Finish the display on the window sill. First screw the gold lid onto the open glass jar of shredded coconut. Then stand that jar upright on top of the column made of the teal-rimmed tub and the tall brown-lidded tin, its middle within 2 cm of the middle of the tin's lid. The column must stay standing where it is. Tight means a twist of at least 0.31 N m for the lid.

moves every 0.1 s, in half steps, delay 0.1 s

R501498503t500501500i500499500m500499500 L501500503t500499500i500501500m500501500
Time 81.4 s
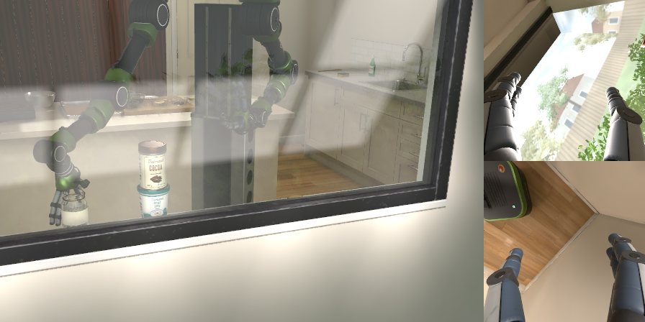C517 R364675675500600500461500408126t500425646i512574647m488574647e389588732 L494587698470437428476578442126t500575646i512426647m488426647e546576823

R503498490493506496500t500509500i500491500m500491500 L497514492509500495500t500491500i500509500m500509500
R506498474480512490500t500512500i500488500m500488500 L491538478524498487500t500488500i500512500m500512500
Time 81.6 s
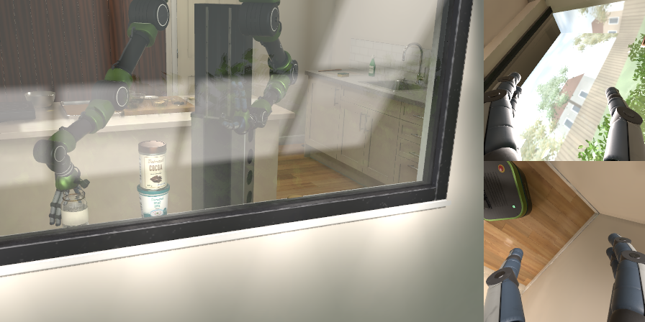C517 R364675674500600500461500408126t500426646i512572647m488572647e389588732 L494587698470438428476578442126t500574646i512427647m488427647e546576823

R508494457465522485500t500511499i500489499m500489499 L484564461540498473500t500489499i500511499m500511499
R513488446454528480500t500502500i500499500m500499500 L477584451550498458500t500490499i500510499m500510499e466522497
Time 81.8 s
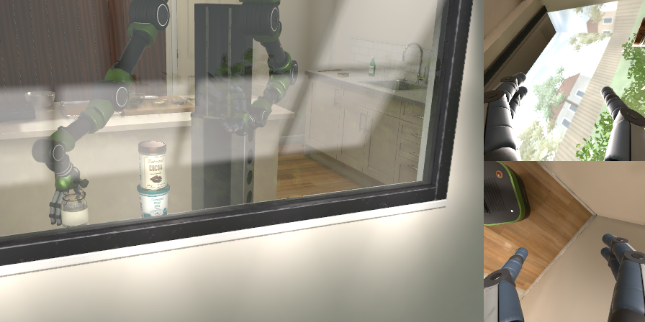C517 R365675672503600495458496409111t500435646i512563647m488563647e388588733 L493591696468444424479583448111t500565646i512437647m488437647e546577822

R515482443449534477500t500511501i500492501m500492501 L477592446553500441500t500497500i500500499m500500499e460534487
R518476444446536474500t500504500i500497500m500497500 L481594444550504425500t500492501i500506501m500506501
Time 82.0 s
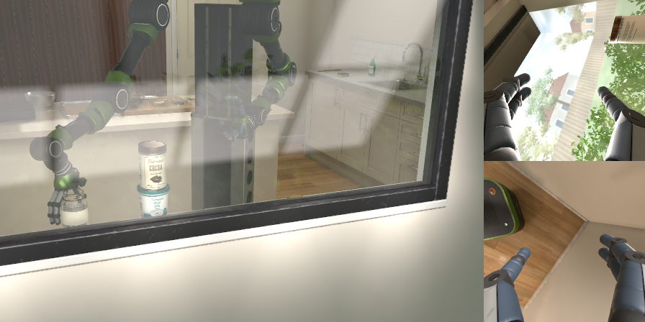C517 R366674667507598482450488414108t500437646i512562647m488562647e388591736 L491598691463459417490591459100t500559645i512443646m488443646e544578822

R521470448444536473500t500511501i500491501m500491501 L488590443544508410500t500495500i500505500m500505500
R523466453446536474500t500498499i500501499m500501499 L500586442540512401500t500493501i500507501m500507501
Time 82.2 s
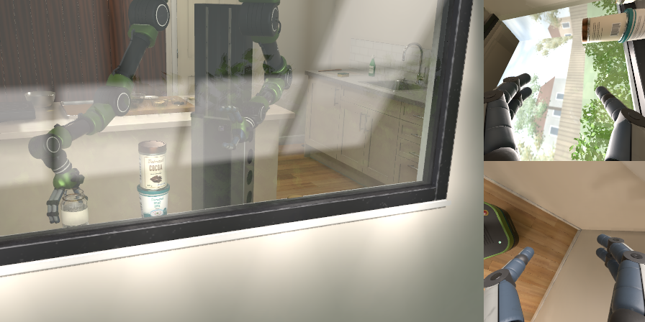C517 R368672662511594467441480422097t500443646i512557647m488557647e388594740 L489606686456479413509596472096t500556646i512444647m488444647e540581821

R527464460448534474500t500496499i500503499m500503499 L512582444538516396500t500485500i500513500m500513500
R527464462450534475500t500494499 L527578444536520395500t500496500i500503500m500503500
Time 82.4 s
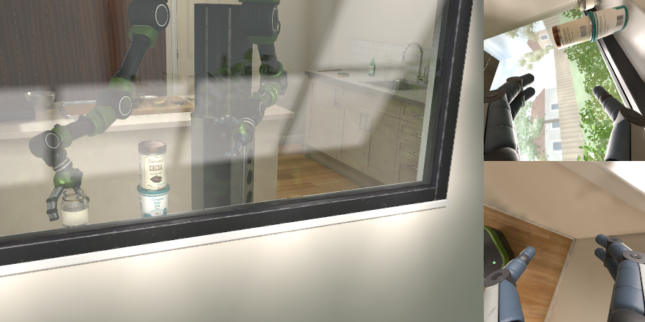C517 R370670658514587453432474431095t500444646i512556647m488556647e389598746 L488614682449501414534592481087t500552646i512448647m488448647e536587817

R530464466450532475500 L539576448540522397500t500504499i500497499m500497499
R533462465451534474500 L550572453542524400500i500494500m500494500
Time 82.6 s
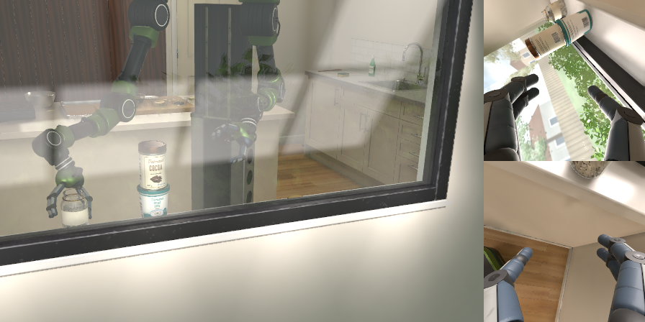C517 R372667654514579440424470442101t500441646i512558647m488558647e391602751 L490620677448524418558580486077t500547646i512452647m488452647e533593811

R535460466449536473500 L556566458548524403500
R539458461445540471500 L569562469557524407500m500499500
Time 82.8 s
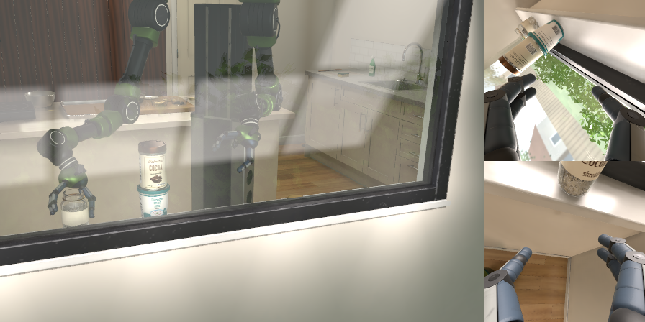C517 R374664651513569429417468453102t500440646i512559646m488559646e393605756 L494627674452547425577563490087t500552646i512448647m488448647e530600802

R544456459440544468500 L580558482564524411500
R551456456434550467500 L605556500570524421500
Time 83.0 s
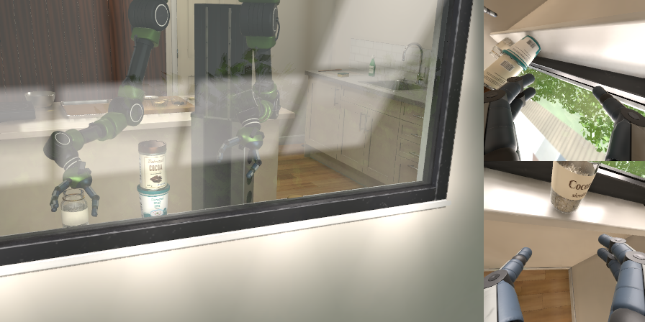C517 R377660648510557419411469467102t500440645i512559646m488559646e396608761 L500633671462568437590543492089t500553645i512447647m488448647e527606792

R556458454432554466500 L630554517572524431500
R555464456437552469500 L651550537567524446500
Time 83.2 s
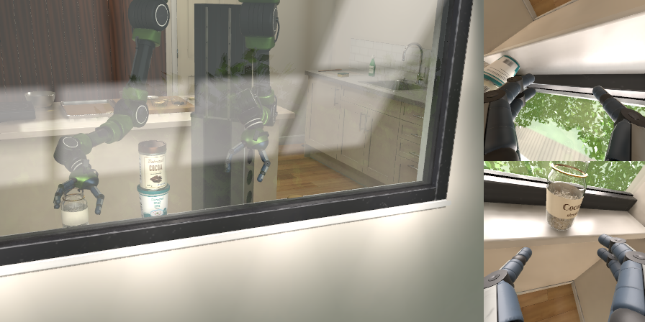C517 R381656643503541409405474485102t500440645i512559646m488559646e400610766 L508637671476585454597523492089t500553645i512447647m488448647e523611781

R553470461443550472500 L663546549561522458500
R549478464450546475500 L668542558551520469500
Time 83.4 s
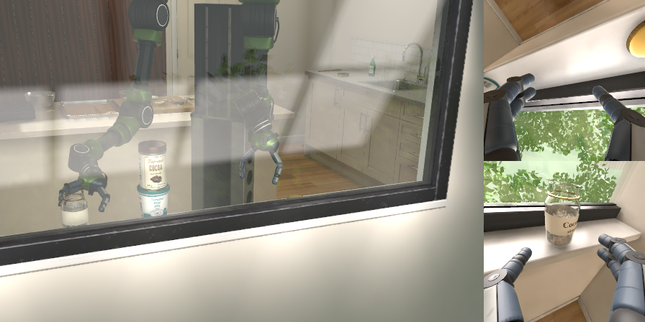C517 R385652639492525403402481503102t500440645i512559646m488559646e404612770 L520642674486595471599511489089t500553645i512447647m488448647e519613775

R544486466455542478500 L661538559544520475500
R536492473464534482500 L633532547534516481500
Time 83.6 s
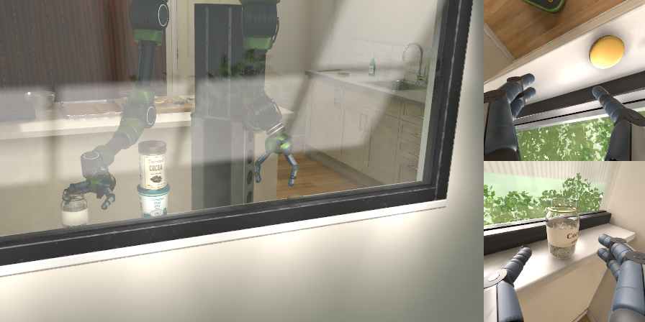C517 R389650636482512402402490517102t500440645i512559646m488559646e406613771 L534645679493599486599505485089t500553645i512447647m488448647e516614773

R526498479474526489500 L597524534525512486500
R515498487 L557514519
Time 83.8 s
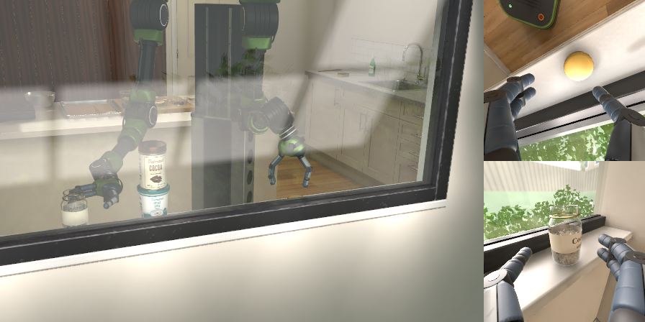C517 R392649634473504404404497527102t500440645i512559646m488559646e408612770 L545647683497600496598502480089t500553645i512447647m488448647e513614771

R507500495493508496500
L511502505502502496500
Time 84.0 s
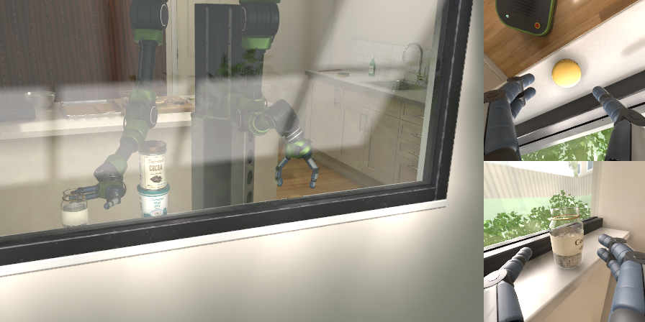C517 R393649632469501405405499531102t500440645i512559646m488559646e409612768 L549649684499600500598501479089t500553645i512447647m488448647e512614770

hold
hold
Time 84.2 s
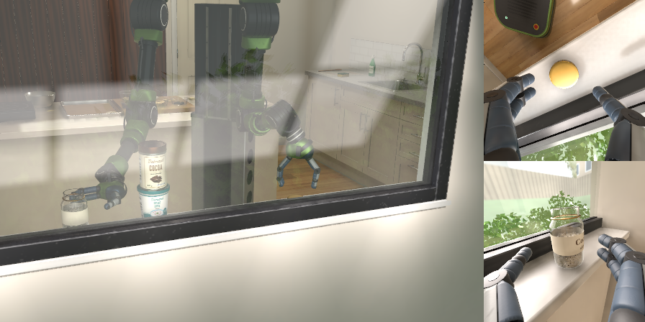C517 R393650632468500405405500532102t500440645i512559646m488559646e409612767 L550649685500600500598500478089t500553645i512447647m488448647e512614770

R500496500t500501500i500499500m500499500 L499502502t500499500m500501500
R493496488t500505500i500494500m500494500 L499514502t500495500i500504500m500505500
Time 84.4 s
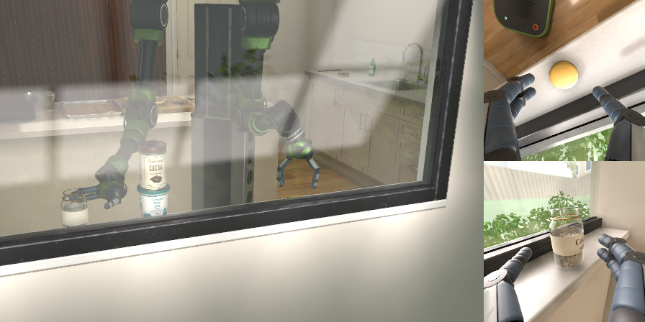C517 R393649632468500405405500532102t500440645i512559646m488559646e409612767 L550649685500600500598500478089t500553645i512447647m488448647e512614770

R484496470 L499530502
R476496453t500505500i500494500m500494500 L499544502t500495500i500504500m500505500
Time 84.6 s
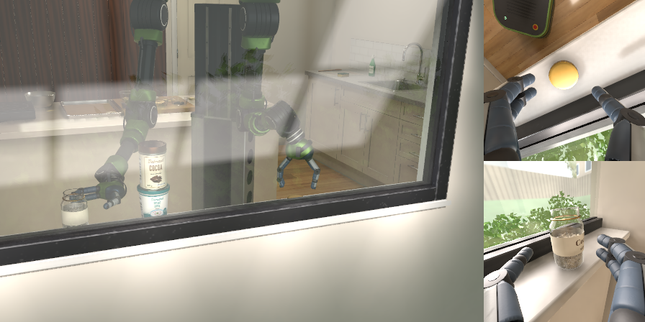C517 R393649631468500405405500532096t500443645i512556646m488556646e409612767 L550650685500600500598500478084t500550645i512449647m488450647e512614770

R474498445t500505500i500494500m500494500 L499552502t500495500i500504500m500505500
R475498446t500505500i500494500m500494500 L498552504t500495500i500504500m500505500
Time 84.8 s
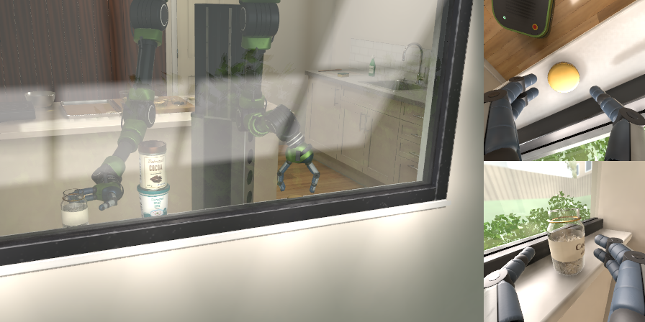C517 R391649627468500405405500532090t500445645i512552646m488552646e408610762 L550654685500600500598500478079t500548645i512451647m488453647e512614770

R481496453t500505500i500494500m500494500 L498546504t500495500i500504500m500505500
R488496465t500505500i500494500m500494500 L498534504t500495500i500505500m500505500
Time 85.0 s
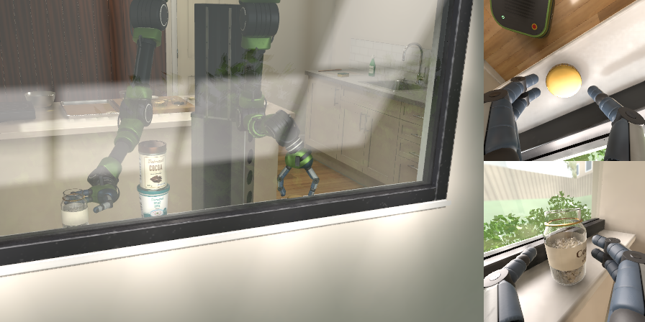C517 R389649623468500405405500532083t500449645i512549646m488549646e406607756 L550658685500600500598500478073t500545645i512454647m488456647e511614771

R493496479t500505500i500494500m500494500 L501522503t500495500i500505500m500505500
R496498489t500505500i500495500m500495500 Lt500495500i500505500m500505500
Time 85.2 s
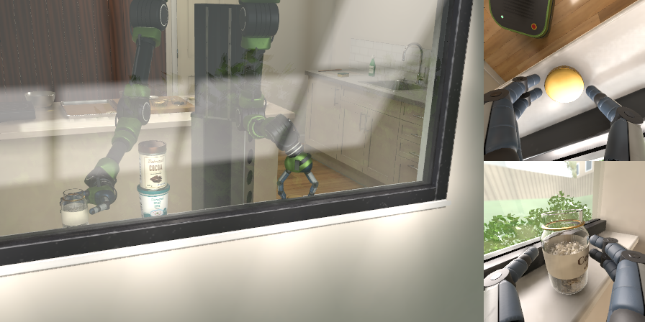C517 R388649620468500405405500532077t500452645i512545646m488545646e405605751 L550661685500600500598500478067t500542645i512456647m488459647e511614772

Rt500505500i500495500m500495500 Lt500495500i500505500m500505500
Rt500505500i500501500m500501500 Lt500495500i500505500m500505500
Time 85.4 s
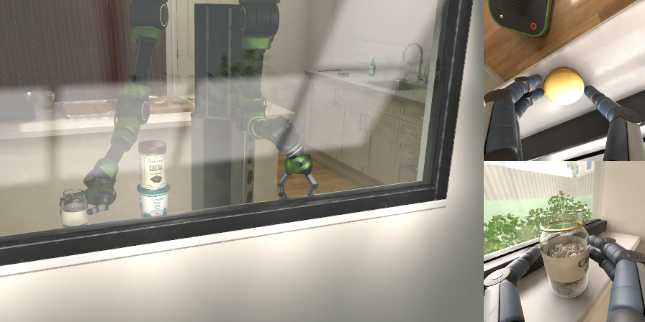C517 R387649619468500405405500532071t500455645i512543646m488543646e405604749 L550662685500600500598500478061t500539645i512459647m488462647e511614772

Rt500505500i500501500m500501500 L499500502t500495500i500505500m500505500
Rt500501500i500499500m500499500 Lt500500501i500505500m500501500
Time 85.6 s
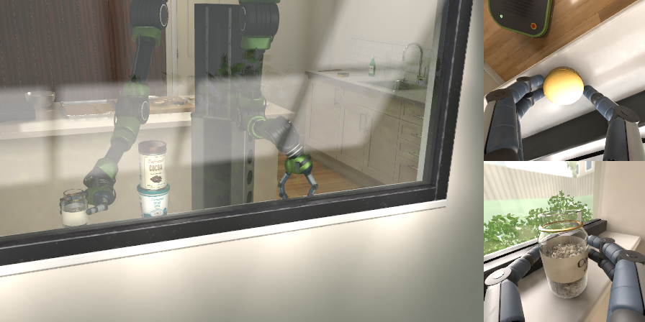C517 R387649618468500405405500532068t500457645i512542646m488542646e404604749 L550662685500600500598500478057t500536645i512462647m488464647e511614772

Rt500508499i500492500m500492500 Lt500496499i500503499m500503499
Rt500517497i500485499m500485499 Lt500486497i500509498m500510498
Rt500524495i500481497m500481497 Lt500477494i500515497m500516497
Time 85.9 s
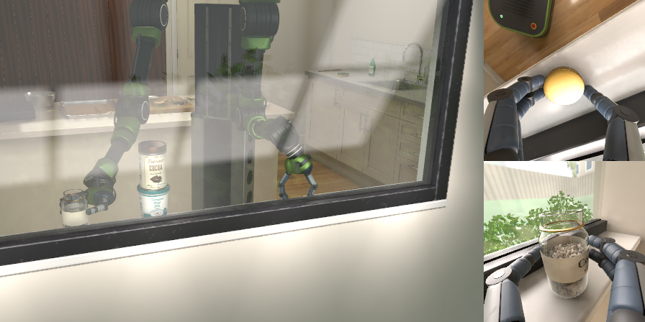C517 R387649618468500405405500532066t500458645i512542646m488542646e404604749 L550662685500600500598500478056t500537646i512463647m488465647e511614772

Lt500477494i500518497m500518497
Rt500524495i500480497m500480497 Lt500477493i500519496m500519496
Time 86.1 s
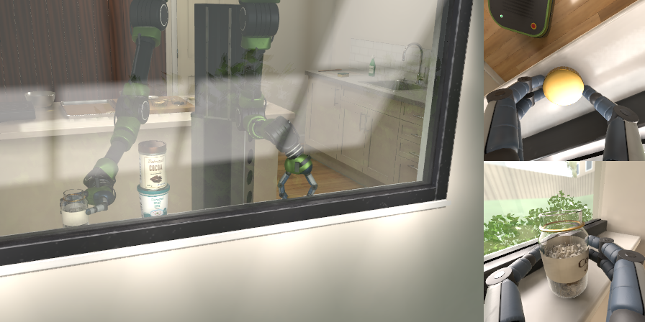C517 R387649618468500405405500532064t500460645i512541646m488541646e404604749 L550662685500600500598500478053t500534645i512463646m488465646e511614772

hold
Lt500478494i500520496
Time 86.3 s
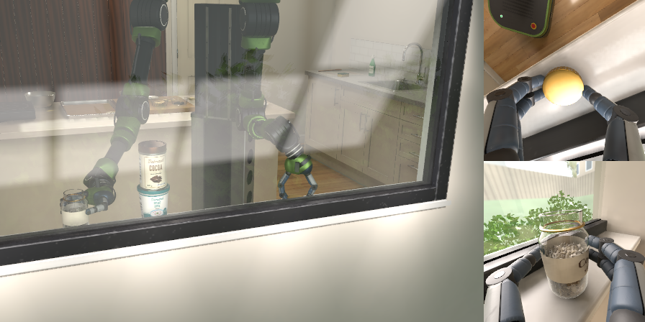C517 R387649618468500405405500532063t500460645i512540646m488540646e404604749 L550662685500600500598500478052t500533645i512463646m488465646e511614772

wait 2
R499498506 L500498504
hold
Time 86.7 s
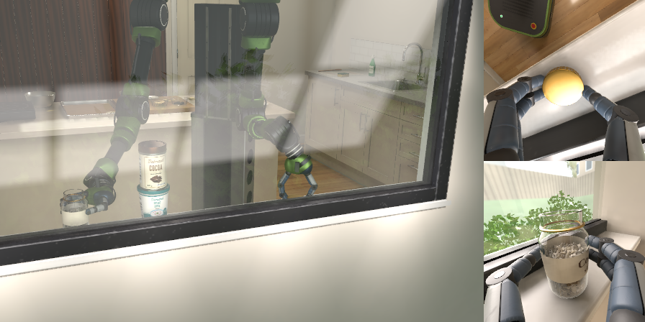C517 R387649618468500405405500532063t500460645i512540646m488540646e404604749 L550662685500600500598500478052t500533645i512463646m488465646e511614772

hold
hold
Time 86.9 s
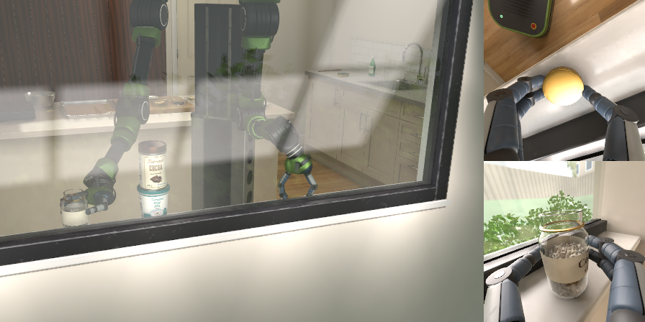C517 R387649619468500405405500532063t500460645i512540646m488540646e404604749 L550662685500600500598500478052t500533645i512463646m488465646e511613772

hold
R506484519500494500500 L497482501500504500500
R513472537500488500500 L494464499500508500500
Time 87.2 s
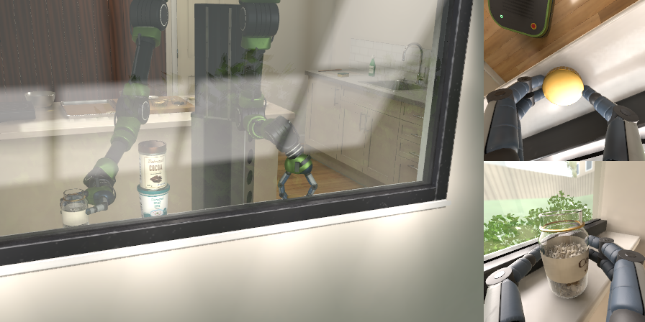C517 R387649619468500405405500532063t500460645i512540646m488540646e404604749 L550662685500600500598500478052t500533645i512463646m488465646e511613772

R527464571499484502500 L480442495500514500500
R539462597499482502500 L468428489500520500500
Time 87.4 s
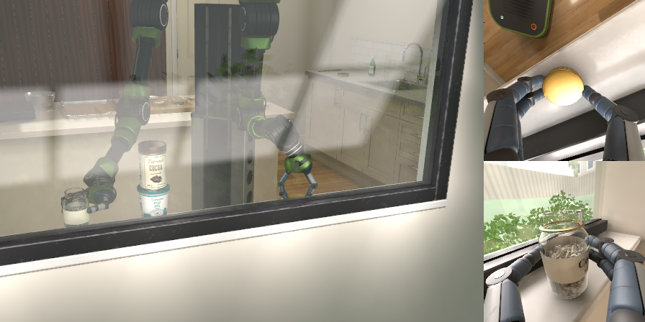C517 R388648620470501404404500530063t500460645i512540646m488540646e405606753 L549660685500600500597500476052t500533645i512463646m488465646e511614772

R552468617499484502500 L452424483500522500500
R559474620497484501500 L444426477500524500500
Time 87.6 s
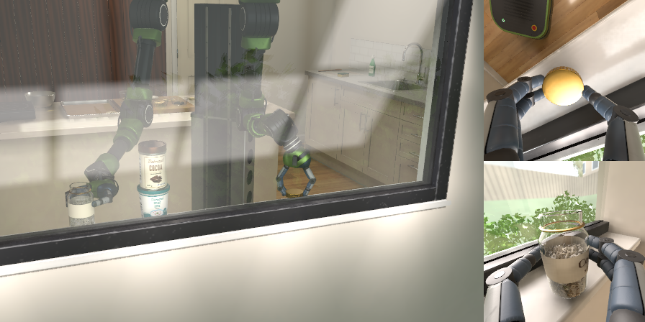C517 R391645627475501403403500525063t500460645i512540646m488540646e407610763 L547655684500600500596500472052t500533645i512463646m488465646e512614772

R566480619498486499500 L435432473499524502500
R572486616498486499500 L430438470499524502500
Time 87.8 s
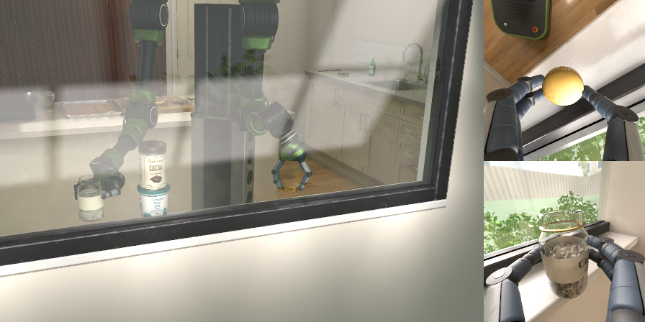C517 R395643637479501402402500521063t500460645i512540646m488540646e409613774 L543649682501600500594500466052t500533645i512463646m488465646e513614771

R579490612498486499500 L426442468499524502500
R585492609497486501500 L424446469500524500500
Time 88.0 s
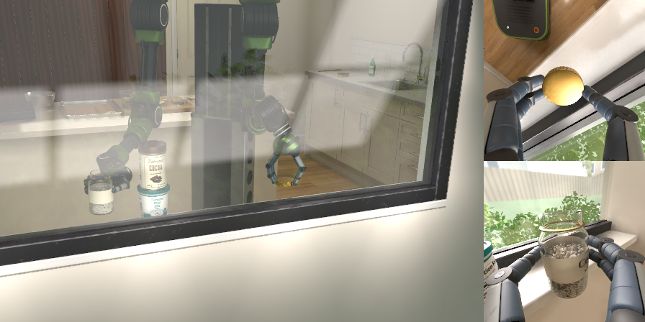C517 R401642646483501401401500517063t500460645i512540646m488540646e412615784 L538644679500600500591500460052t500533645i512463646m488465646e515614769

R590496602497484501500 L424448469500524500500
R599498593497484501500 L421450470499522502500
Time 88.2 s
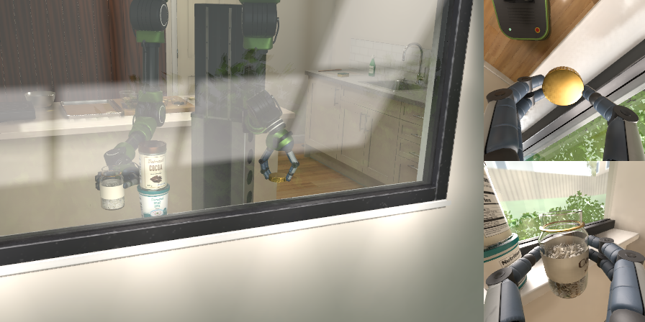C517 R407642654487501401401500513063t500460645i512540646m488540646e414616793 L532639677501600500589499454052t500533645i512463646m488465646e517615766

R607500582498484499500 L419452469499522502500
R616502568500482500500 L419456469501522503500
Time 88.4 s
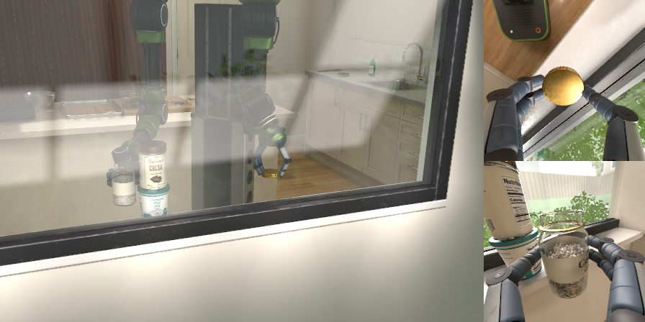C517 R415642662491500400400500509063t500460645i512540646m488540646e416616801 L526635674501600500585499448052t500533645i512463646m488465646e517615762

R623504549500482500500 L417456468502522501500
R629506532500480500500 L417458468502520501500
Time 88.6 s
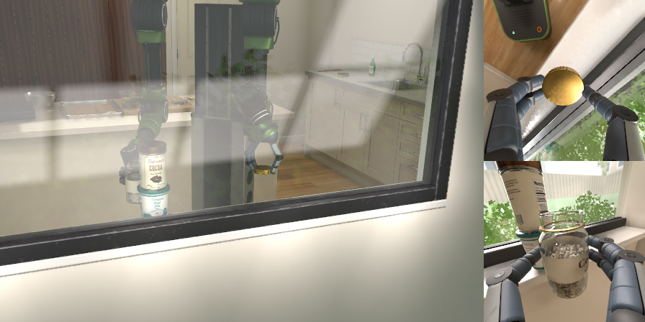C517 R424642668495500400400500505063t500460645i512540646m488540646e415615806 L519632671501600500582499443052t500533645i512463646m488465646e517616757

R632504512497482501500 L415460469500520500500
R633506496498482499500 L415462469499518502500
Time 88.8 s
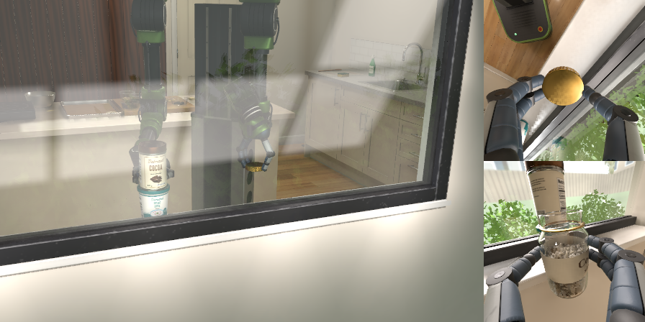C517 R434642671500500400400500500063t500460645i512540646m488540646e414615808 L513628669501600500579500438052t500533645i512463646m488465646e516616752

R632506480500482500500 L414464471499518502500
R629508468500482500500 L414466471499516502500
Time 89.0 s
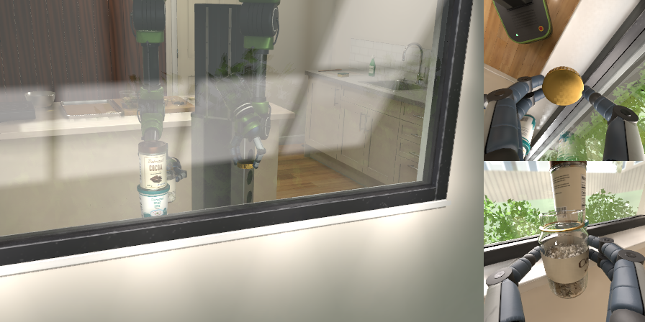C517 R445643671504500400400500496063t500460645i512540646m488540646e413615807 L506625666501600500575499434052t500533645i512463646m488465646e515616747

R627506455500482500500 L411472472499516502500
R621506448500484500500 L409476471499514502500
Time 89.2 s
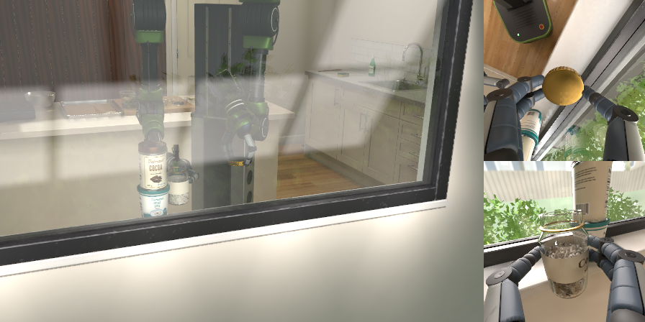C517 R455644669509500400400500491063t500460645i512540646m488540646e413616802 L499623663501600500572499431052t500533645i512463646m488465646e513615742

R603504448500486500500 L409486473502510501500
R581504457 L410496474500506500500
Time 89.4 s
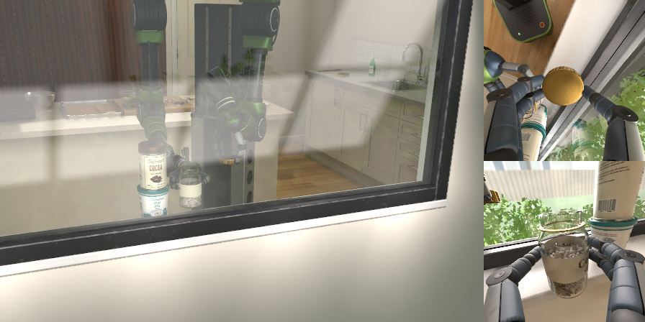C517 R465644664513500401401500487063t500460645i512540646m488540646e414616795 L492621661500600500569499428052t500533645i512463646m488465646e510615738

R549500473500494500500 L425512481500502500500
L442526487499498502500
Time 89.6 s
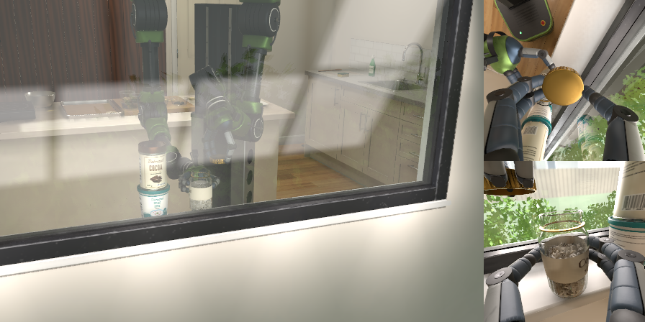C517 R473645660516500401401500484063t500460645i512540646m488540646e417616788 L485620658501600500568500426052t500533645i512463646m488465646e506614734

L462530495499494502500
R503498504500498500500 L480526499499494502500
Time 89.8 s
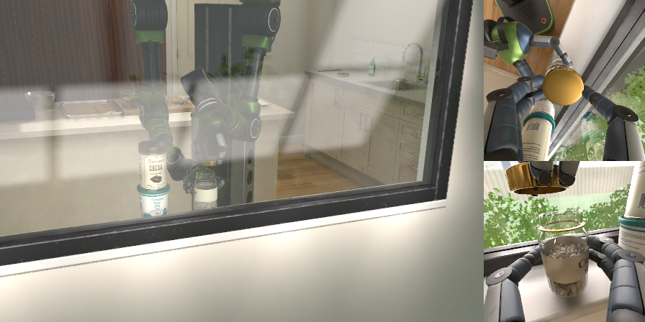C517 R476645658517500402402500483063t500460645i512540646m488540646e418615786 L479622657501600500568500426052t500533645i512463646m488465646e504613732

L492518503
hold
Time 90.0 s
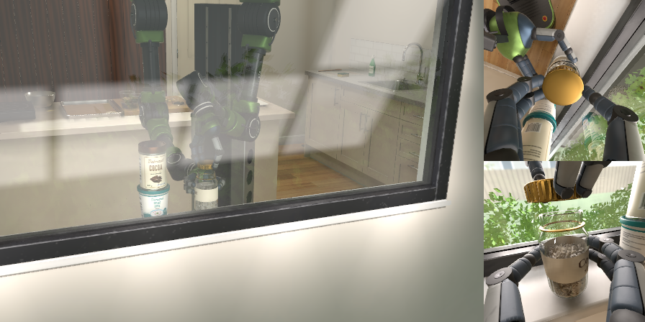C517 R476645659518500402402500482063t500460645i512540646m488540646e418615786 L477625656500600500569500428052t500533645i512463646m488465646e504613732

L499504502
hold
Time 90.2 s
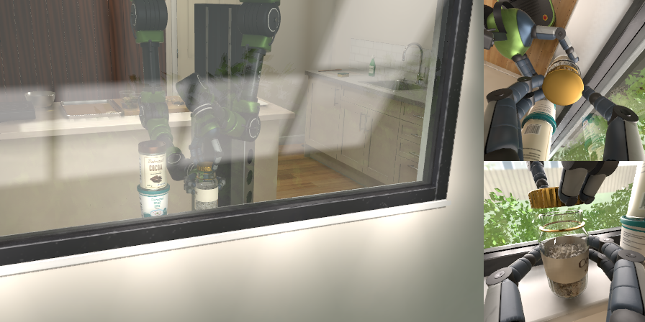C517 R476645659518500402402500482063t500460645i512540646m488540646e418615786 L477626656500600500569500428052t500533645i512463646m488465646e504613732

L499498502
hold
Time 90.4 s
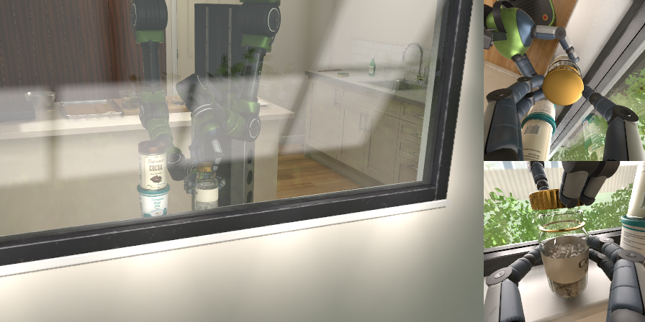C517 R476645659518500402402500482063t500460645i512540646m488540646e418615786 L477626656500600500569500428052t500533645i512463646m488465646e504613733

hold
L499498506489500499500
L498500508481500497500
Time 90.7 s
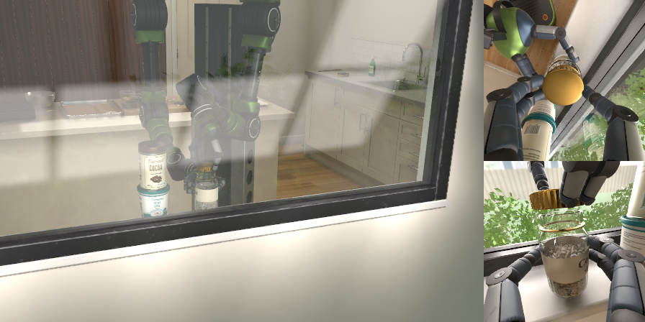C517 R476645659518500402402500482063t500460645i512540646m488540646e418615786 L477626656500600500569500428052t500533645i512463646m488465646e504613732

L497506510479500497500
L496508507483500498500
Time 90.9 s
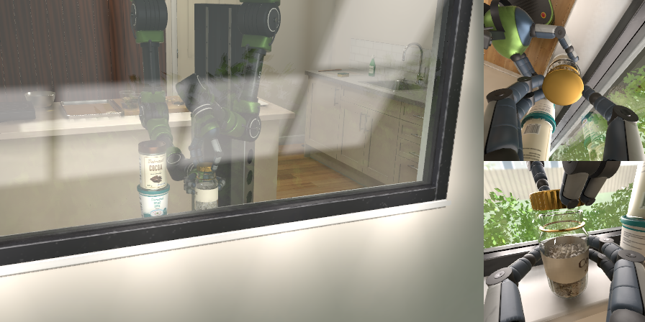C517 R476645658518500402402500482063t500460645i512540646m488540646e418615786 L477626656501600496570497428052t500533645i512463646m488465646e505614734

L501508498
L502508492
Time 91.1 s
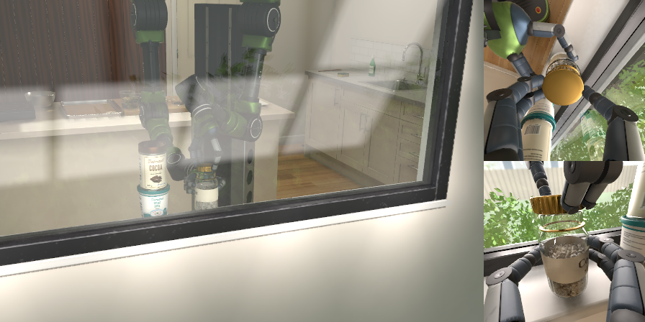C517 R476645659518500402402500482063t500460645i512540646m488540646e418615786 L476627657501600491569492428052t500533645i512463646m488465646e506614737

L503508490506500501500
L501510494515500501500
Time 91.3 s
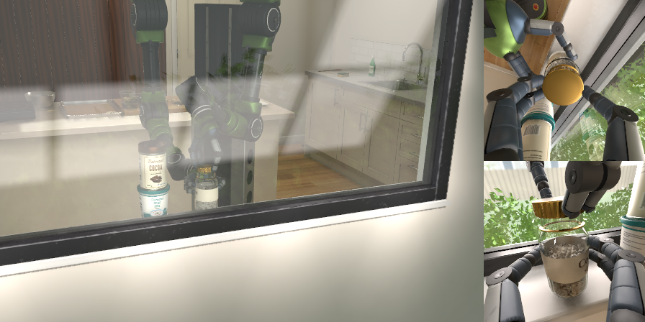C517 R476645659518500402402500482063t500460645i512540646m488540646e418615786 L476627656501599489570491429052t500533645i512463646m488465646e507614738

L499512497519500503500
L499512502517500502500
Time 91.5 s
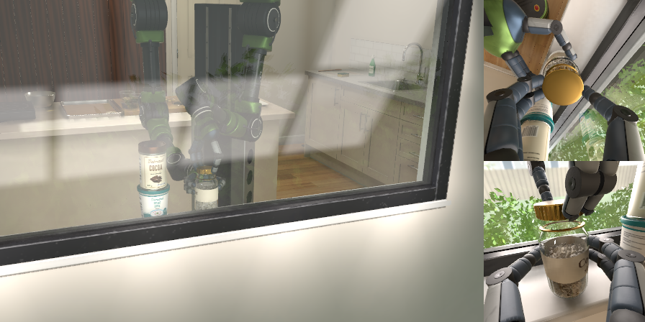C517 R476645659518500402402500482063t500460645i512540646m488540646e418615786 L476628655501600492569494428052t500533645i512463646m488465646e506614736

L500508504
hold
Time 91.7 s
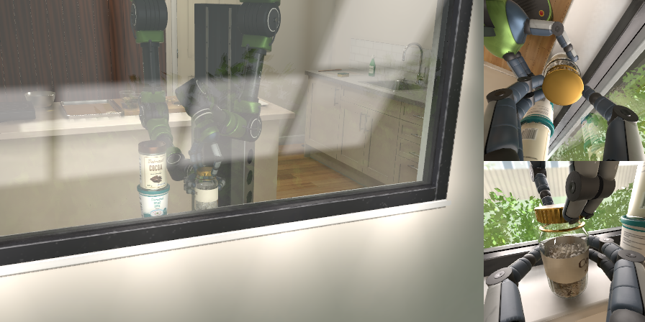C517 R476645658518500402402500482063t500460645i512540646m488540646e418615786 L476629655500600497570498428052t500533645i512463646m488465646e505614734

hold
hold
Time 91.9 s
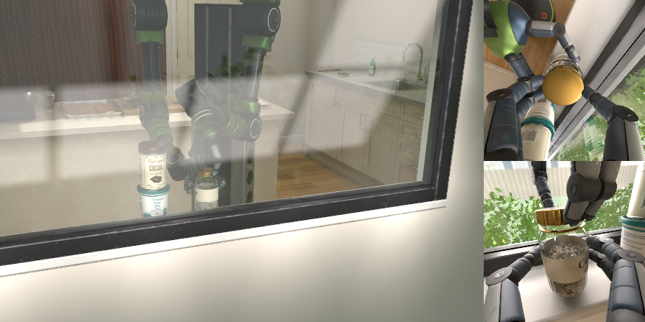C517 R476645658518500402402500482063t500460645i512540646m488540646e418615785 L476630655500600500569500428052t500533645i512463646m488465646e505613734

hold
hold
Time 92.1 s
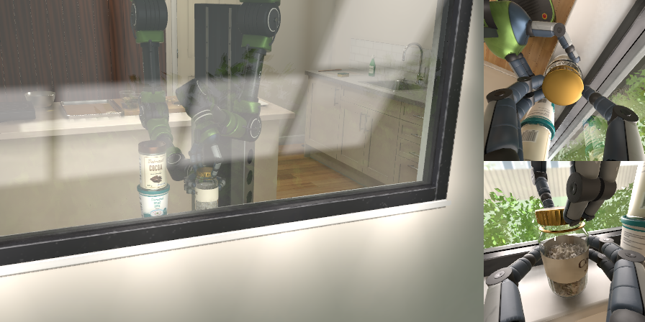C517 R476645659518500402402500482063t500460645i512540646m488540646e418615785 L476630655500600500569500428052t500533645i512463646m488465646e505613734

L499500502
hold
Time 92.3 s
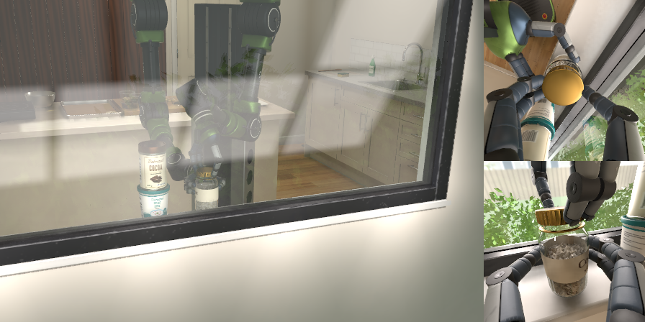C517 R476645659518500402402500482063t500460645i512540646m488540646e418615785 L476630655500600500570500428052t500533645i512463646m488465646e505613734

R499496502500498500500 L501500503500502500500
R496496503500486500500 L501500503500514500500
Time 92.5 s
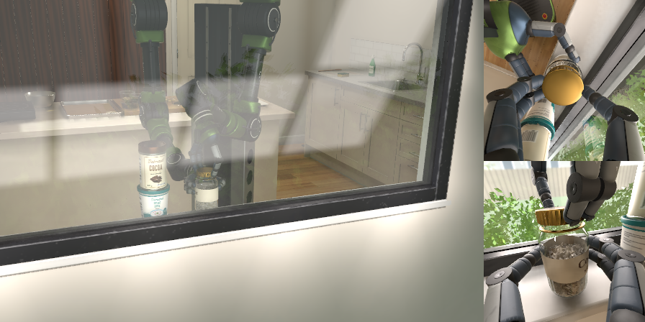C517 R476645658518500402402500482063t500460645i512540646m488540646e418615785 L476630655500600500570500428052t500533645i512463646m488465646e505613734

R495496502499472502500 L501500503500530500500
R494496499499454502500 L499500502498548499500
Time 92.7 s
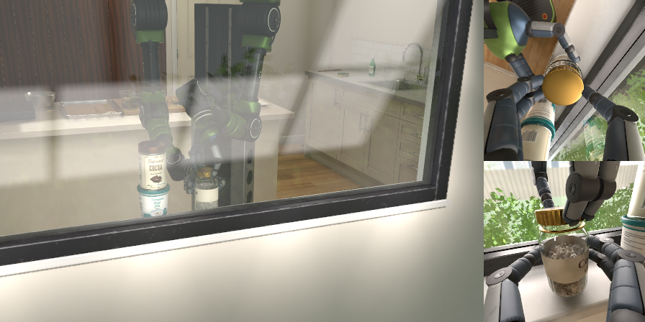C517 R476645658520500402402500480063t500460645i512540646m488540646e418615785 L476630655500600500568500427052t500533645i512463646m488465646e505613734

R492498498499440502500 L499500502498562499500
R490498497500432500500 L499500502498570499500
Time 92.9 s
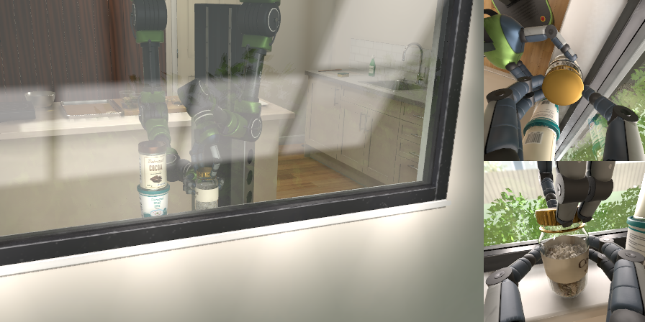C517 R476645658530500405405500470063t500460645i512540646m488540646e418615784 L476630655500600501560501420052t500533645i512463646m488465646e506614735

R490500497500428500500 L499502502498574499500
R490498497500428500500 L497500501498574499500
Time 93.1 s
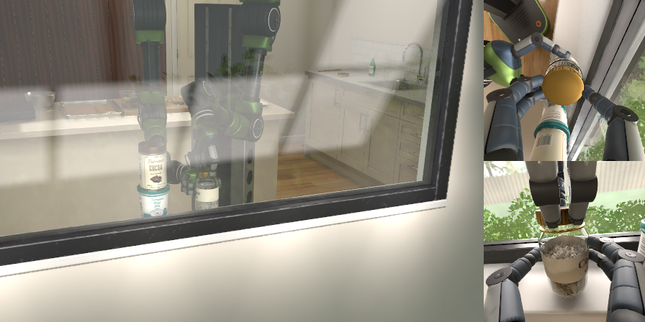C517 R476645658546500411411500454063t500460645i512540646m488540646e418615779 L476630655500600500545500410052t500533645i512463646m488465646e507614737

R491498496500430500500 L499500502497572501500
R493496496502438501500 L497498501497564501500
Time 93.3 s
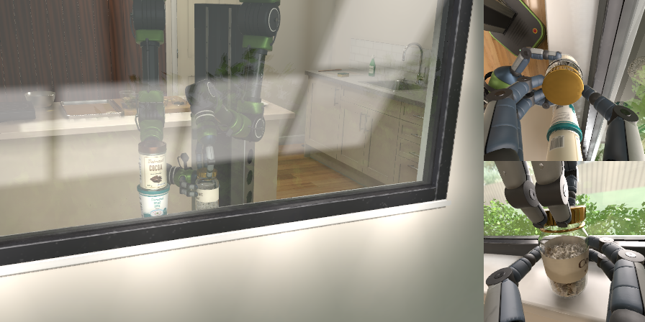C517 R475645658563499422422500437063t500460645i512540646m488540646e417613770 L476630655500600501525500403052t500533645i512463646m488465646e509615739

R494496499502448501500 L499498502497552501500
R496494503502466501500 L499498502499534502500
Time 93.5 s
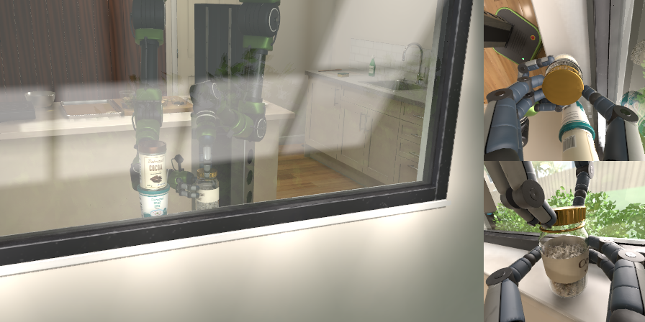C517 R475646658576499435435500424063t500460645i512540646m488540646e417609759 L476630655500600500507500400052t500533645i512463646m488465646e510615741

hold
R499496506
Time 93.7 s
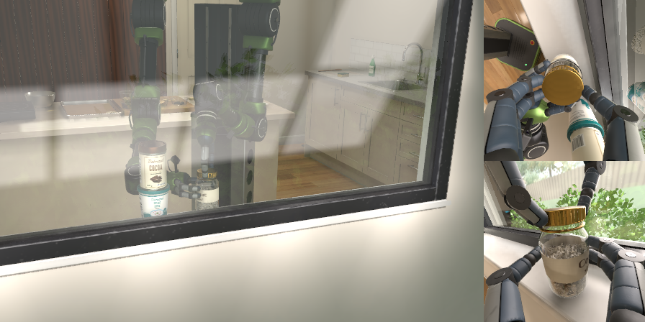C517 R475645657583500444444500417063t500460645i512541646m488541646e416605751 L476630655500600500495500400052t500533645i512463646m488465646e511615741

L499498502498502499500
L499498502
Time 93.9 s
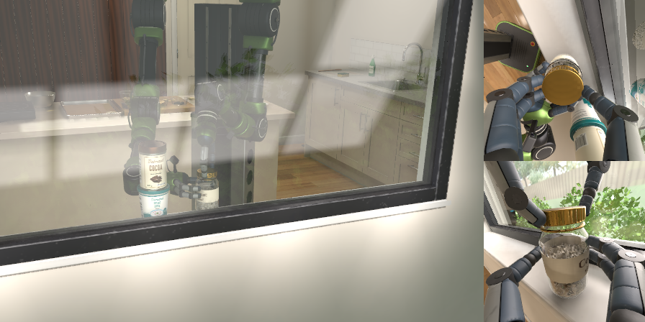C517 R475645658584500446446500416063t500460645i512541646m488541647e416604749 L476630655500600501492501400052t500533645i512463646m488465646e511615741

hold
Lt500480495i500519497
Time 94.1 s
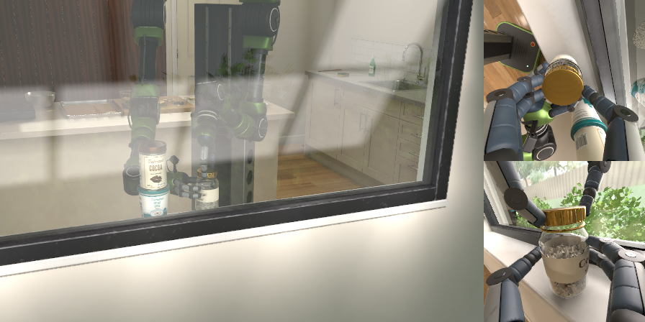C517 R475645658585500447447500415063t500460645i512541647m488541647e416604749 L476630655500600501491501400052t500533645i512463646m488465646e511615741

Lt500490498i500509499m500509499
L499498502497498501500t500501500i500500501m500500501
R500496504 L499498502497496501500t500502500i500499500m500499500
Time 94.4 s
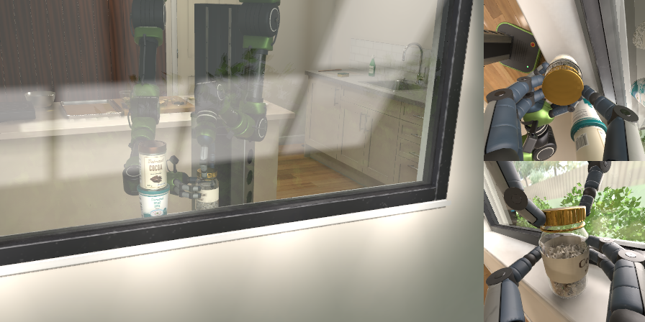C517 R475645658585500447447500415063t500460645i512541647m488541647e416604749 L476630655500600501491501400053t500533645i512462646m488465646e511615741

L499498502497494501500t500503500i500498500m500498500
R500496504498510499500 L499500502500486500500t500503500i500497500m500497500
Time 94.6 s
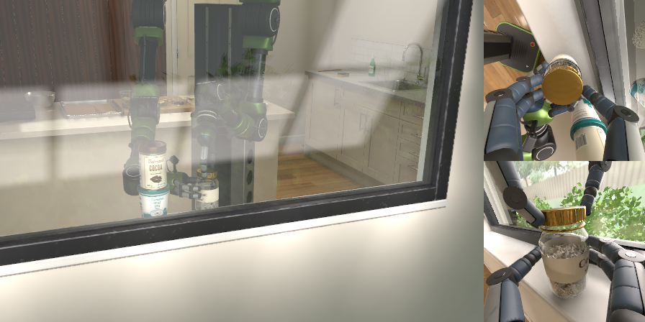C517 R475645658585500447447500415063t500460645i512541647m488541647e416604749 L476630655500600500492500400056t500535645i512460647m488463647e511615741

R502498505498524499500 L501500503500472500500t500506501i500496500m500496500
R505498507498544499500 L501498503500454500500
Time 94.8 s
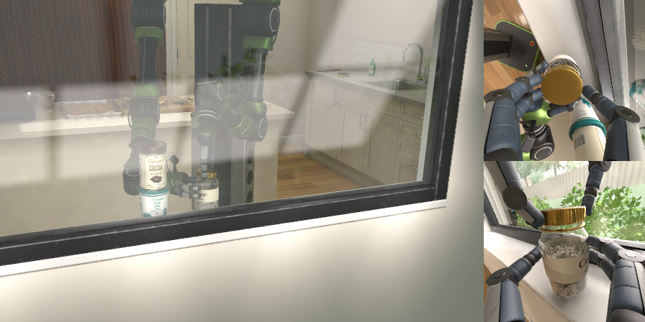C517 R475645658584500446446500416063t500460645i512541647m488541647e416605750 L476630655500600500494500400059t500536645i512459647m488461647e511615741

R506498510500562500500 L500496504500438500500i500501500m500499500
R507496512500574500500 L500496504498426499500t500502500
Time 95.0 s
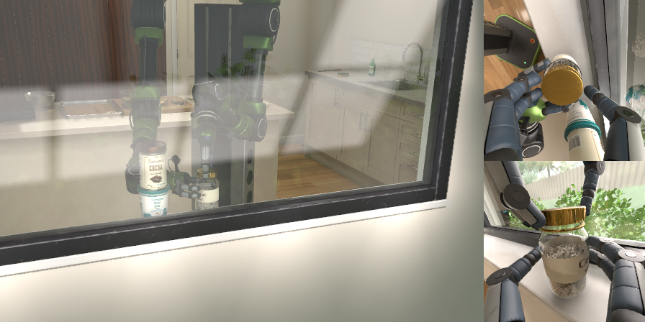C517 R475646657579500439439500421063t500460645i512541647m488541647e416608756 L476631655500600500505500400065t500540645i512457647m488459647e511615741

R506494514498580499500 L500496504498420499500
R505494512499578497500 L500496504498424499500
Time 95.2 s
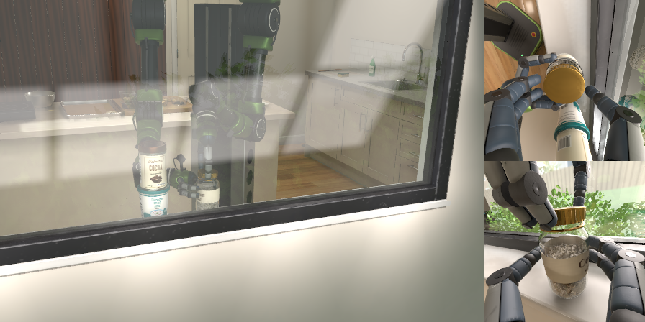C517 R476646658566501425425500434063t500460645i512541647m488541647e417612768 L476630655500600500524500403066t500541646i512458647m488459647e509615739

R504496511499572497500 L501498503500430500500
R503498508501554498500 L499498502500448500500
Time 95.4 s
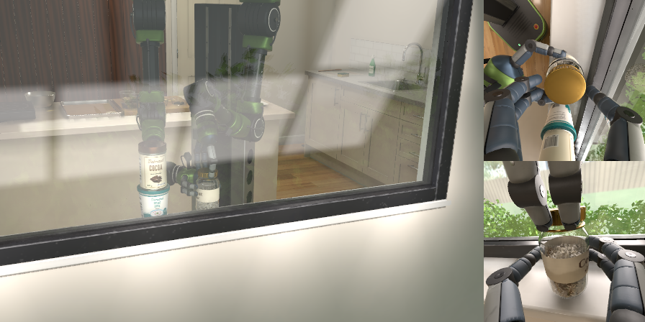C517 R476645658548500412412500452063t500460645i512541647m488541647e418614778 L476630656500600500544500410066t500542645i512458647m488459647e508614737

R501500507500534500500
L499498502501486498500
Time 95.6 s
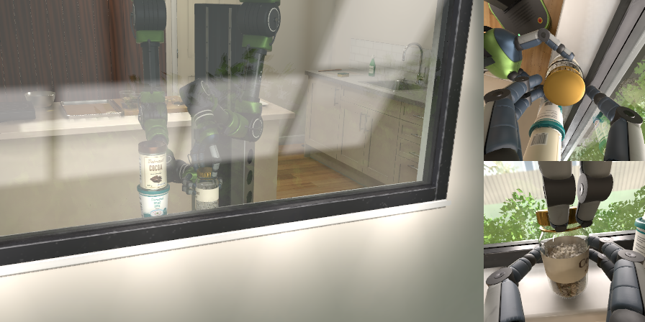C517 R476645658532500405405500468063t500460645i512541647m488541647e418615783 L476630655499600500559500419066t500542645i512458647m488459647e506614735

hold
hold
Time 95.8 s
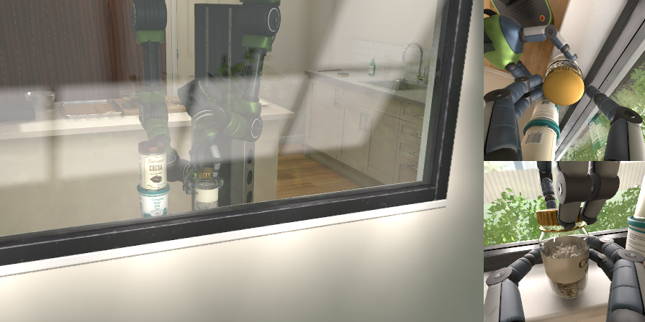C517 R476645658526500403403500474063t500460645i512541647m488541647e418615785 L476630655500600500563500423066t500542645i512459647m488459647e506614735

hold
L501498503500502500500t500495500i500505500m500505500
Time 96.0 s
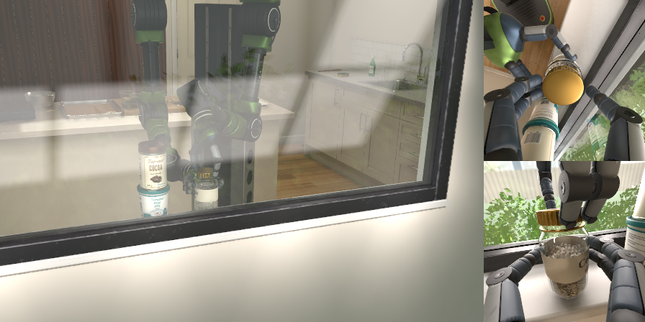C517 R476645659525500403403500475063t500460645i512541647m488541647e418615785 L476630655500600500564500423066t500542645i512459647m488459647e505614734

L501500503500504500500
Lt500495500i500505500m500505500
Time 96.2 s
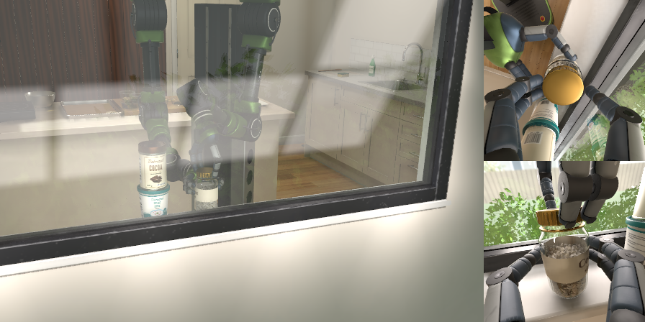C517 R476645659525500403403500475063t500460645i512541647m488541647e418615785 L476630655500600500564500423062t500540646i512461647m488461647e505614734

L501498503500504500500t500495500i500505500m500505500
L501498503500504500500t500495500i500501500m500501500
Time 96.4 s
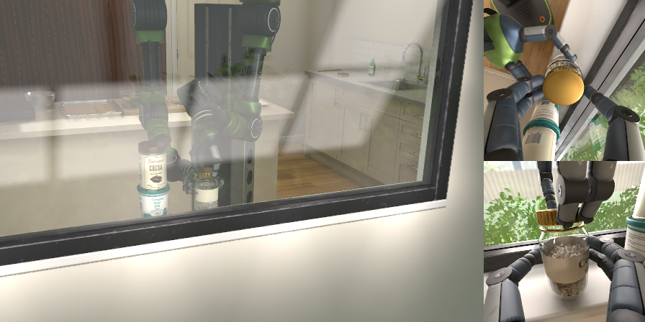C517 R476645659525500403403500475063t500460645i512541647m488541647e418615785 L476630655500600500563500422057t500537646i512463647m488463647e506614735

R499498502500498500500 L499498502500508500500t500496499i500503499m500503499
R497498501500486500500 L499498502500516500500t500487497i500511498m500511498
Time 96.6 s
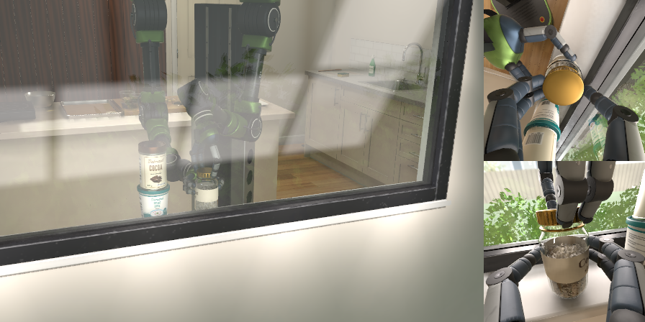C517 R476645659525500403403500475063t500460645i512541647m488541647e418615785 L477630655500600500562500421056t500536646i512463647m488463647e506614735

R496496500500472500500 L499498502500530500500t500479494i500518496m500518496
R494498499500454500500 L498498504499546502500t500478494i500519496m500519496
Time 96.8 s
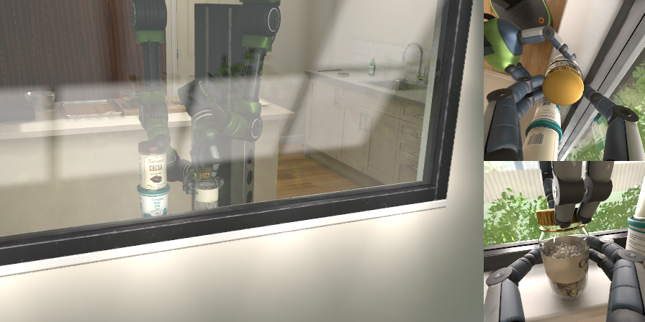C517 R476645658529500404404500471063t500460645i512541647m488541647e418615784 L476630655500600501558500419054t500534645i512463646m488464646e506614735

R492498498500440500500 L499498502497558501500t500478494i500520496m500520496
R490500497500432500500 L498500504497566501500
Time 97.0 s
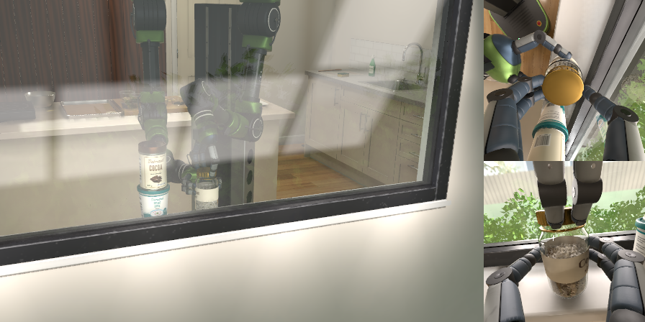C517 R476645658540500408408500460063t500460645i512541646m488541647e418615782 L476630655500600500548500412053t500534645i512464646m488465646e507614736

R491500496500428500500 L499498502498570499500i500520496m500519496
R491500496500428500500 L499498502500572500500
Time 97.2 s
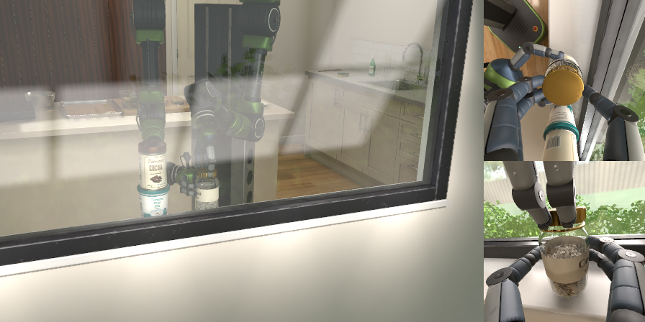C517 R475645658557499418418500443063t500460645i512541646m488541647e418614776 L476630655500600500531500405052t500534645i512464646m488465646e508615738

R491500496499428502500 L499498502500570500500
R493498496501436503500 L499496502499562502500
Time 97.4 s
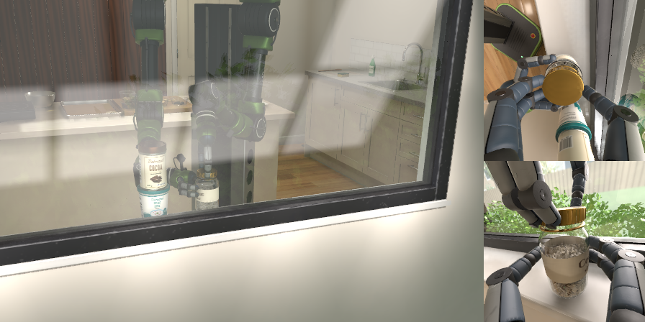C517 R475645658572499430430500428063t500460645i512541646m488541647e417611766 L476630655501600500511500401052t500534645i512464646m488465646e510615740

R495496497502446501500 L499496502499552502500
R497496501502464501500 L499494502499534502500
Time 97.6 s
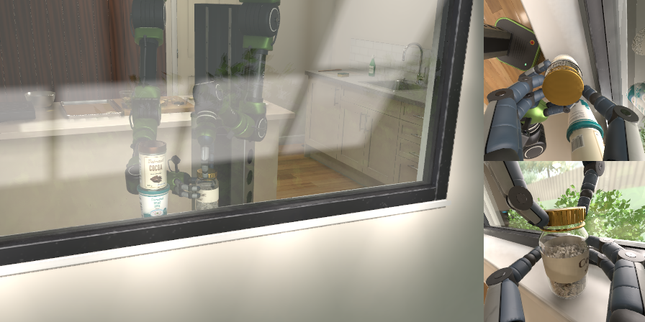C517 R475645657583500444444499417063t500460645i512541647m488541647e416607754 L476631655500600500494500400052t500534645i512464646m488465646e511615741

hold
R499496506500490500500 L498496504500508500500
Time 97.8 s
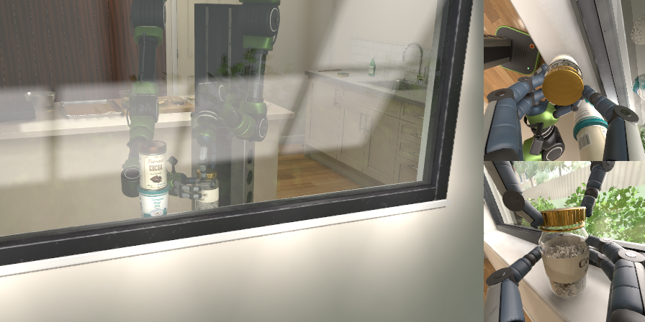C517 R475645657588500452452500412063t500460645i512541647m488541647e416601744 L476631655500600500485500401052t500534645i512464646m488465646e512615742

L498496504
hold
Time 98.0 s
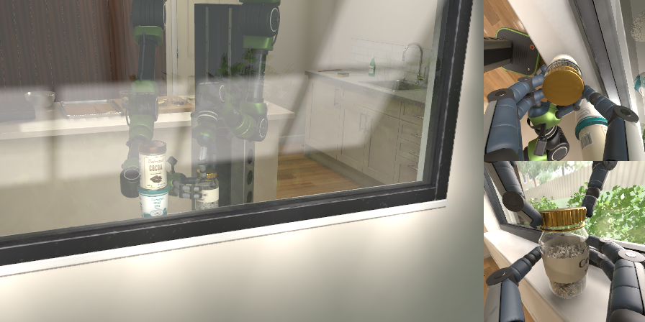C517 R475645657589500454454500411063t500460645i512541647m488541647e416600741 L476630655500600500483500402052t500534645i512464646m488465646e512615742

hold
hold
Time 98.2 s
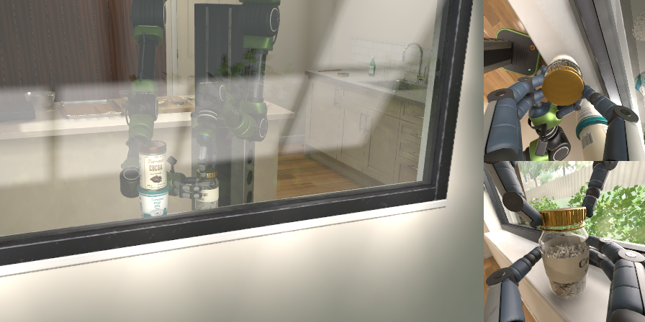C517 R475645657589500455455500411063t500460645i512541647m488541647e416599740 L476630655500600500482500402052t500534645i512464646m488465646e512615742

L500498500498498499500t500489498i500510499m500510499
L499496502498496499500t500499500i500501500m500501500
Lt500502500i500499500m500499500
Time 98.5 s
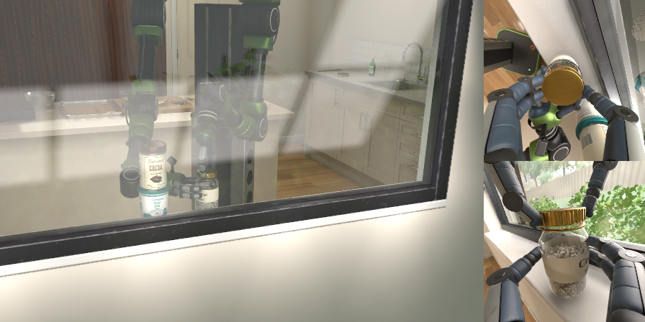C517 R475645657589500455455500411063t500460645i512541647m488541647e415599740 L476630655500600500482500402053t500534645i512463647m488464647e512615742

R502498505498504499500 L499496502500492500500t500503500i500498500m500498500
R504498506497518501500 L499498502500478500500t500504500i500497500m500497500
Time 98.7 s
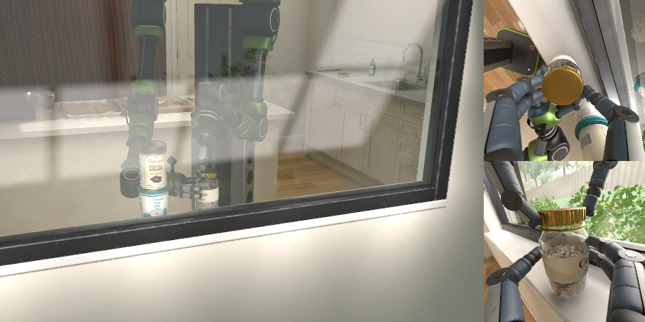C517 R475645657589500455455500411063t500460645i512541647m488541647e416599740 L476630655500600500484500401057t500535645i512461647m488462647e512615742

R505498509499536502500 L501498503500462500500t500505500i500496500m500497500
R505498512500558500500 L500500504500440500500t500505501m500497500
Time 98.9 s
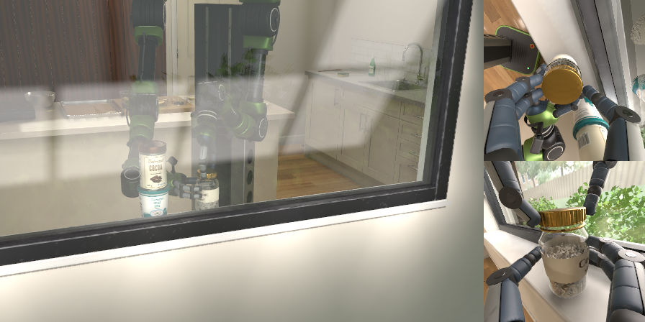C517 R475646657587500451451500413063t500460645i512541647m488541647e416600742 L476630655500600500489500401061t500538645i512459647m488461647e511615741

R506494514498576499500 L502498505500424500500m500498500
R508492515499588497500 L500498504500412500500i500501500m500499500
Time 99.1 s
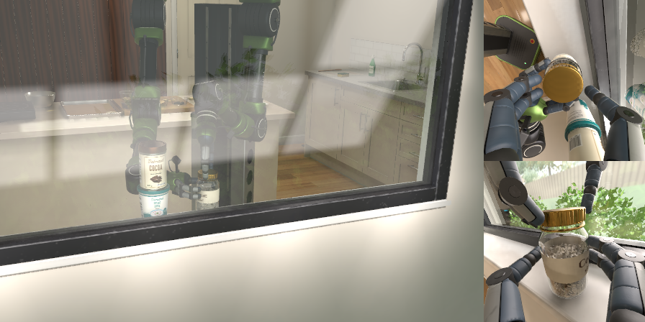C517 R475646657578501438438500422063t500460645i512541647m488541647e416606753 L476630655500600500505500400066t500541645i512458647m488459647e511615741

R506490514499592497500 L500498504498410499500
R504492511499586497500 L501498503498416499500
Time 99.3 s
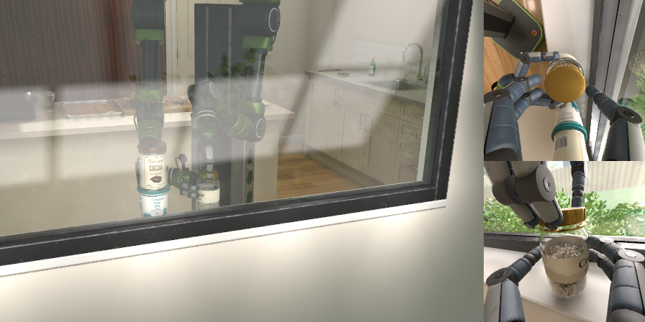C517 R476646658561500421421499439063t500460645i512541647m488541647e417612767 L476630655500600501529501404067t500542646i512458647m488459647e509615739

R502494510499576497500 L501498503498426499500
R501498507501552498500 L500498500500450500500
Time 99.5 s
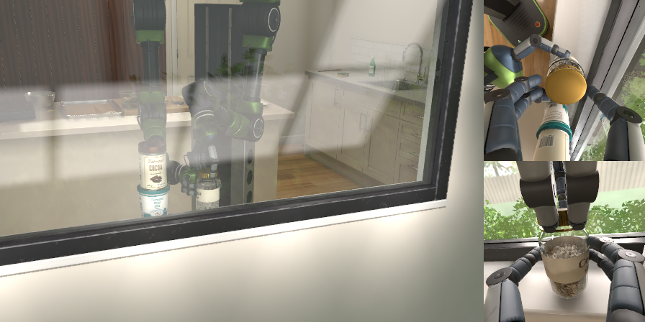C517 R476645658541500409409500459063t500460645i512541647m488541647e418614778 L477630656500600500551500414067t500542646i512458647m488459647e508614737

hold
R500500504500512500500
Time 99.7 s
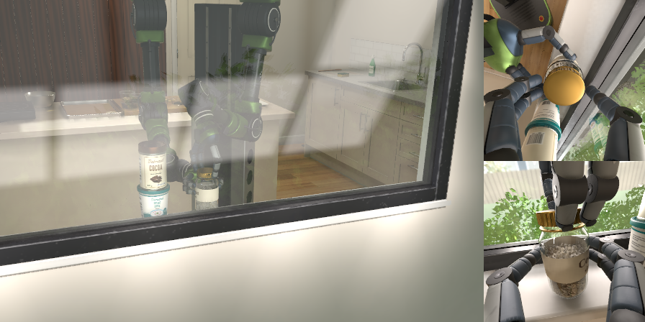C517 R476645658528500404404500472063t500460645i512541647m488541647e418615784 L476630655500600500563500422067t500542646i512458647m488459647e506614735

hold
hold
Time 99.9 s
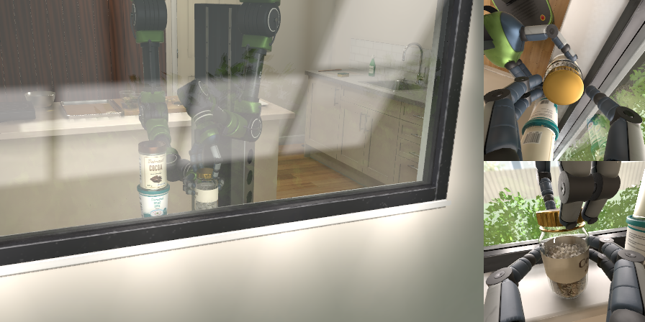C517 R476645658525500403403500475063t500460645i512541647m488541647e418615785 L476630655500600500564500423067t500542646i512458647m488459647e506614735

hold
R498496504 Lt500495500i500505500m500505500
L501498503500502500500
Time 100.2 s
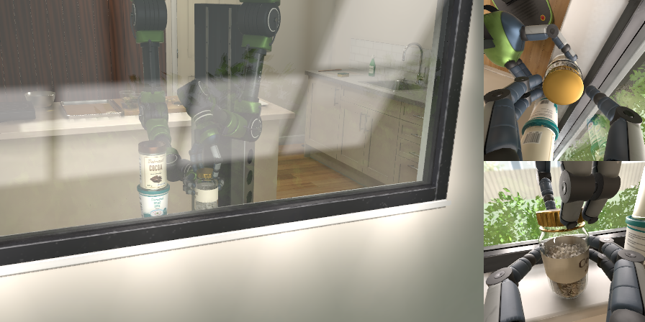C517 R476645658525500403403500475063t500460645i512541647m488541647e418615785 L476630655500600500564500423067t500542646i512458647m488459647e506614734

L501500503500504500500t500495500i500505500m500505500
Lt500495500i500505500m500505500
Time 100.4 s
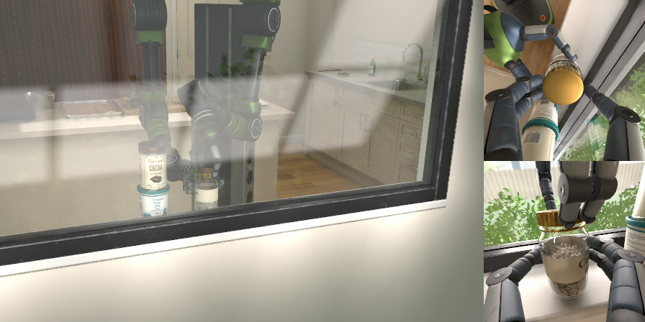C517 R476645659525500403403500475063t500460645i512541647m488541647e418615785 L476630655500600500564500423060t500539646i512461647m488462647e506614734

L501498503500506500500t500495500i500500499m500505500
R501496503500498500500 L501498503500506500500t500496499i500503499m500503499
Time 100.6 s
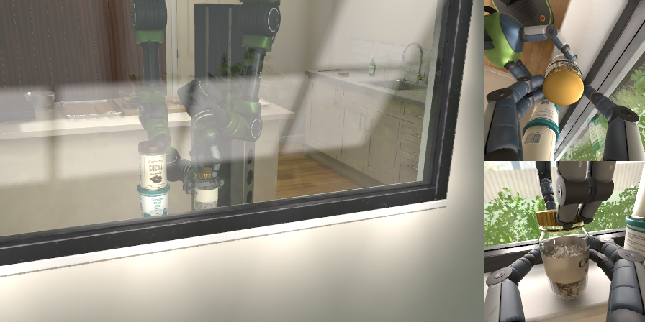C517 R476645659525500403403500475063t500460645i512541647m488541647e418615785 L476630655500600500563500423057t500537646i512462647m488463647e506614735

R499496502498486499500 L499498502498516499500t500488497i500510498m500509498
R497498501498472499500 L498498504498528499500t500480494i500518497m500516496
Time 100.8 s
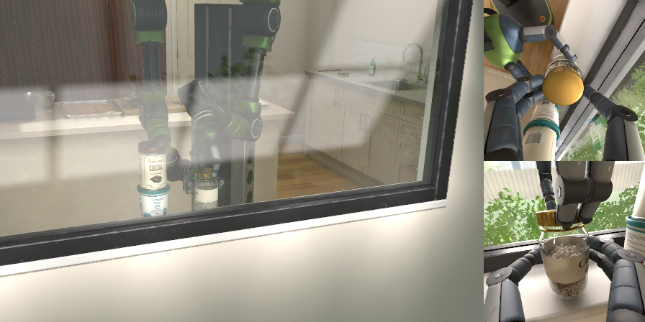C517 R476645659525500403403500475063t500460645i512541647m488541647e418615785 L477630655500600500562500422056t500535646i512462646m488464647e506614735

R494498499498456499500 L498498504498544499500t500478494i500520497m500519497
R492500498500444500500 L499498502500556500500t500478493i500521496m500520496
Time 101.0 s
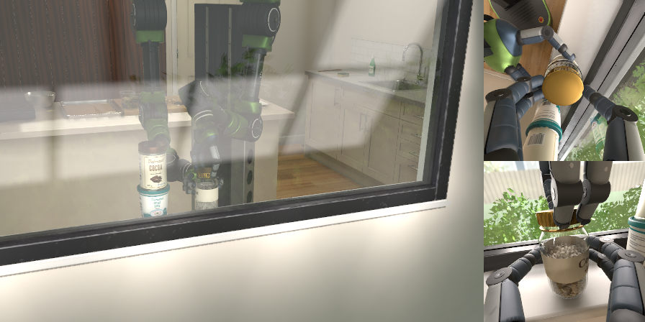C517 R476645658530500405405500470063t500460645i512541647m488541647e418615784 L477630655500600500557500418053t500534645i512463646m488464646e506614735

R490500497501436503500 L499500502500564500500t500478494
R491500496501430503500 L497498501500568500500m500519496
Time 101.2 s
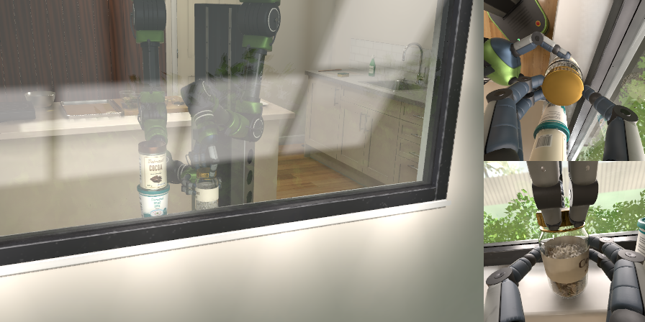C517 R476645658543499410410500457063t500460645i512541647m488541647e418615780 L477630655500600500546500411052t500533645i512463646m488465646e508614737

R491500496501428503500 L499498502500570500500
R493500496502430501500 L499498502499568502500
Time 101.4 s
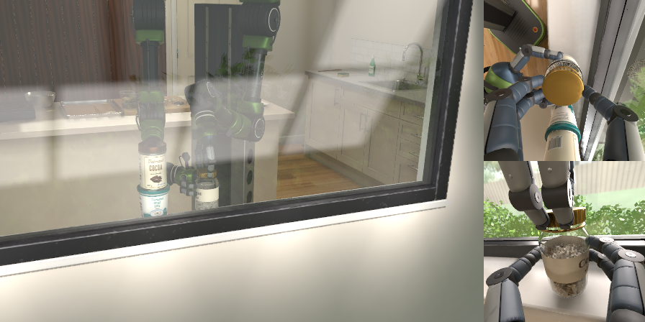C517 R475645658559499419419500441063t500460645i512541647m488541647e417613772 L476630655500600500528500404052t500533645i512463646m488465646e509615739

R494498499500444500500 L499496502499554502500
R496498500500460500500 L499496502497540501500
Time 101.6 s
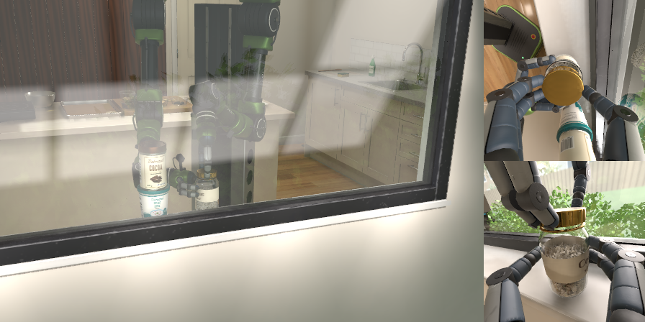C517 R475645658573500432432500427063t500460645i512541646m488541646e417610762 L476631655500600501510501400052t500533645i512463646m488465646e510615740

R498496504500476500500
hold
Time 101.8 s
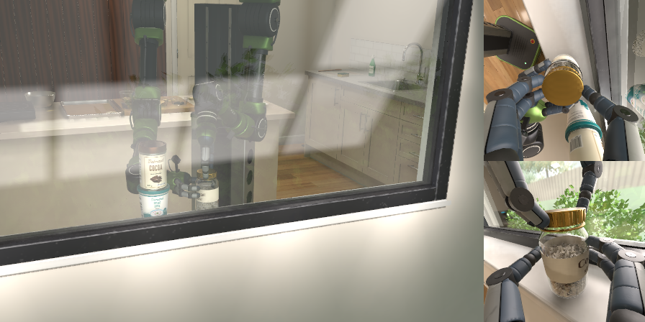C517 R475645657581499441441500419063t500460645i512541646m488541646e416606753 L476631655500600500498500400052t500533645i512463646m488465646e511615741

R499496506
hold
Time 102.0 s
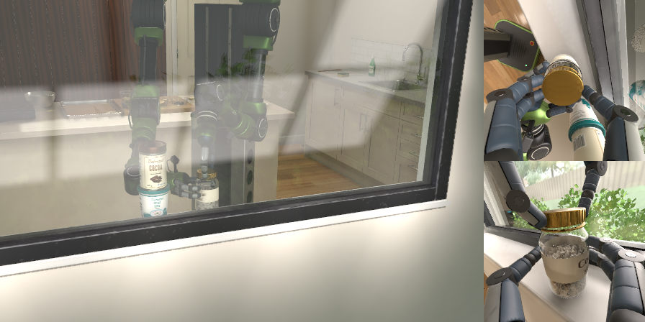C517 R475645657583500444444500417063t500460645i512541646m488541646e416605751 L476631655500600500494500400052t500533645i512463646m488465646e511615742

L499496502500504500500
hold
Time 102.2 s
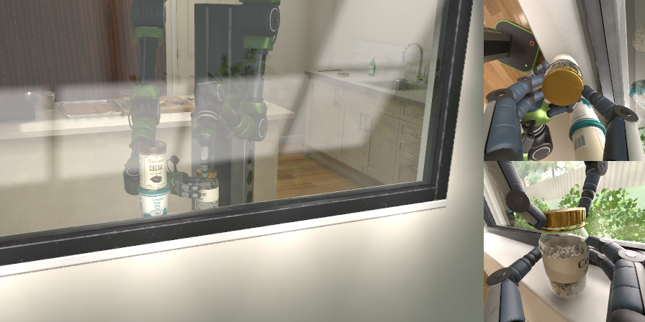C517 R475645658583500445445500417063t500460645i512541646m488541646e416605750 L476631655500600500494500400052t500533645i512463646m488465646e511615742

hold
hold
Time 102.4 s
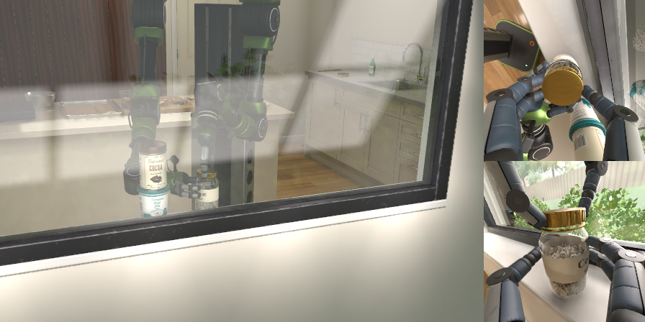C517 R475645658583500445445500417063t500460645i512541646m488541646e416605750 L476631655500600500494500400052t500533645i512463646m488465646e511615741

Lt500489498i500511499m500510499
L499494502t500499500i500501500m500501500
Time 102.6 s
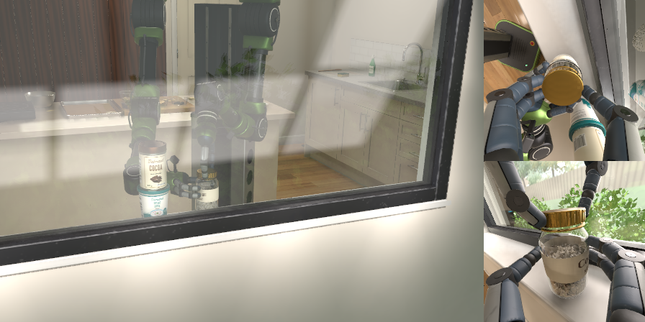C517 R475645657583500445445500417063t500460645i512541646m488541646e416605750 L476631655500600500494500400052t500533645i512463646m488465646e511615741

L499492502t500501500i500499500m500499500
L499490502t500503500i500498500m500497500
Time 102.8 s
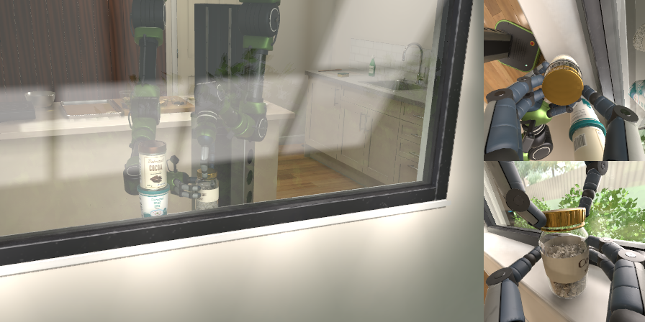C517 R475645658583500445445500417063t500460645i512541646m488540646e416605750 L476630655500600500494500400054t500534645i512462647m488464647e511615741

L499482502t500504500i500498500m500496500
L500474504t500509500i500494500m500492500
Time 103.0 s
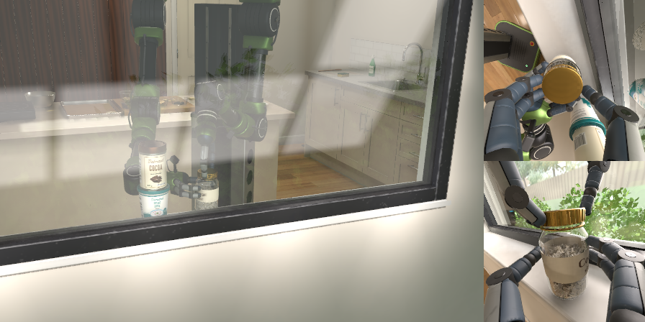C517 R475645658584500446446500416063t500460645i512541647m488541646e416605750 L476630655500600500493500400057t500535645i512460647m488463647e511615741

L500464504t500512501i500488500m500488500
R498492504 L502458505i500491500m500492500
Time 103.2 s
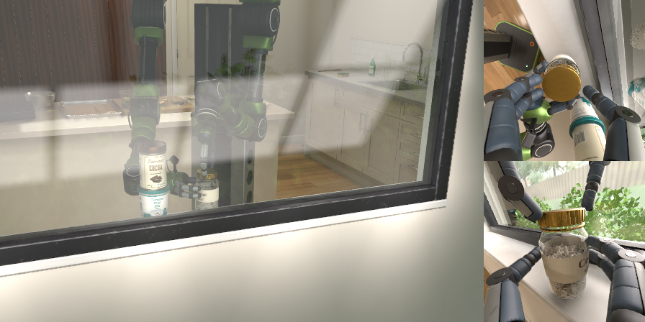C517 R475645658584500446446500416063t500460645i512541646m488540646e416605749 L476628655500600500492500400064t500539645i512458647m488459647e511615740

R496472507 L516452512500496500500t500506500i500498500
R494446513500504500500 L536452522500490500500m500500499
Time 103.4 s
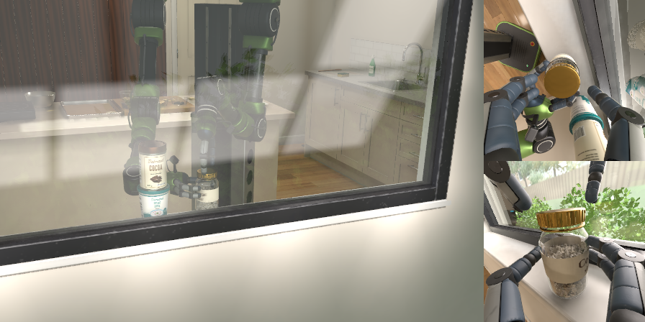C517 R475645658584500446446500416063t500460645i512541647m488540646e416605749 L476625655500600500492500400079t500547646i512450647m488452647e510615739

R487408518500508500500 L572466540500484500500m500501500
R481378524500512500500 L598484555500482500500
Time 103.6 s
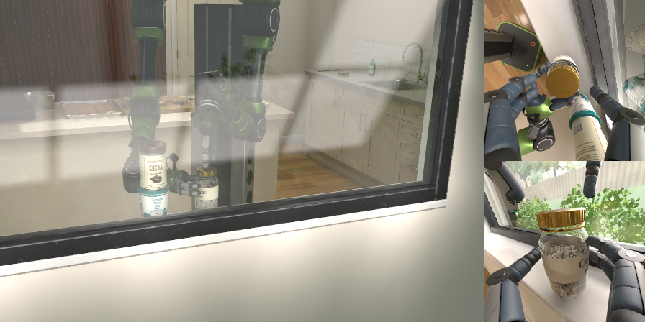C517 R474642658584500446446500416063t500460645i512541647m488540646e416606752 L478621656500600500494500400081t500549645i512451647m488452647e510615738

R474358525498514499500 L603498557500482500500
R472350522498514499500 L588504548501484498500
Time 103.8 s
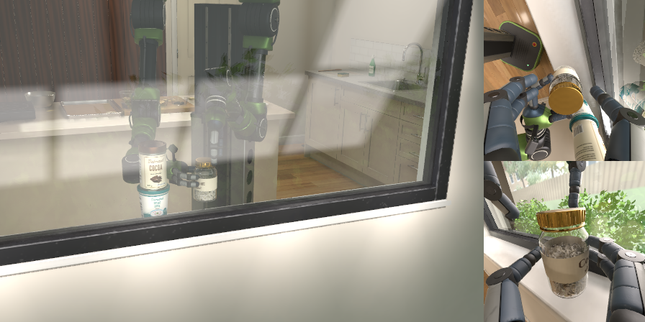C517 R473634659582501443443500418063t500460645i512541647m488540646e415609760 L485620659500600500499500400080t500549645i512451647m488452647e512615742

R463348513498514499500 L557504530
R455350500499514497500
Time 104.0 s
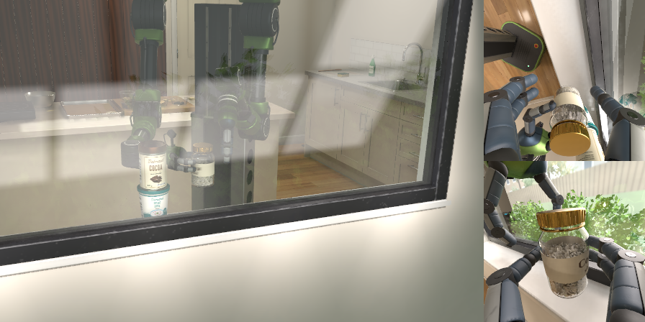C517 R471623661580501440440500420063t500460645i512541647m488540646e415612766 L493620664499600500504500400080t500549645i512452647m488452647e515616747

R445356489499516497500
R437362478499516497500 L501500503
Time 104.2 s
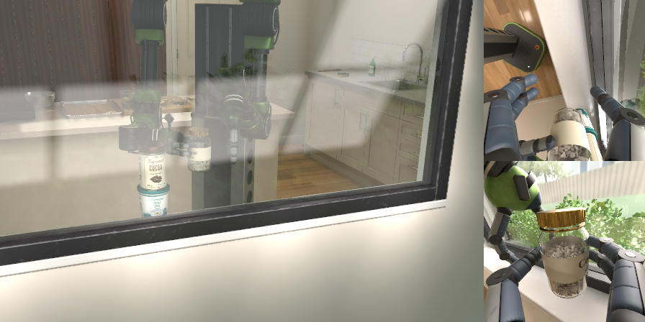C517 R468611661578501437437500422063t500460645i512541647m488540646e414612769 L497620666500600500506500400080t500549645i512452647m488452647e516616749

R426372468498516499500
R417384457498514499500
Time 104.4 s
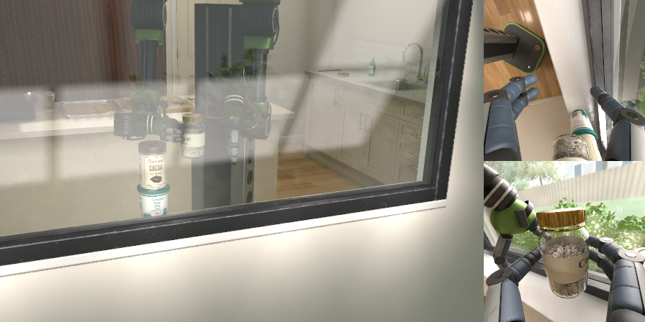C517 R463600659575501434434500425063t500460645i512541647m488540646e413612769 L497620665500600500506500400080t500549645i512452647m488452647e516616749

R407404443498514499500
R400424431498514499500
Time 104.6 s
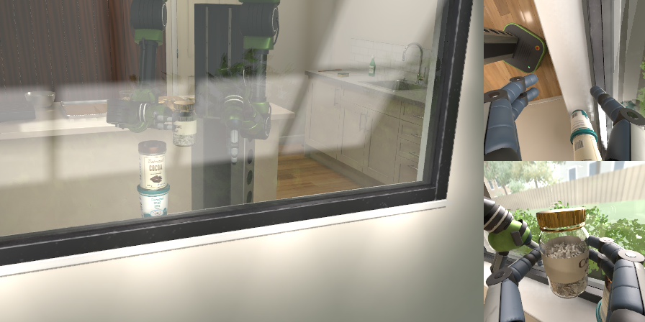C517 R456590656572501431431500428063t500460645i512541647m488540646e412611766 L497620665500600500506500400080t500549645i512452647m488452647e516616750

R404454428498514499500
R415482433498514499500
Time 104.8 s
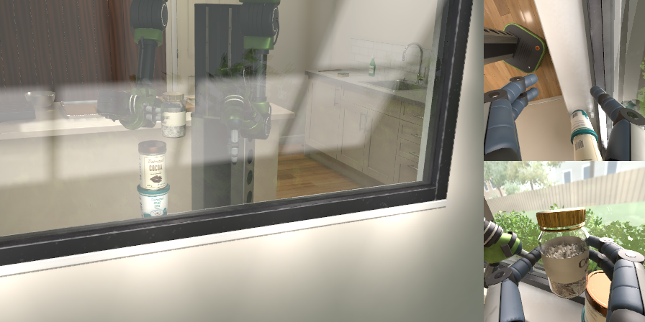C517 R449584651569501428428500431063t500460645i512541647m488540646e409609760 L497620666500600500506500400080t500549645i512452647m488452647e516616750

R439504452498512499500
R462516473
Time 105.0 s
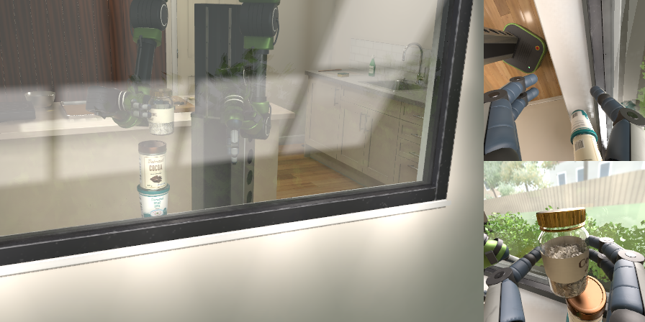C517 R441582645567500426426500433063t500460645i512541647m488540646e407607755 L497620665500600500506500400080t500549645i512452647m488452647e516616750

R483516489500506500500
hold
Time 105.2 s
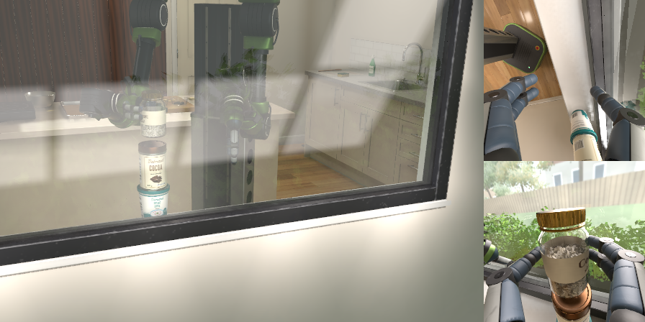C517 R437583641565500424424500435063t500460645i512541647m488540646e406606754 L497620665500600500506500400080t500549645i512452647m488452647e516616750

hold
hold
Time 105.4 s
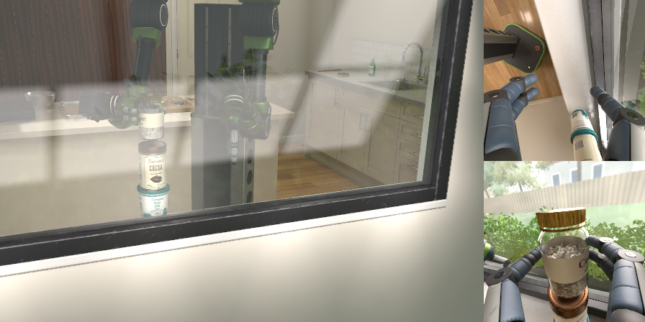C517 R437584641564500423423500436063t500460645i512541647m488540646e406606754 L497620666500600500506500400080t500549645i512452647m488452647e516616750

hold
R501502503
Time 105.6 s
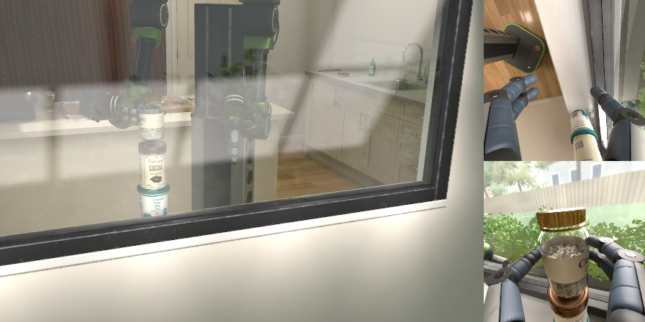C517 R437584640564500423423500436063t500460645i512541647m488540646e406606754 L497620666500600500506500400080t500549645i512452647m488452647e516616750

R503508504
R505512504
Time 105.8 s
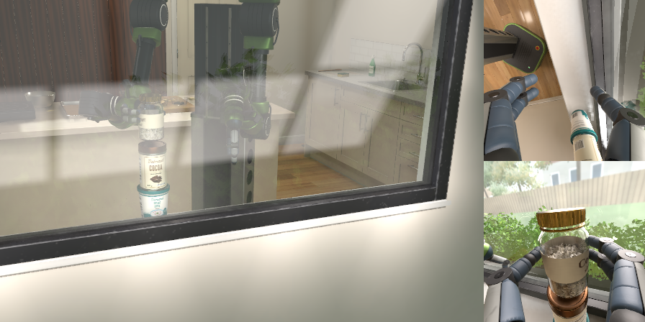C517 R437585640564500423423500436063t500460645i512541647m488540646e406606754 L497620665500600500506500400080t500549645i512452647m488452647e516616750

R505516504
R504516506
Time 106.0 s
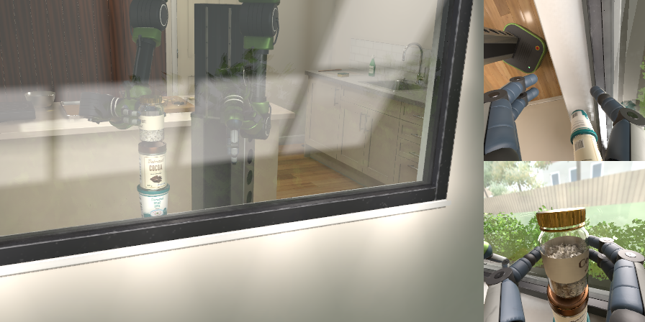C517 R437586640564500423423500436063t500460645i512541647m488540646e406607754 L497620666500600500506500400080t500549645i512452647m488452647e516616750

R502514505
R500510504
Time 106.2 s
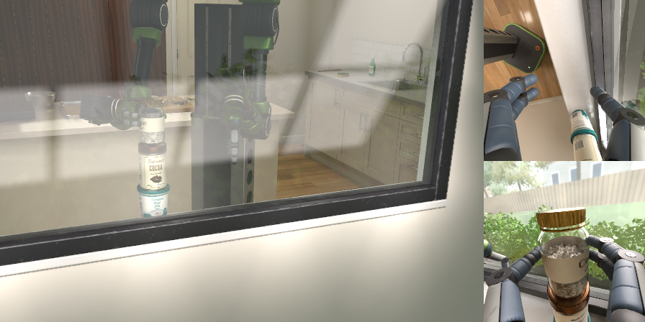C517 R437587641564500423423500436063t500460645i512541647m488540646e406607755 L497620666500600500506500400080t500549645i512452647m488452647e516616750

R501506503
hold
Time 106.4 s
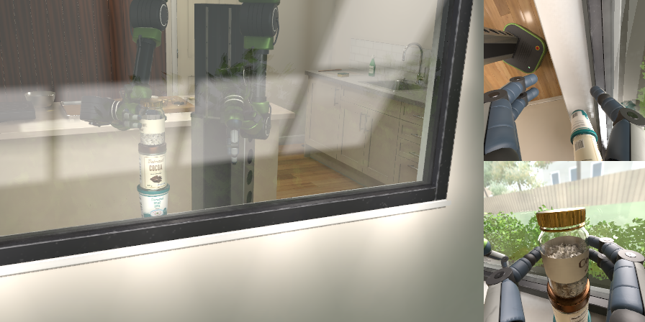C517 R437588641564500423423500436063t500460645i512541647m488540646e406607755 L497620666500600500506500400080t500549645i512452647m488452647e516616750

R501500503
hold
hold
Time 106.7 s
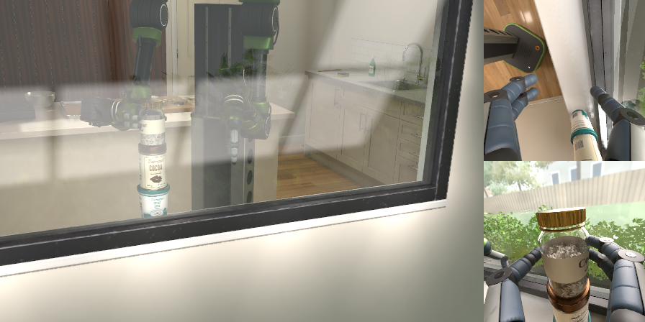C517 R437588641564500423423500436063t500460645i512541647m488540646e406607755 L497620666500600500506500400080t500549645i512452647m488452647e516616750

Rt500512499i500489499m500489499
Rt500501500i500499500m500499500
R498498504t500499500i500501500m500501500
R497498505t500498500i500503500m500503500
R496498509t500497500i500504500m500504500
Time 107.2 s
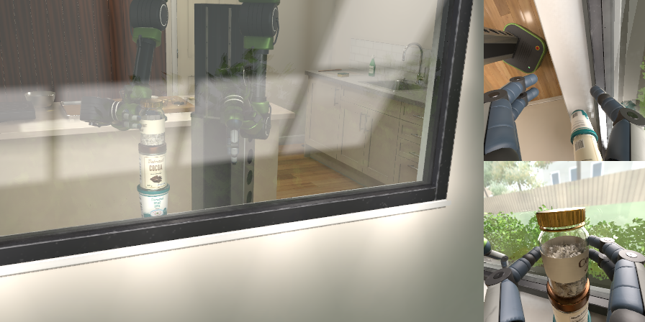C517 R437589641564500423423500436067t500458645i512542647m488542647e406607755 L497620666500600500506500400080t500549645i512452647m488452647e516616750

R491498513t500492500i500508500m500508500
R483498525t500487500i500510500m500510500
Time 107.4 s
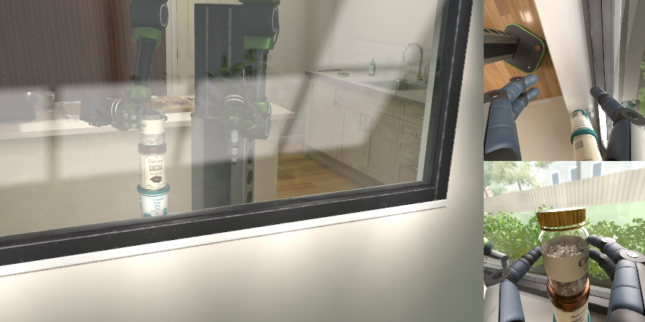C517 R437589641564500423423500436071t500456645i512545647m488545647e406607755 L497620666500600500506500400080t500549645i512452647m488452647e516616750

R471498537t500490500
R457498555
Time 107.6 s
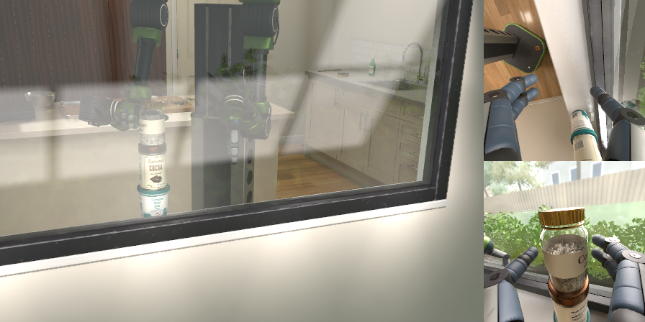C517 R435588643564500423423500436086t500448645i512551647m488551647e406607756 L497620666500600500506500400080t500549645i512452647m488452647e516616750

R447498567
R441498576
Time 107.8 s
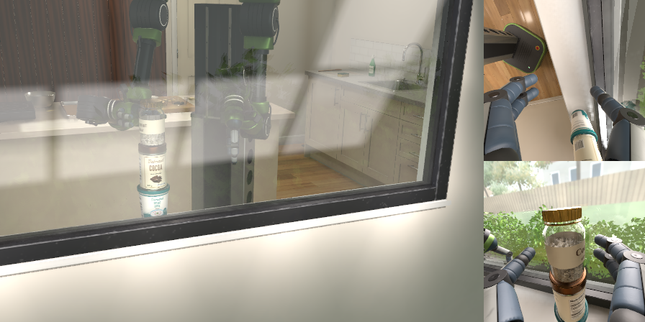C517 R432589647564500423423500436091t500445645i512553647m488553647e405609759 L497620666500600500506500400080t500549645i512452647m488452647e516616750

R441498576
R449500567
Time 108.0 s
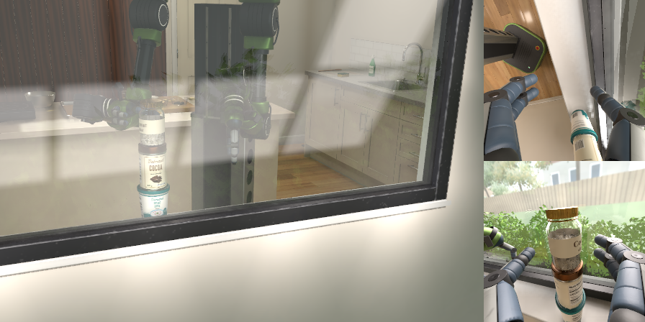C517 R427588653563500423423500437091t500445645i512553647m488553647e405610763 L497620666500600500506500400080t500549645i512452647m488452647e516616750

R460498554
R474498534
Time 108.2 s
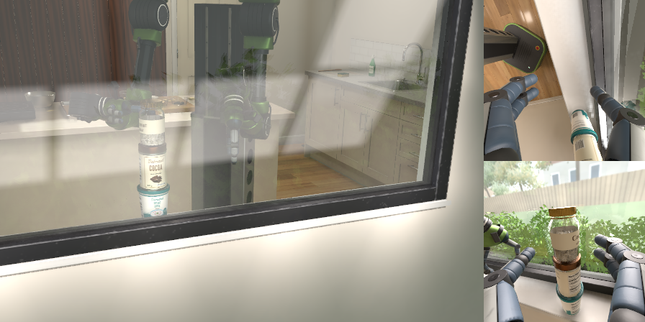C517 R423588658563500423423500437091t500445645i512553647m488553647e404611767 L497620666500600500506500400080t500549645i512452647m488452647e516616750

hold
hold
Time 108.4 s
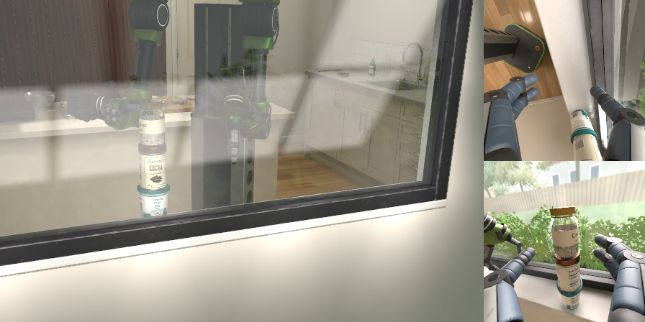C517 R421588661563500423423500437091t500445645i512553647m488553647e404612769 L497620666500600500506500400080t500549645i512452647m488452647e516616750

R500500504
hold
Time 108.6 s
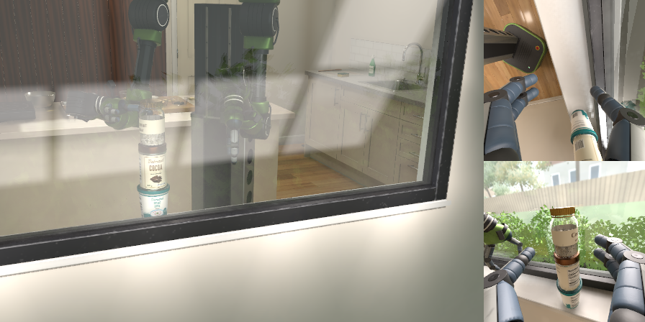C517 R420588661564500423423500436091t500445645i512553647m488553647e404612769 L497620666500600500506500400080t500549645i512452647m488452647e516616750

hold
hold
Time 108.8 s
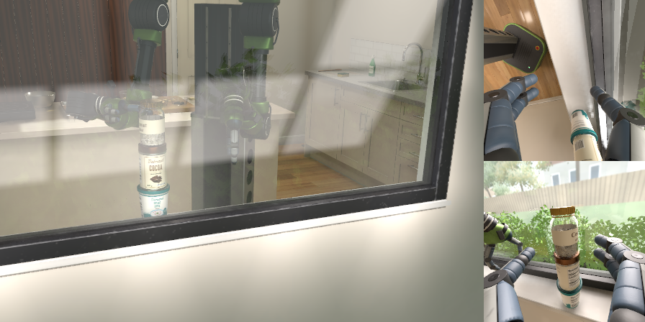C517 R420589661564500423423500436091t500445645i512553647m488553647e404612769 L497620666500600500506500400080t500549645i512452647m488452647e516616750

hold
hold
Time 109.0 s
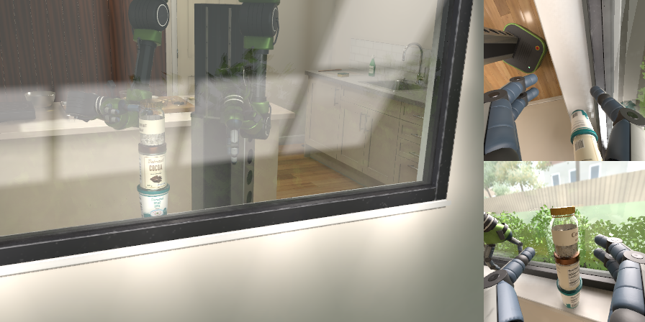C517 R420589661564500423423500436091t500445645i512553647m488553647e404612769 L497620666500600500506500400080t500549645i512452647m488452647e516616750

hold
hold
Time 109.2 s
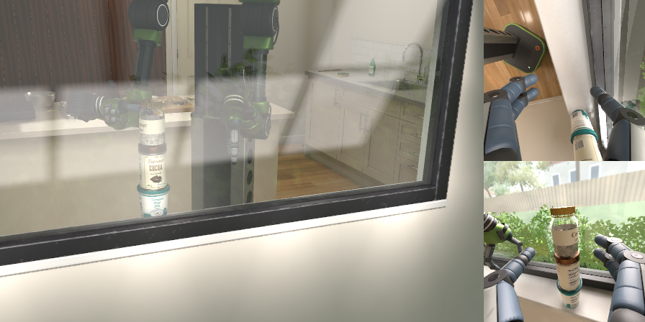C517 R420589661564500423423500436091t500445645i512553647m488553647e404612769 L497620666500600500506500400080t500549645i512452647m488452647e516616750

done
